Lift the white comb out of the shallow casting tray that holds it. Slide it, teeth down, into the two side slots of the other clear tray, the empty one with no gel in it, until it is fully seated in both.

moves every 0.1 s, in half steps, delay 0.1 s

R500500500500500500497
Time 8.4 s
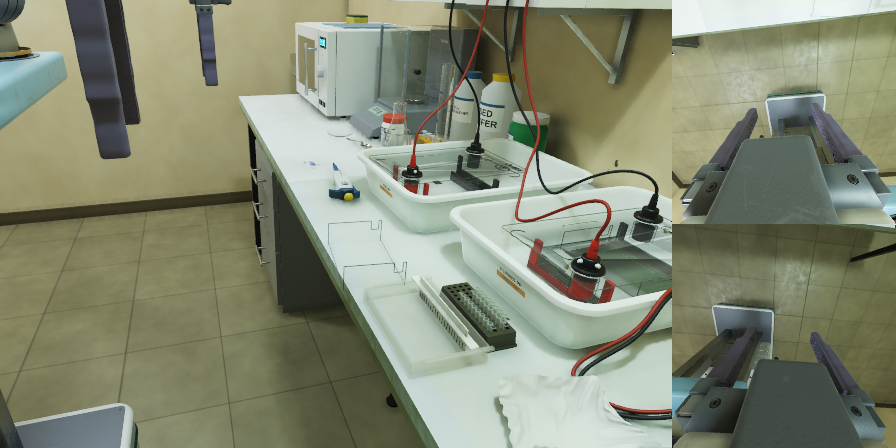C526 R461520333500600500529500404080e404414351 L450527441500600500529500404080e393417442

R511508506500494500500
R527520515500482500491
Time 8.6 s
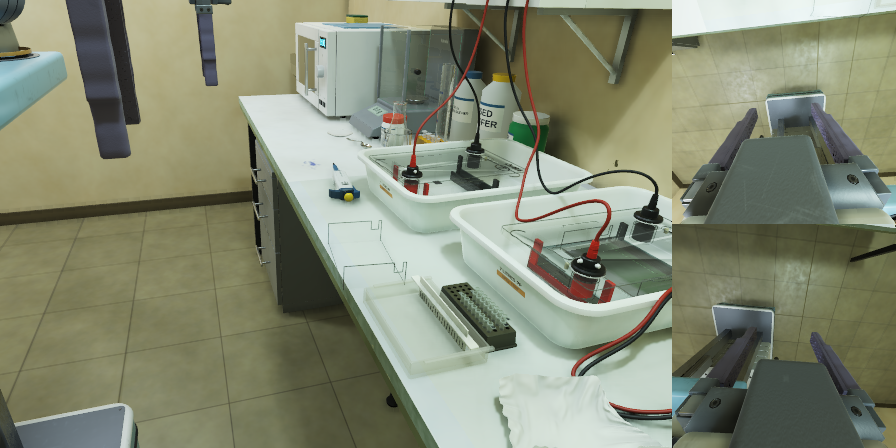C526 R461521333500600500530500404077e404414351 L450527441500600500529500404080e393417442

R551538530500468500500
R573554541500452500494
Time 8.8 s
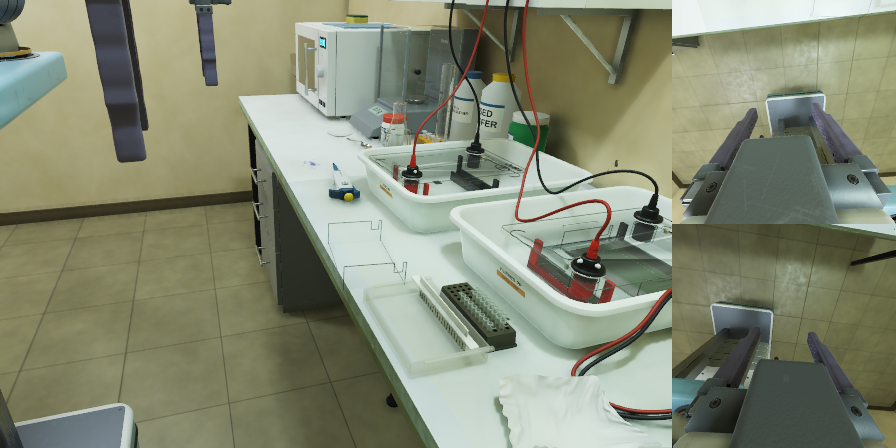C526 R465523335500600500537500407071e408414350 L450527441500600500529500404080e393417442

R593566552500442500500
R603574557500434500494
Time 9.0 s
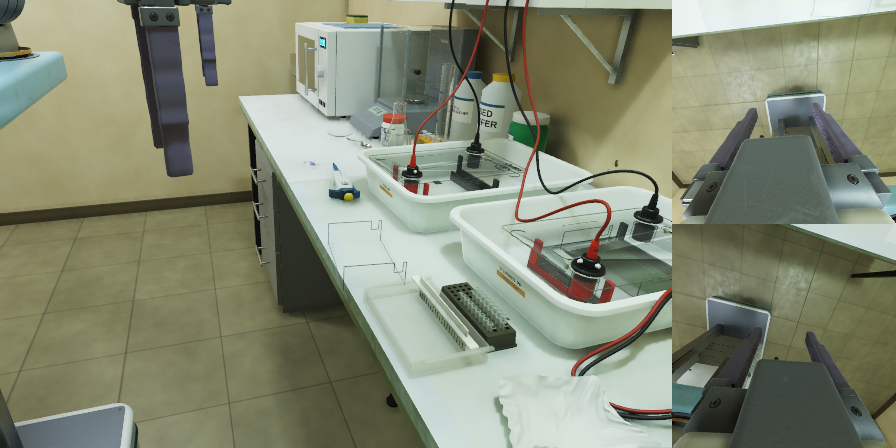C526 R472528339499600500551500414065e417417350 L450527441500600500529500404080e393417442

R608578561501430498500
R610582564501428498494
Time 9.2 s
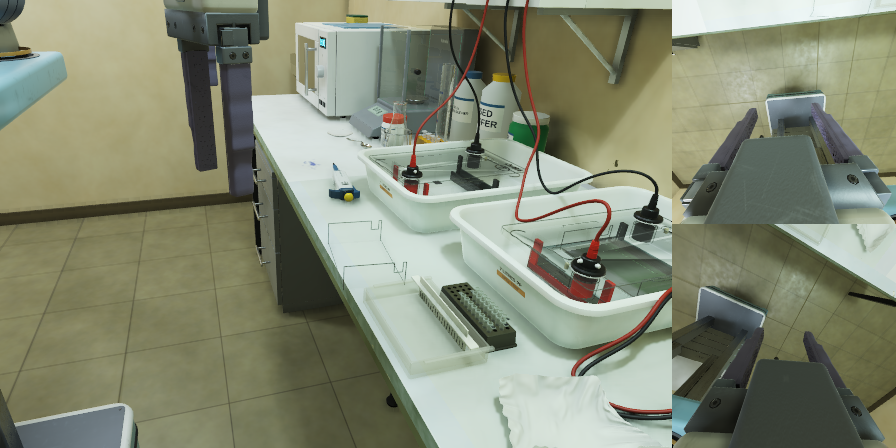C526 R481535344499600500567500426059e428421350 L450527441500600500529500404080e393417442

R610582564501428498500
R610582564501430498493
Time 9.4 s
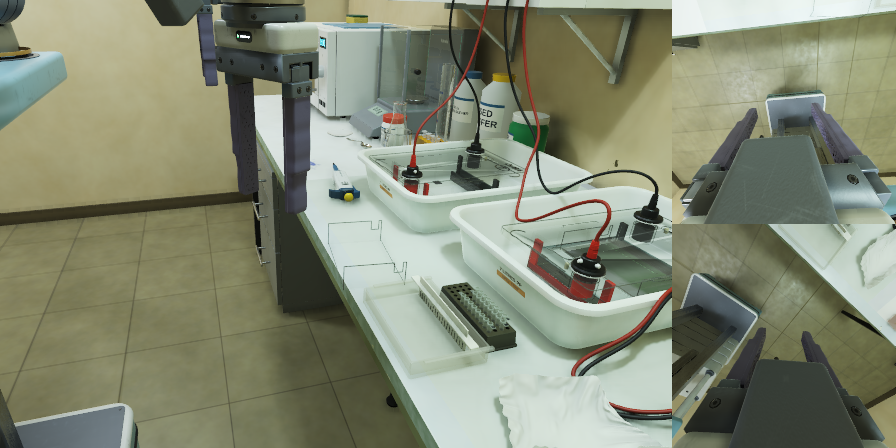C526 R490542350499600500581500442053e438427352 L450527441500600500529500404080e393417442

R610580562501430498500
R610580562501430498494
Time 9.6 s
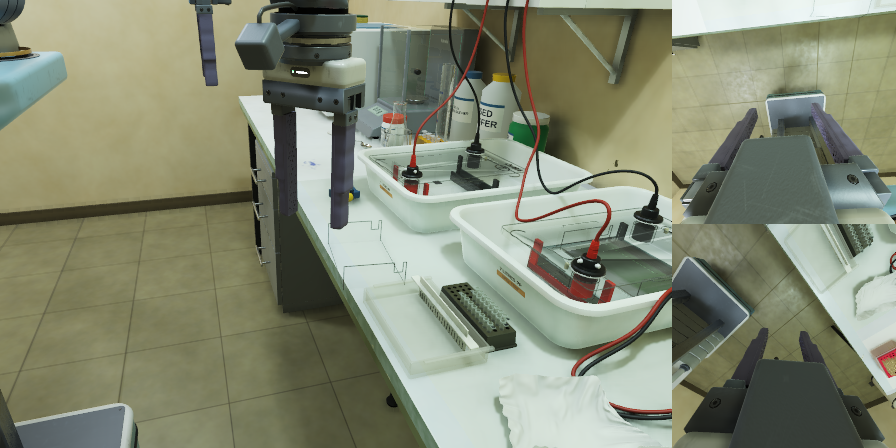C526 R499549355500600500591500459046e447434355 L450527441500600500529500404080e393417442

R610580562501428498500
R610582562501428498494
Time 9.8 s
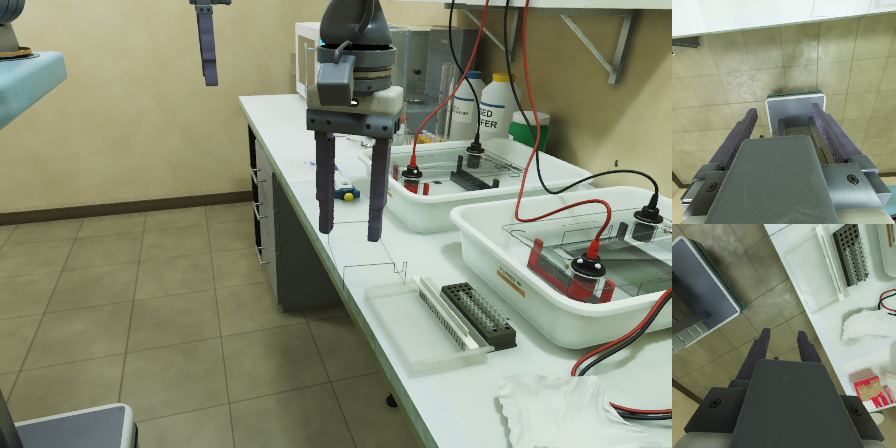C526 R508555360500600500598500479040e454442358 L450527441500600500529500404080e393417442

R606580560500428500500
R601576557500430500500
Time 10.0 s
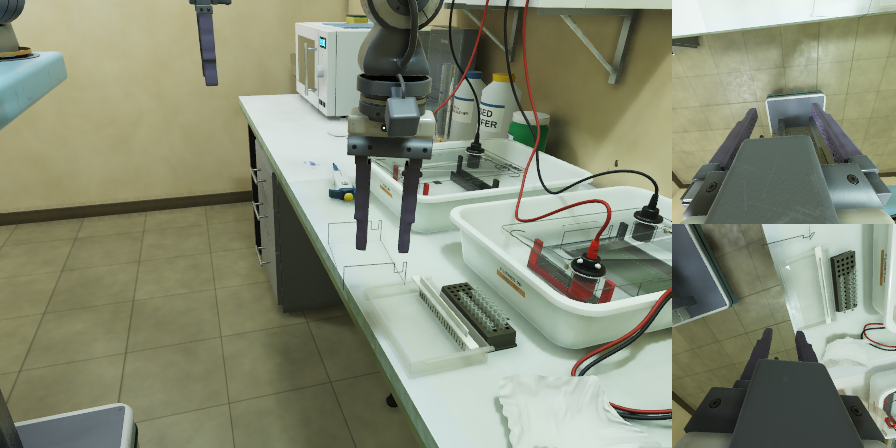C526 R517562365499600500600501500034e461452361 L450527441500600500529500404080e393417442

R589568550501442498500
R577560542501462498500
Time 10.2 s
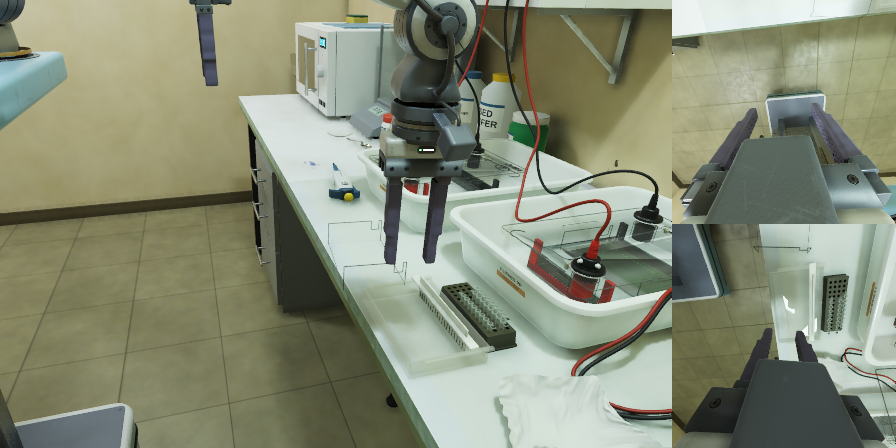C526 R527570371499600499598501522034e466462363 L450527441500600500529500404080e393417442

R561550533501480498500
R546538526501490498500
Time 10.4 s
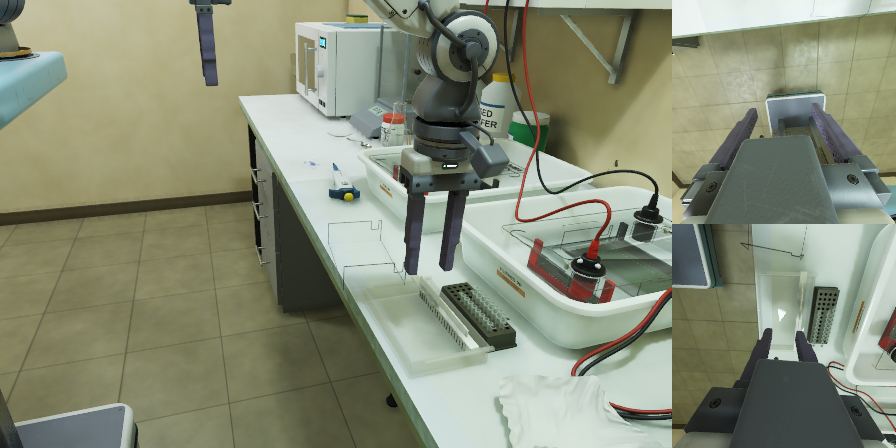C526 R531573373499600499597501526034e469470365 L450527441500600500529500404080e393417442

R530526516
R520516511
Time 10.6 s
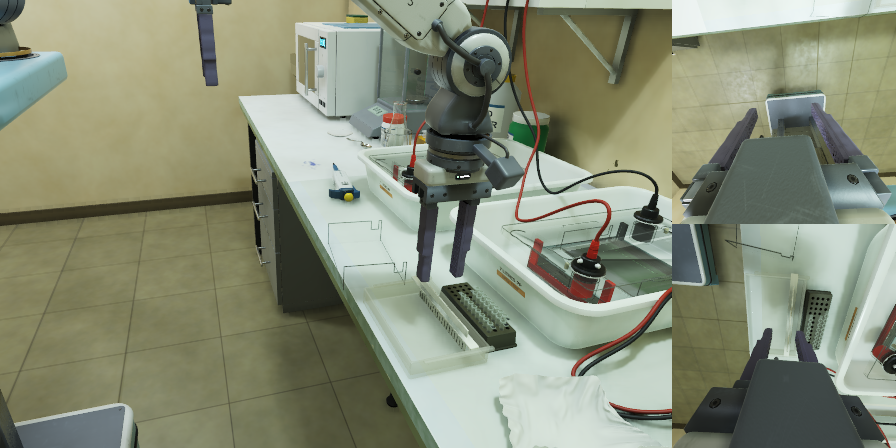C526 R534576375500600500596500528034e471476366 L450527441500600500529500404080e393417442

R511510506
hold
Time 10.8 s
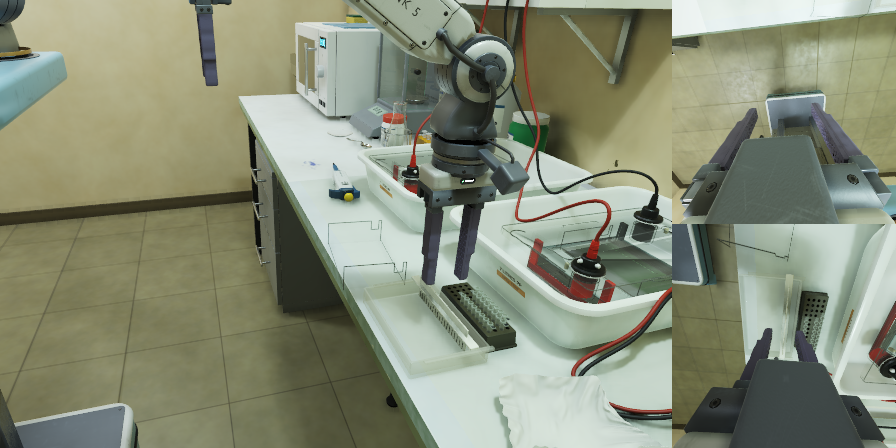C526 R535577375500600500596500528034e471478366 L450527441500600500529500404080e393417442

R504502501
hold
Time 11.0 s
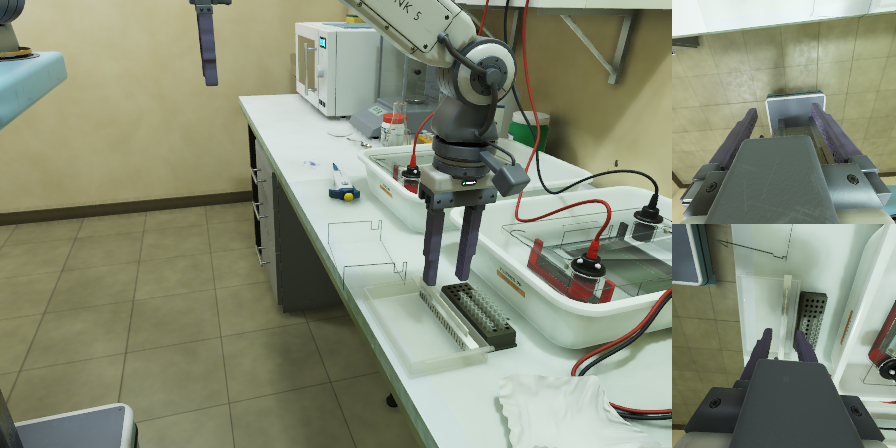C526 R535577376500600500596500528034e471478366 L450527441500600500529500404080e393417442

R502500501500498500500
hold
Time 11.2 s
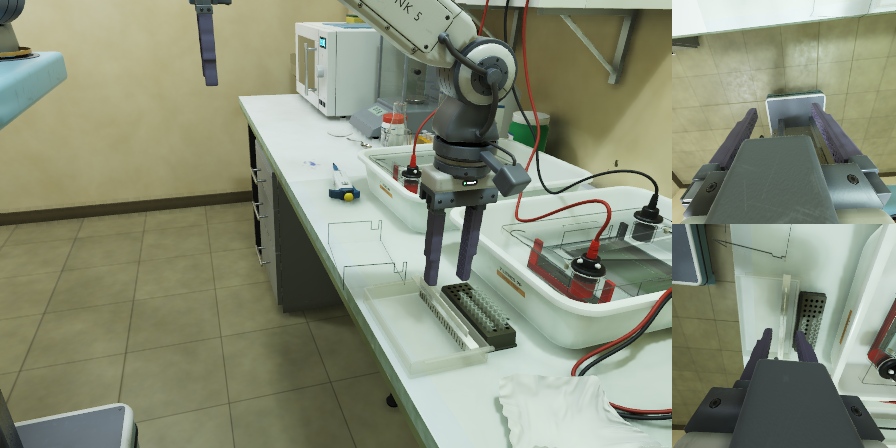C526 R536577376500600500596500528034e471479366 L450527441500600500529500404080e393418442

hold
hold
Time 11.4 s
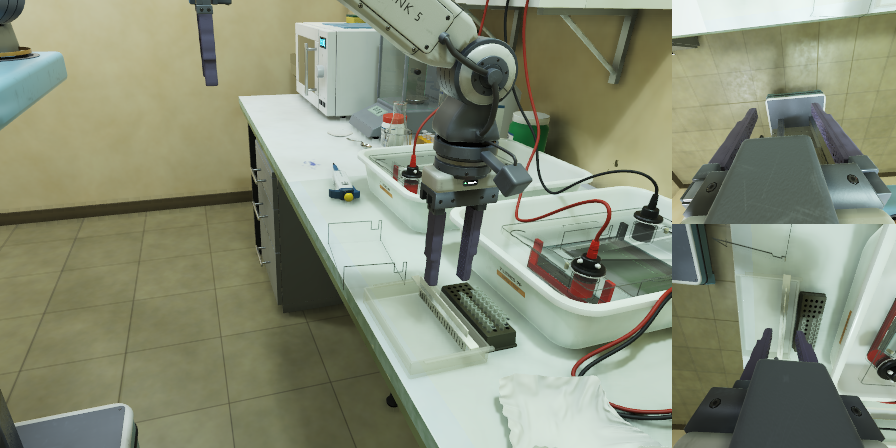C526 R536577376500600500596500529034e471479366 L450527441500600500529500404080e393418442

R498516499500500500492
R497532501500500500488
R497542501
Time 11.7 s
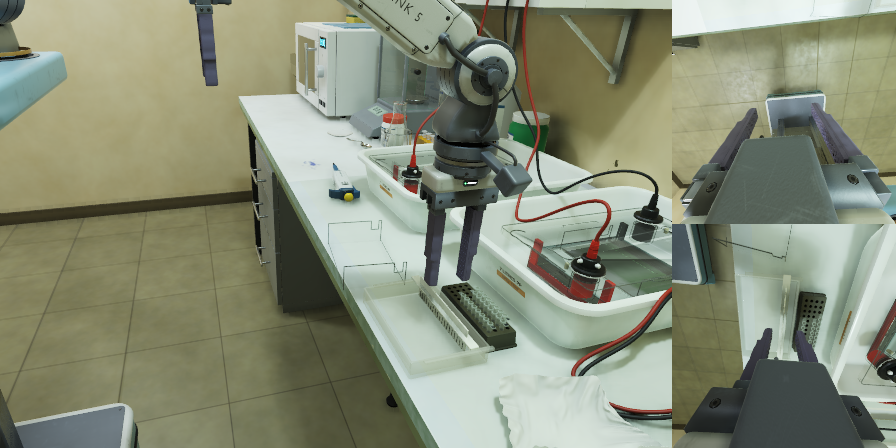C526 R535578376500600500596500529022e472480366 L450527441500600500529500404080e393418442

R497540501500498500497
R498532499
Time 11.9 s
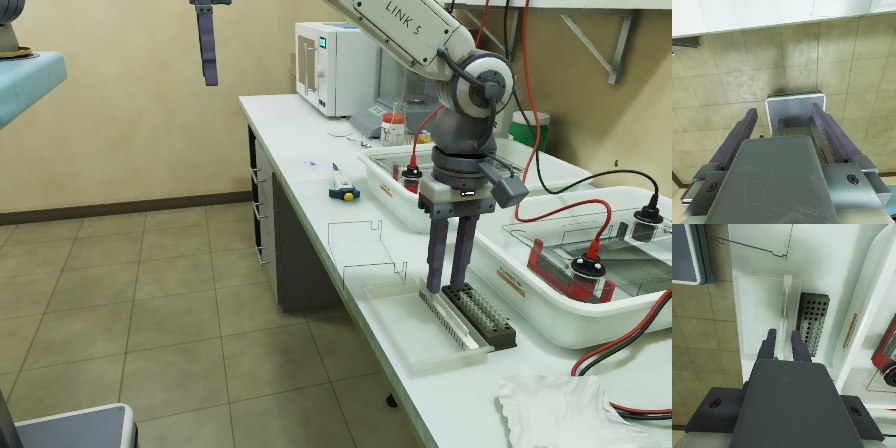C526 R535582376500600500596500529019e472483367 L450527441500600500529500404080e393418442

R498524499
R500516500
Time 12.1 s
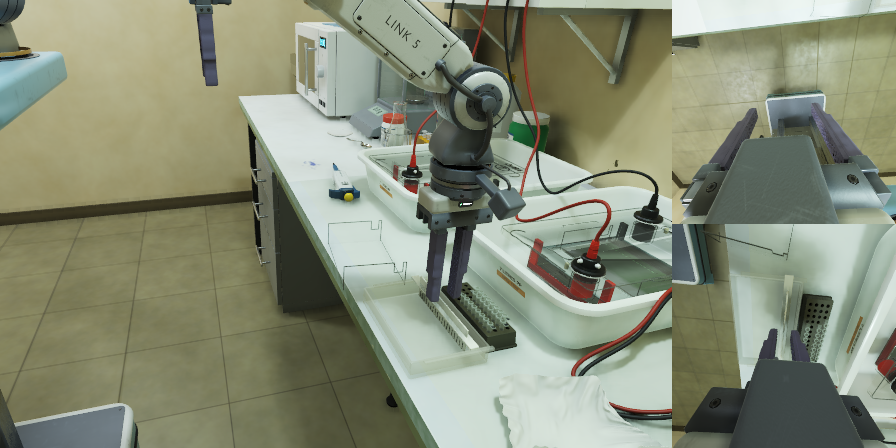C526 R535585376500600500595500530019e472484367 L450527441500600500529500404080e393417442

R500510500
R500508500
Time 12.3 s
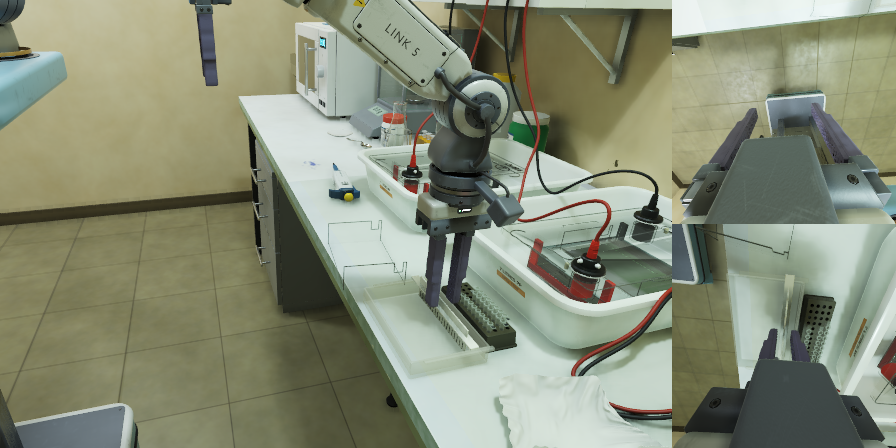C526 R535586376500600500595500530019e472485367 L450527441500600500529500404080e393417442

hold
hold
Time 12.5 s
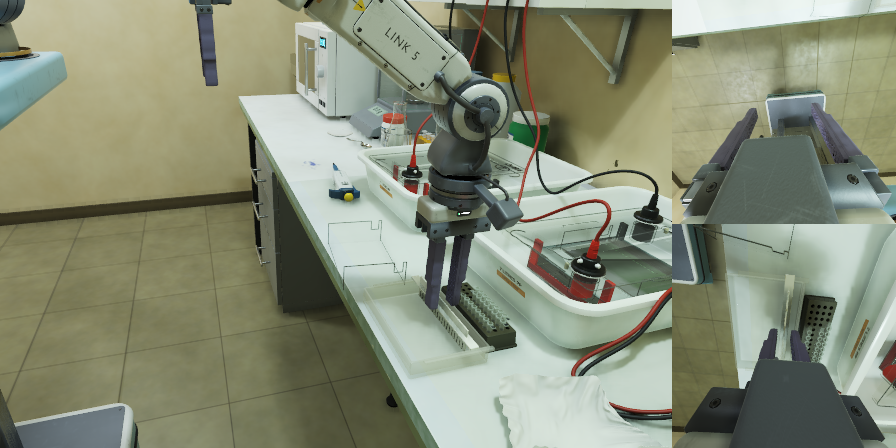C526 R535586376500600500595500530019e472486367 L450527441500600500529500404080e393417442

hold
R500500500500500500481
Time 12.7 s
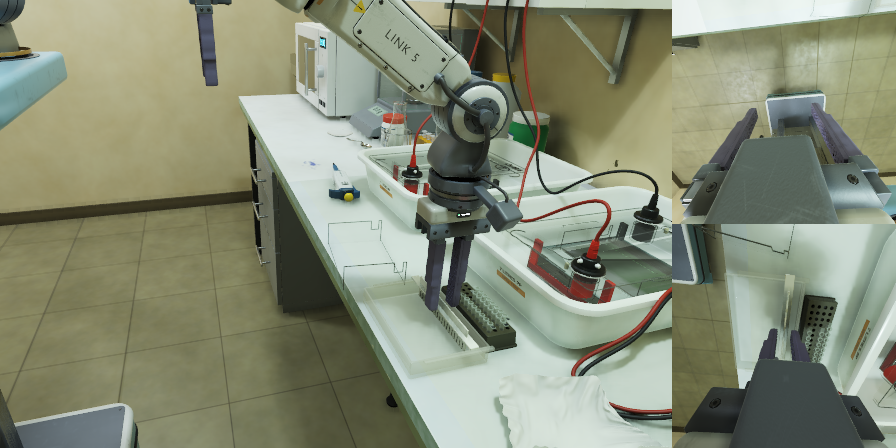C526 R535587376500600500595500530019e472486367 L450527441500600500529500404080e393417442

hold
hold
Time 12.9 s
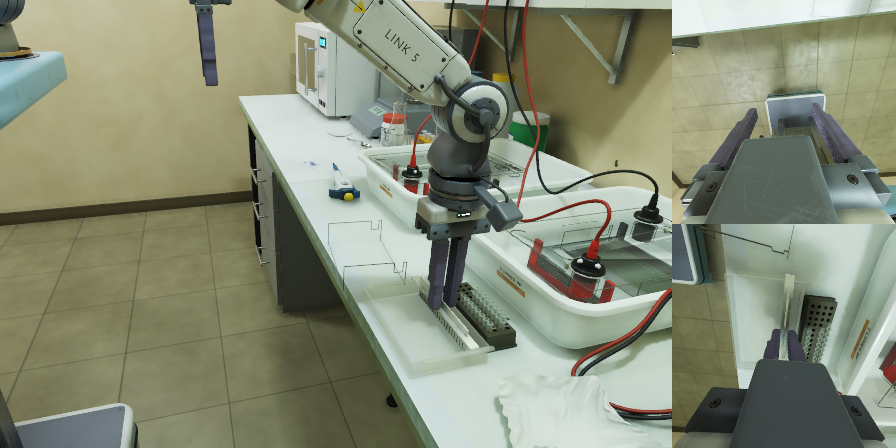C526 R535587376500600500595500530001e472486367 L450527441500600500529500404080e393418442

hold
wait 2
R500482500
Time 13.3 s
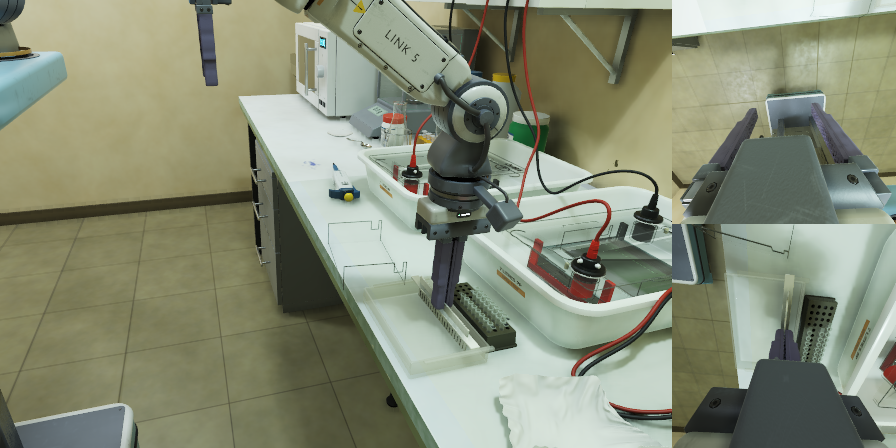C526 R535587376500600500595500530001e473486367 L450527441500600500529500404080e393418442

R499464502
R497444508501502498500
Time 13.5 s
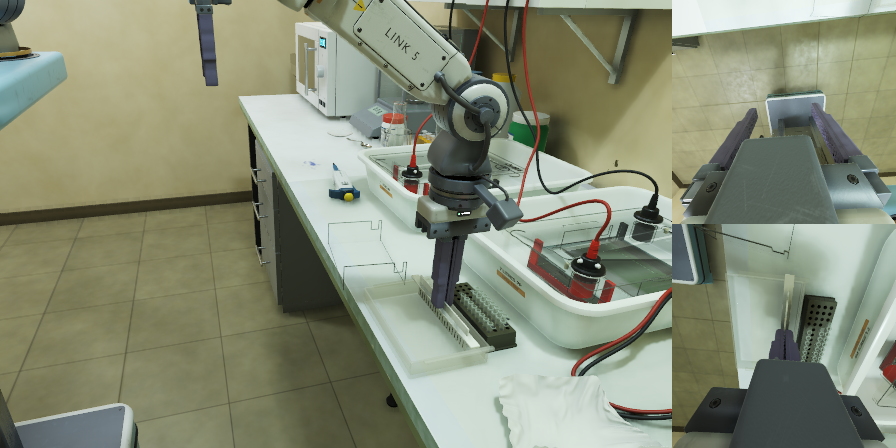C526 R535584376500600500595500530001e472484367 L450527441500600500529500404080e393418442

R494438519
R484446547503504491500
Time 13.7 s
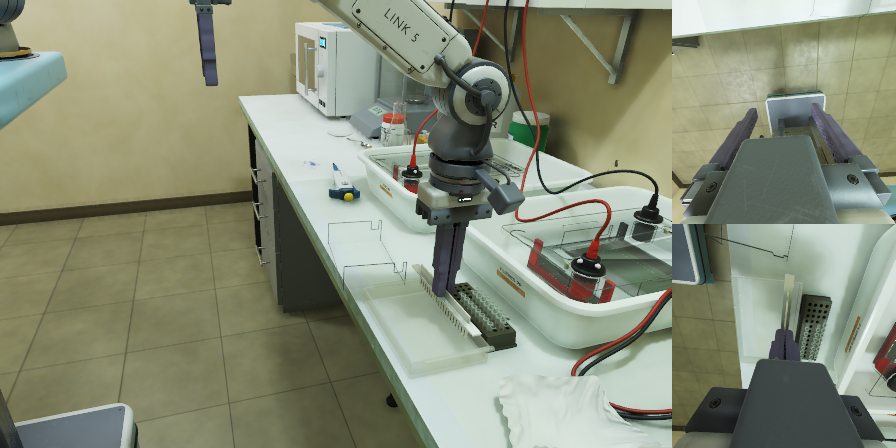C526 R535579377501600500596499529001e471479367 L450527441500600500529500404080e393418442

R474462578505508485500
R464478604506510481500
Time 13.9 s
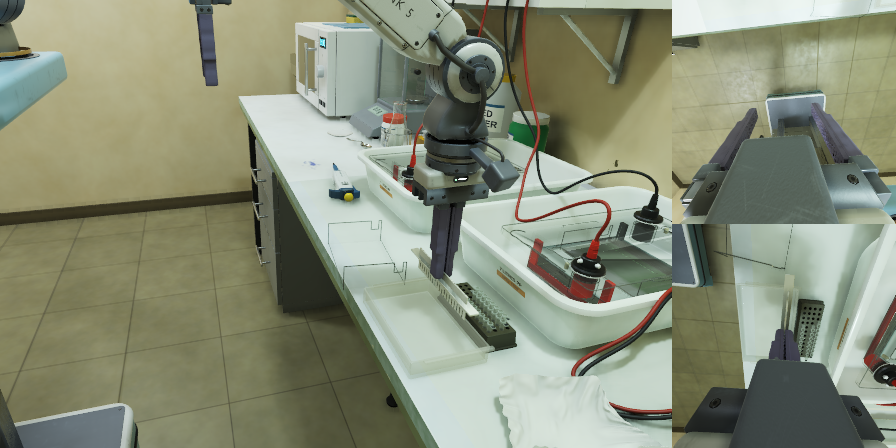C526 R532575385506600501596494527001e469473370 L450527441500600500529500404080e393418442

R460486615505512478500
R461488620506512477500
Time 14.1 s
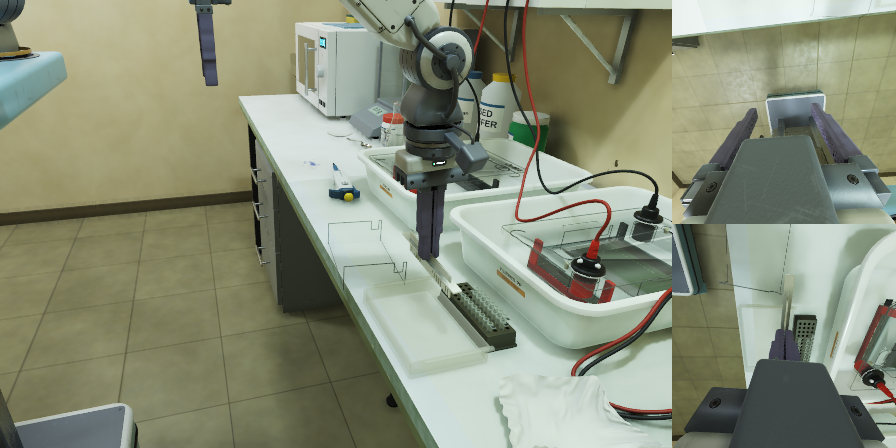C526 R529574394512599503596487523001e466467375 L450527441500600500529500404080e393418442

R461490618506512477500
R466498604506510481500
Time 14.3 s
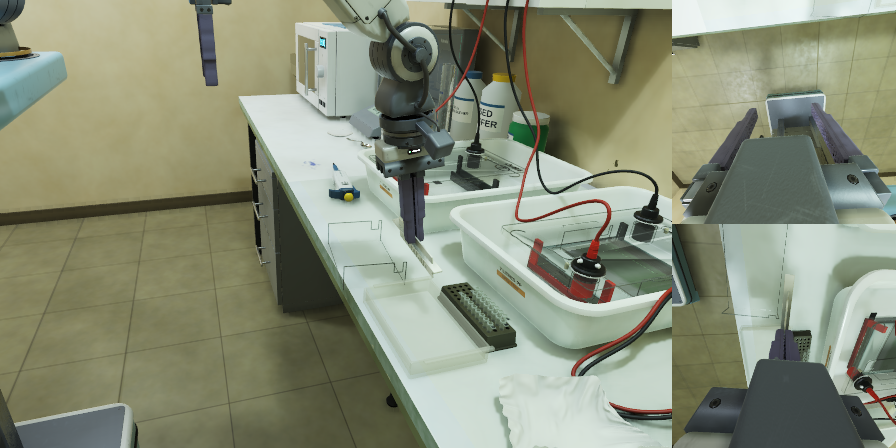C526 R527573402518598503596482520001e463463381 L450527441500600500529500404080e393418442

R469506589504508487500
R477512564
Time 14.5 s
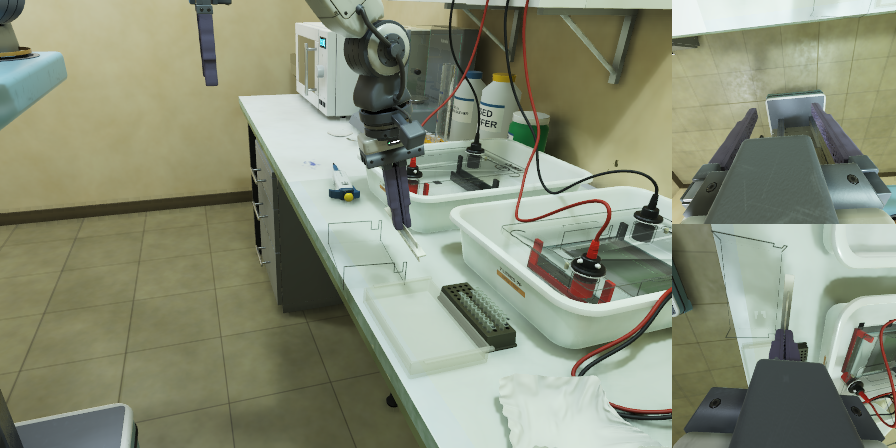C526 R524574410522597504596477518001e460462385 L450527441500600500529500404080e393418442

R485514546
R491514527
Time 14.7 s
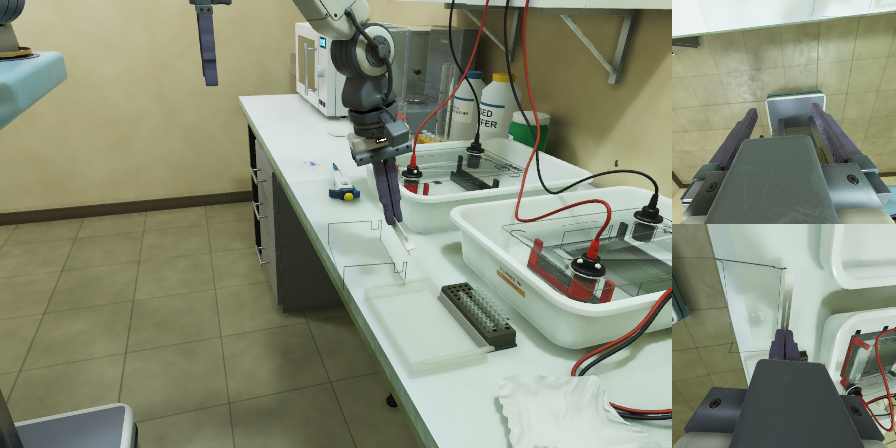C526 R522575414524597504596476517001e459462388 L450527441500600500529500404080e393418442

R494510517
R497506509
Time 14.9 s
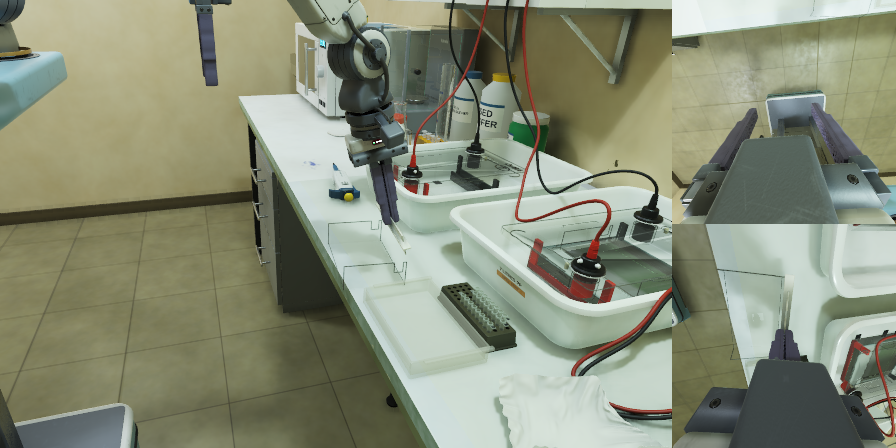C526 R522576416524597504596476517001e459463389 L450527441500600500529500404080e393417442

R498502506
hold
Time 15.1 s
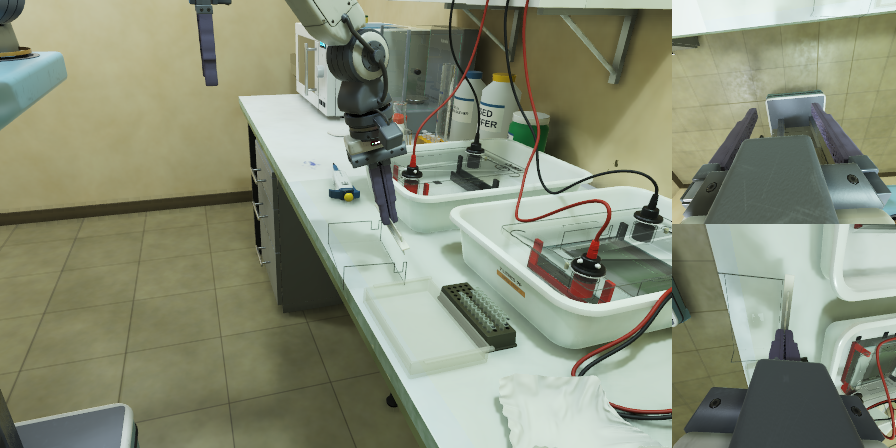C526 R522576416524597504596476517001e459464389 L450527441500600500529500404080e393417442

hold
hold
R500500500
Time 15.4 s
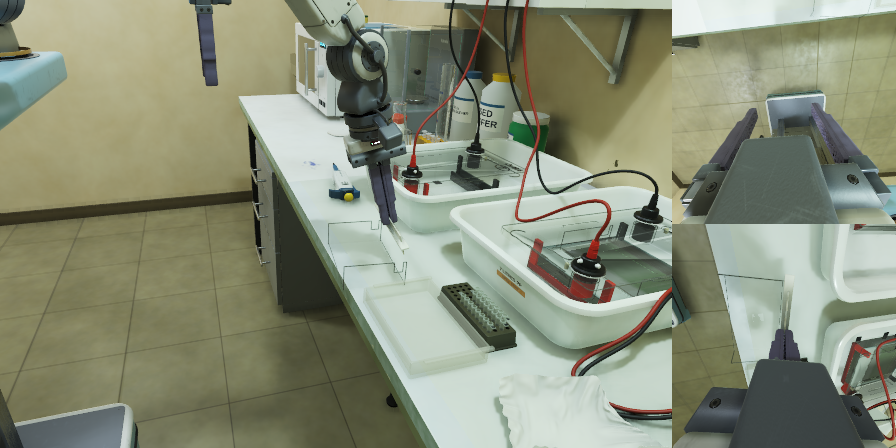C526 R521576417524597504596476517001e459464389 L450527441500600500529500404080e393417442

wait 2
R500502500
R497508501
R497512501
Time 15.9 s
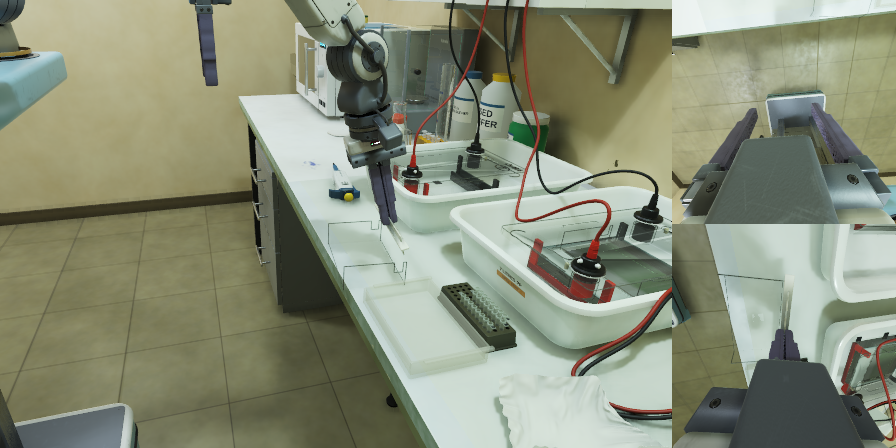C526 R521577417524597504596476517001e459464390 L450527441500600500529500404080e393418442

R497514501
R500514500
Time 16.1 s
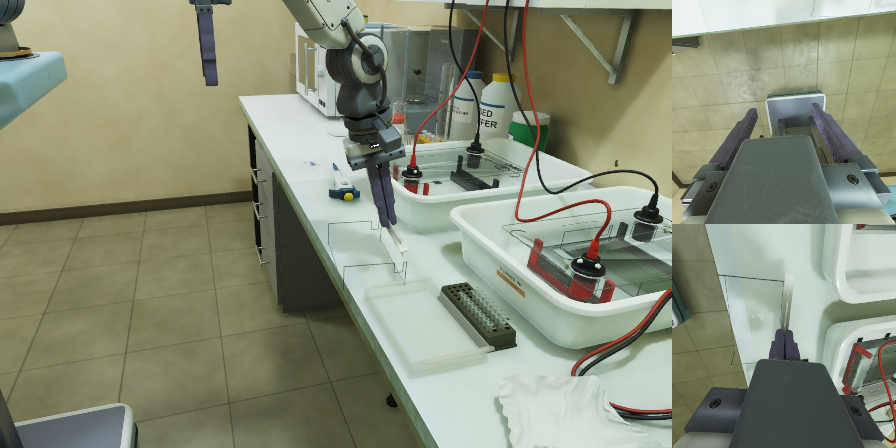C526 R521578417524597504596476517001e460465390 L450527441500600500529500404080e393418442

R500514500
R500514500
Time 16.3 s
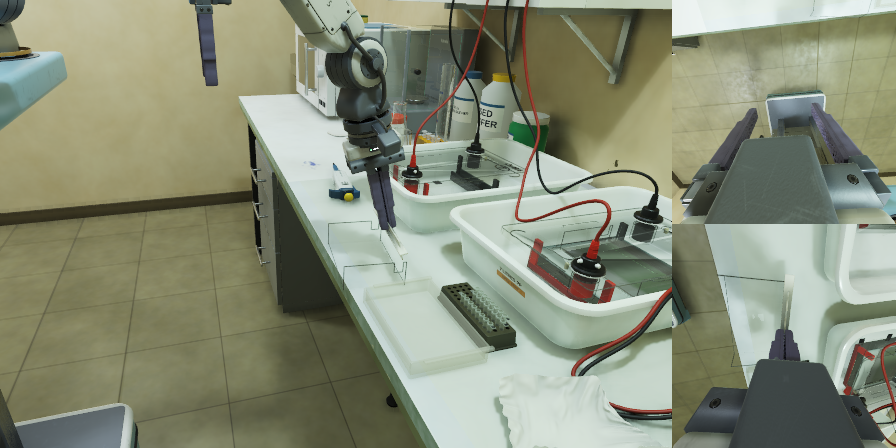C526 R521579417523597504596476517001e460466390 L450527441500600500529500404080e393418442

R500514500
R500514500
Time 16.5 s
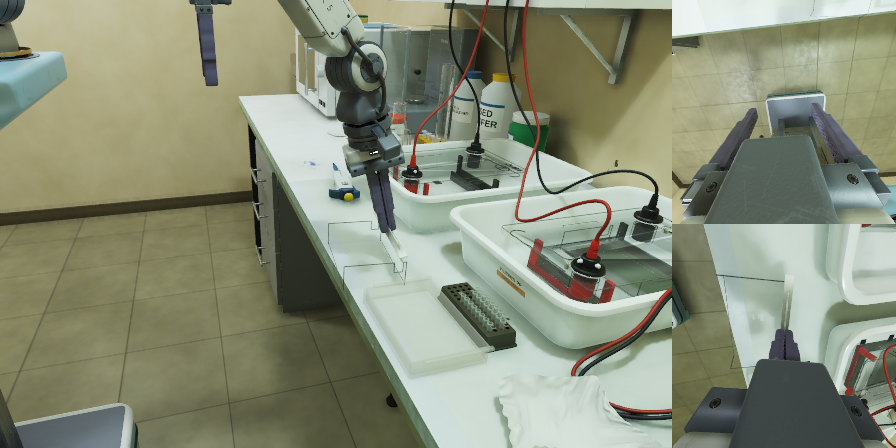C526 R521581417524597504596476517001e460466390 L450527441500600500529500404080e393418442

R500514500
R498514499
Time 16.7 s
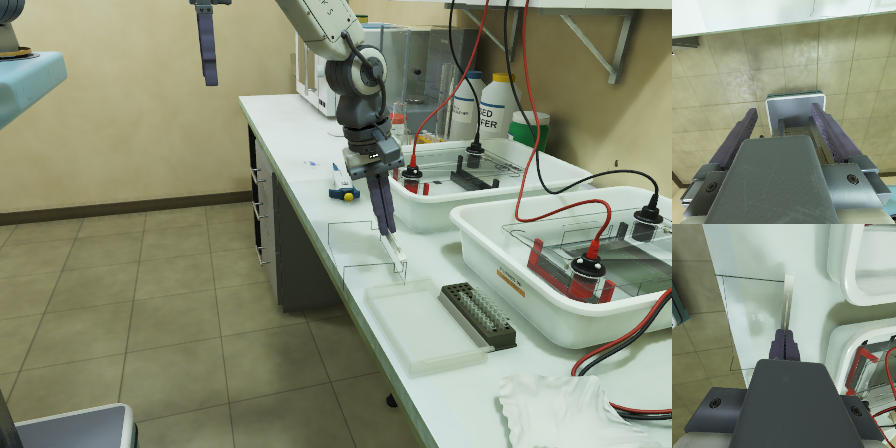C526 R521582417524597504596476517001e460467390 L450527441500600500529500404080e393417442

R498512499
R494508500
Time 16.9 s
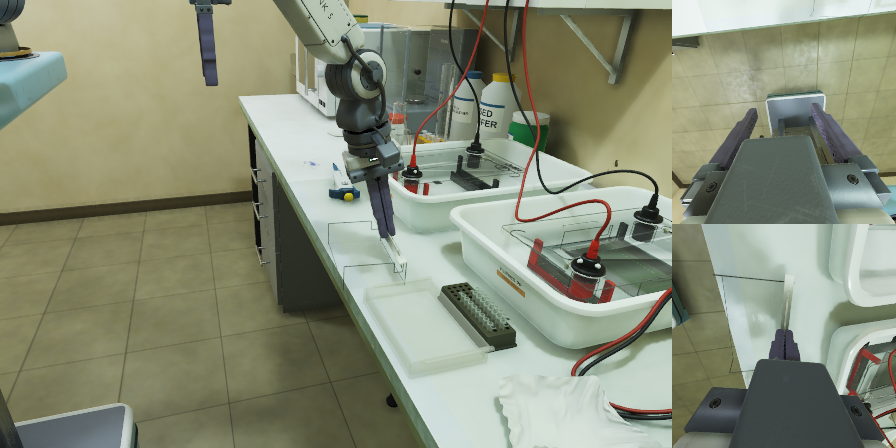C526 R521583417523597504596476517001e461468390 L450527441500600500529500404080e393417442

R492504499
R490504499
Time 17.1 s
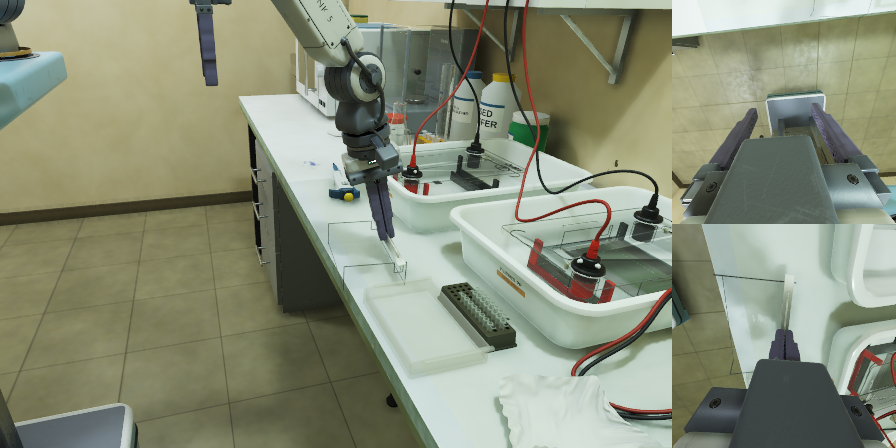C526 R520583417523597504596476517001e461468391 L450527441500600500529500404080e393417442

R494504498
R496508499498500506500
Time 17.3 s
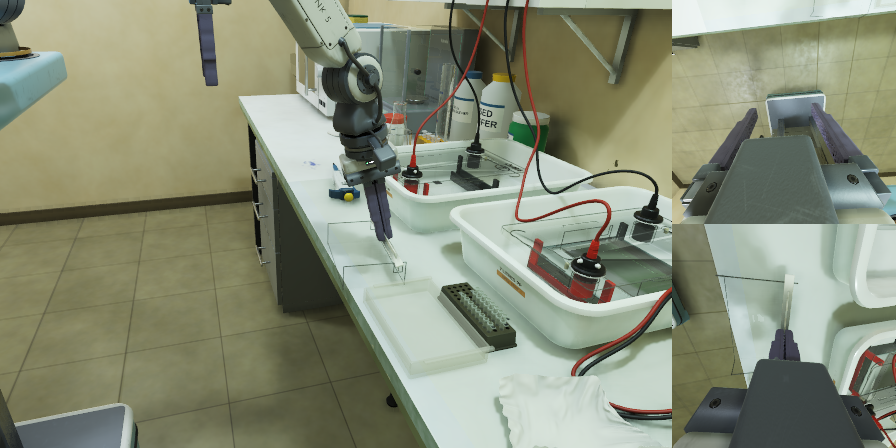C526 R520584417524597504596476517001e460468391 L450527441500600500529500404080e393418442

R500510500498500514500
R502512501496500520500
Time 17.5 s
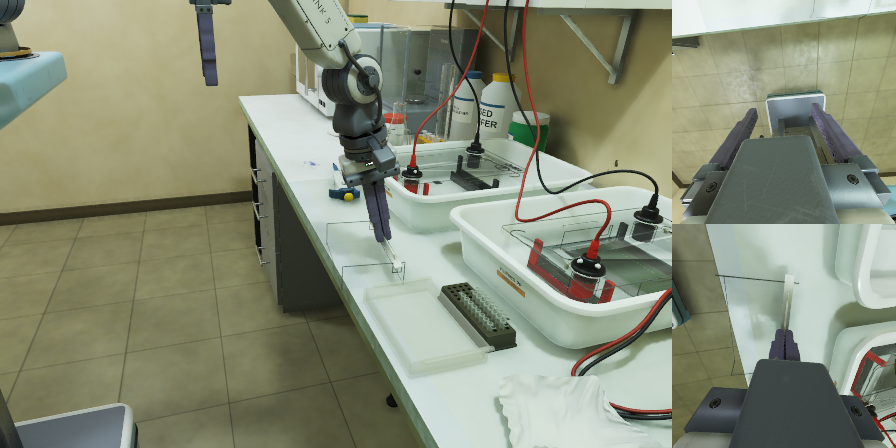C526 R520584417521598504596479517001e461469391 L450527441500600500529500404080e393418442

R502512501496500524500
R502512501497500522500
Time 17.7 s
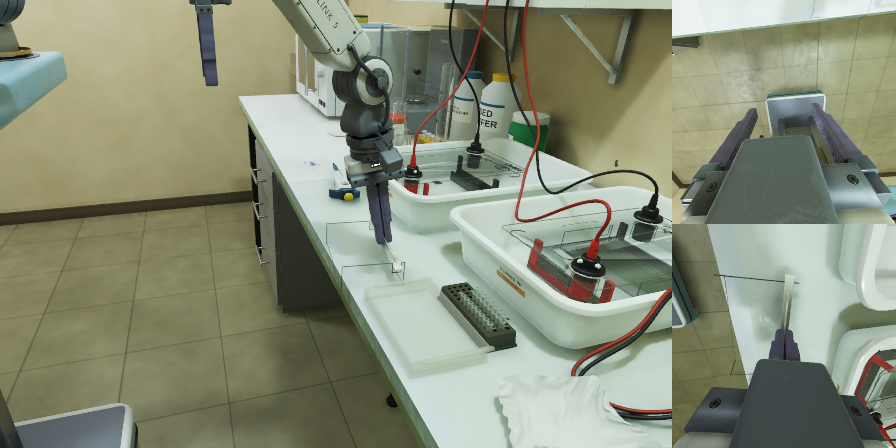C526 R520585417514599502597485517001e462473391 L450527441500600500529500404080e393417442

R502512501497500522500
R500510500499500516500
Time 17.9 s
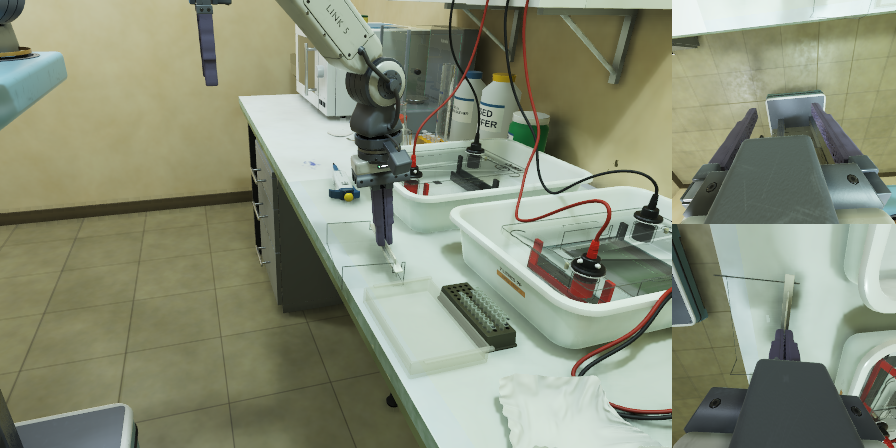C526 R520586417508600501598492517001e464477390 L450527441500600500529500404080e393417442

R500506500499500510500
hold
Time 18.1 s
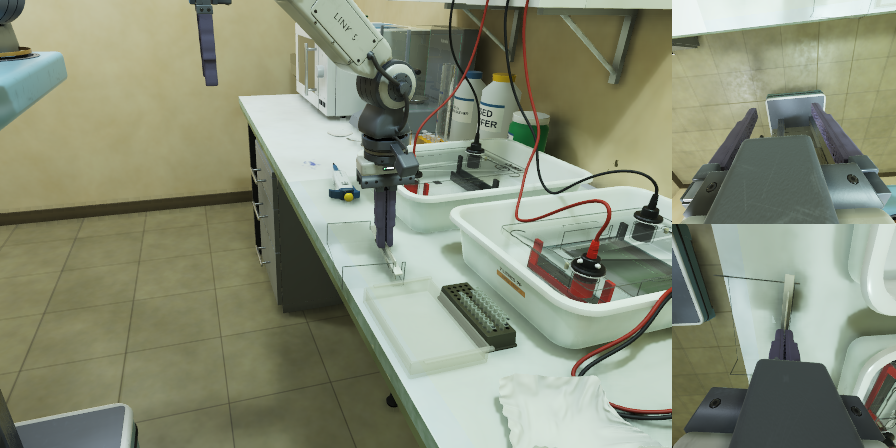C526 R520587417504600501598496517001e464480390 L450527441500600500529500404080e393417442

hold
hold
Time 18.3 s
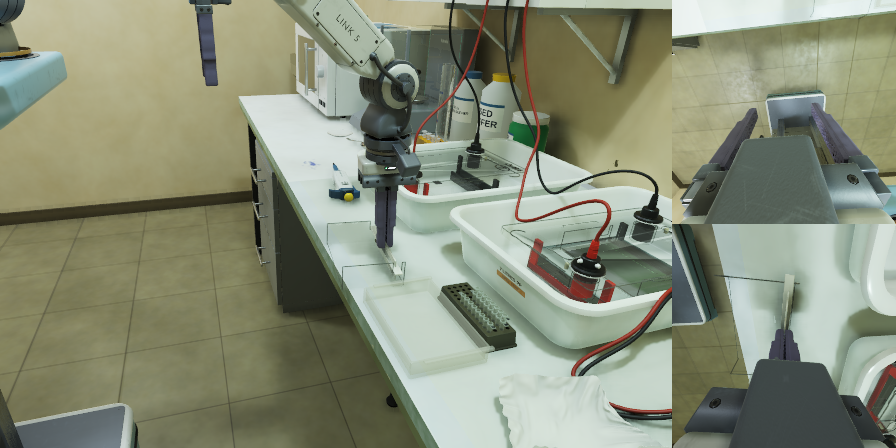C526 R520587417504600501598496517001e464480390 L450527441500600500529500404080e393417442

hold
R500500500500500500519
R500498500500500500523
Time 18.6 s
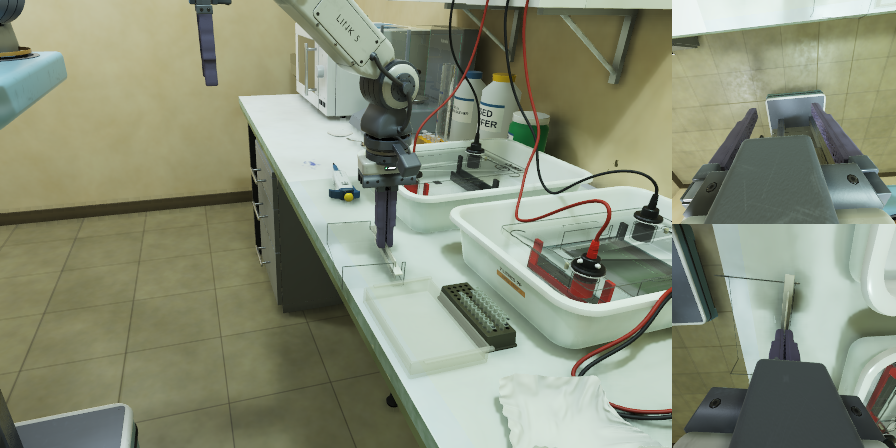C526 R520587417503600501598496517002e464480390 L450527441500600500529500404080e393418442

R500482500
R498464499500500500510
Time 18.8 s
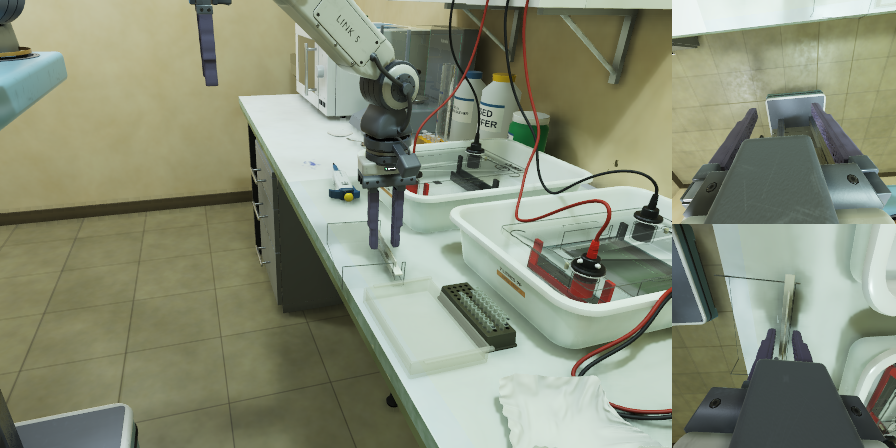C526 R520587417503600500598497517024e464480390 L450527441500600500529500404080e393418442

R491442497
R478426491500500500522
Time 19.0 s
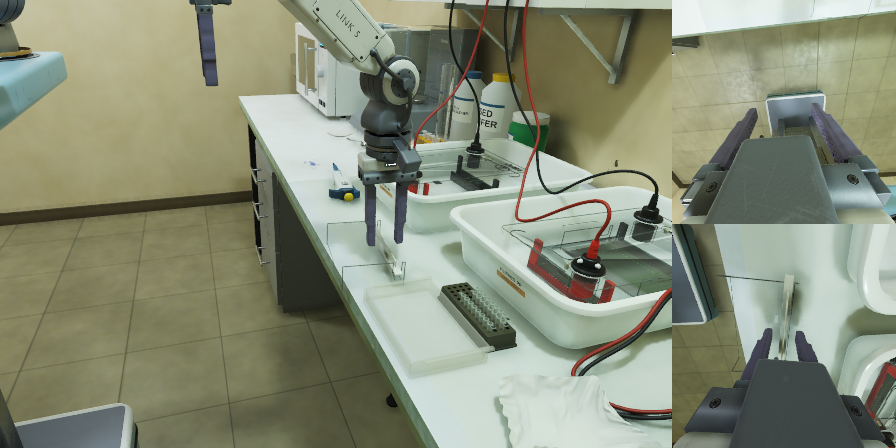C526 R520584417503600500598497517034e464476390 L450527441500600500529500404080e393418442

R456414479
R437412469500500500516
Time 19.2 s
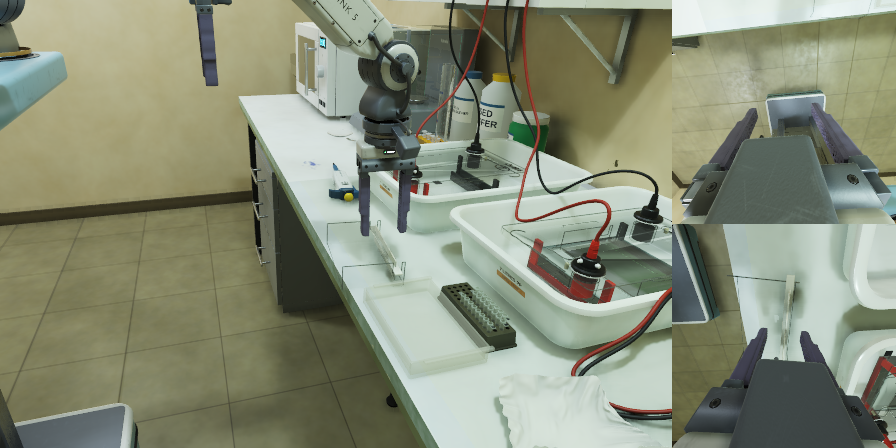C526 R518577416504600501598496517056e461468389 L450527441500600500529500404080e393418442

R428418464
R429428466500500500508
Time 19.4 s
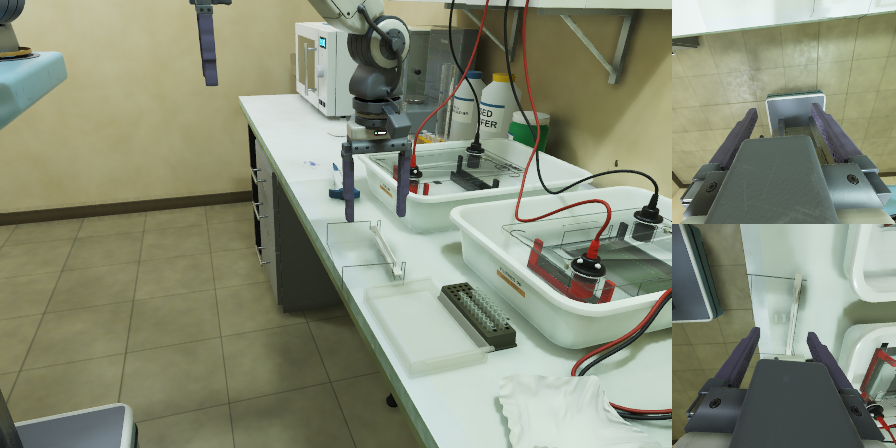C526 R513570413504600501598496517072e458458387 L450527441500600500529500404080e393418442

R442442472
R454456479
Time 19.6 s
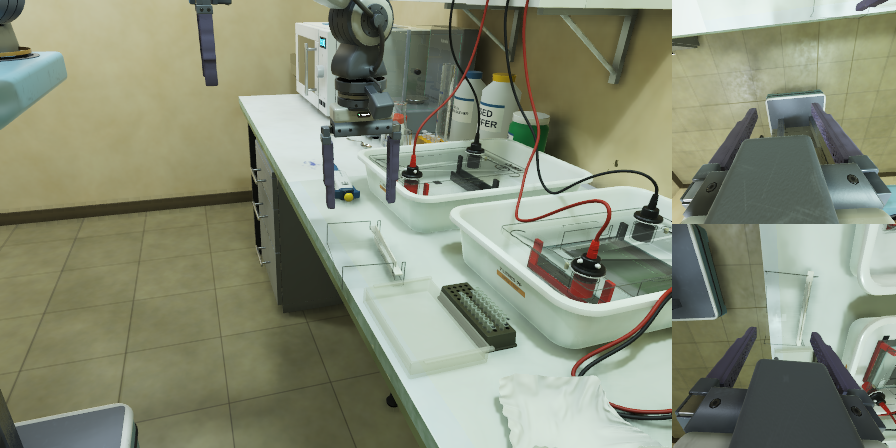C526 R507564410504600501598496517080e454450385 L450527441500600500529500404080e393418442

R473474487
hold
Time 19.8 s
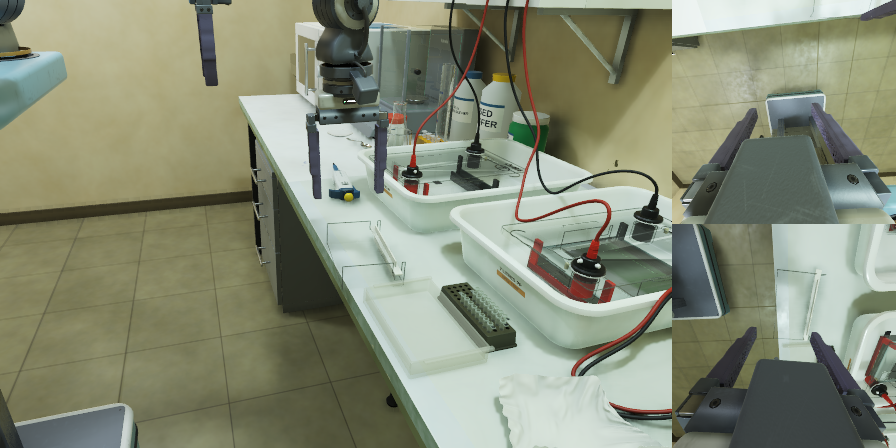C526 R503560408504600501598496517080e451447384 L450527441500600500529500404080e393418442

hold
hold
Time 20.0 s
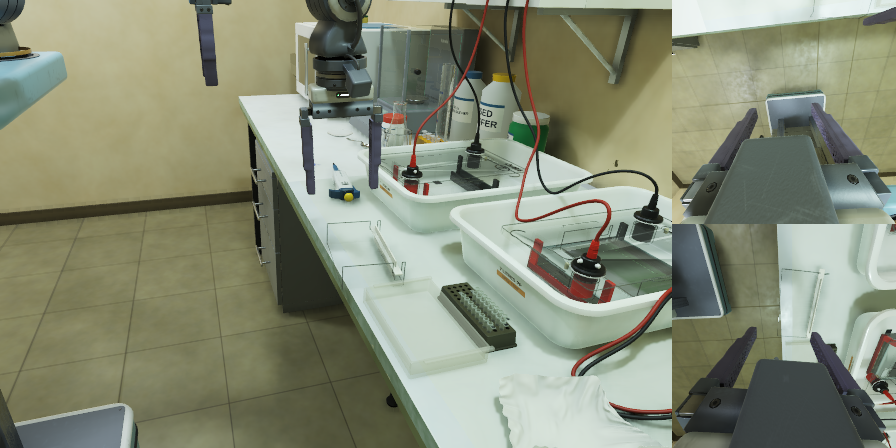C526 R502560408504600501598496517080e451446384 L450527441500600500529500404080e393418442

hold
hold
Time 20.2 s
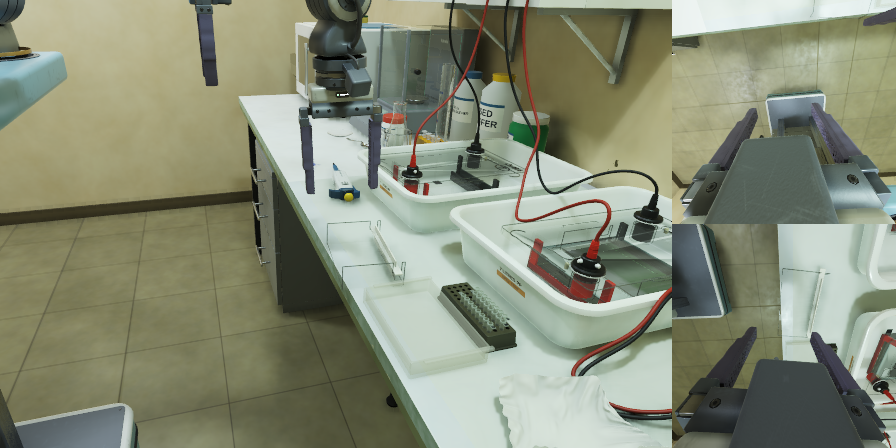C526 R502560408504600501598496517080e451446384 L450527441500600500529500404080e393417442

hold
hold
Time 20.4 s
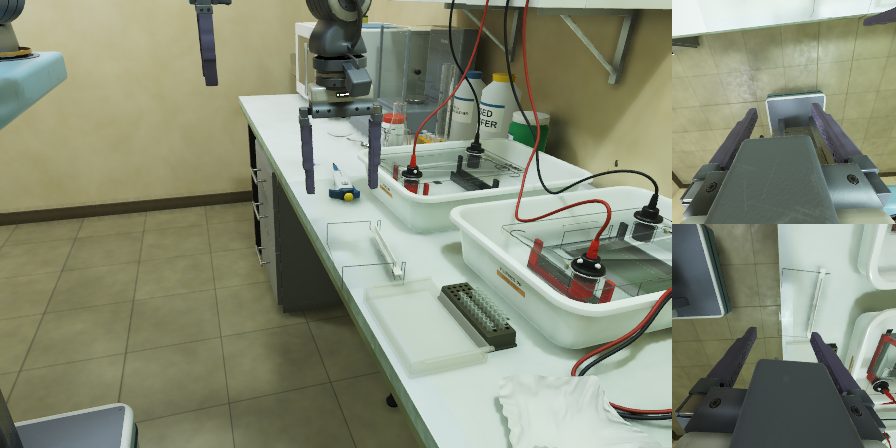C526 R502560408504600501598496517080e451446384 L450527441500600500529500404080e393417442

hold
hold
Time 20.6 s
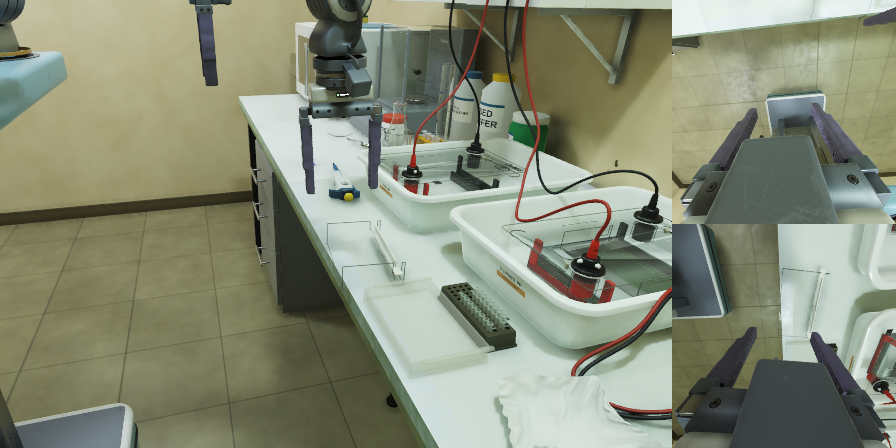C526 R502560408504600501598496517080e451446384 L450527441500600500529500404080e393417442

hold
hold
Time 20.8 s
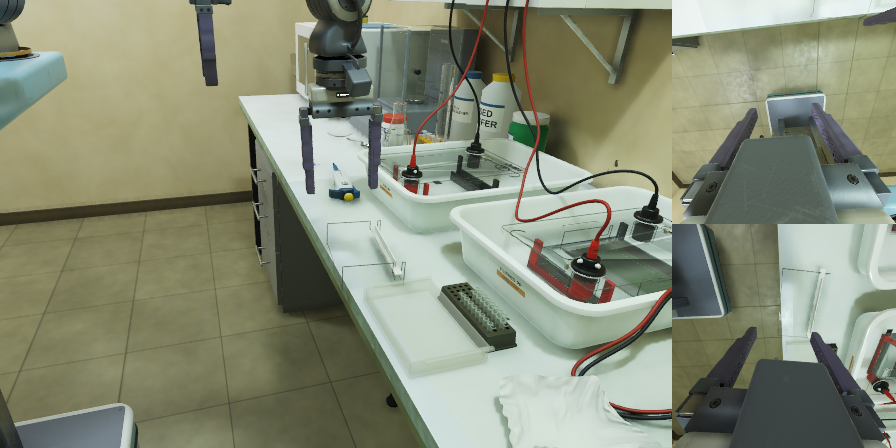C526 R502560408504600501598496517080e451446384 L450527441500600500529500404080e393417442

done
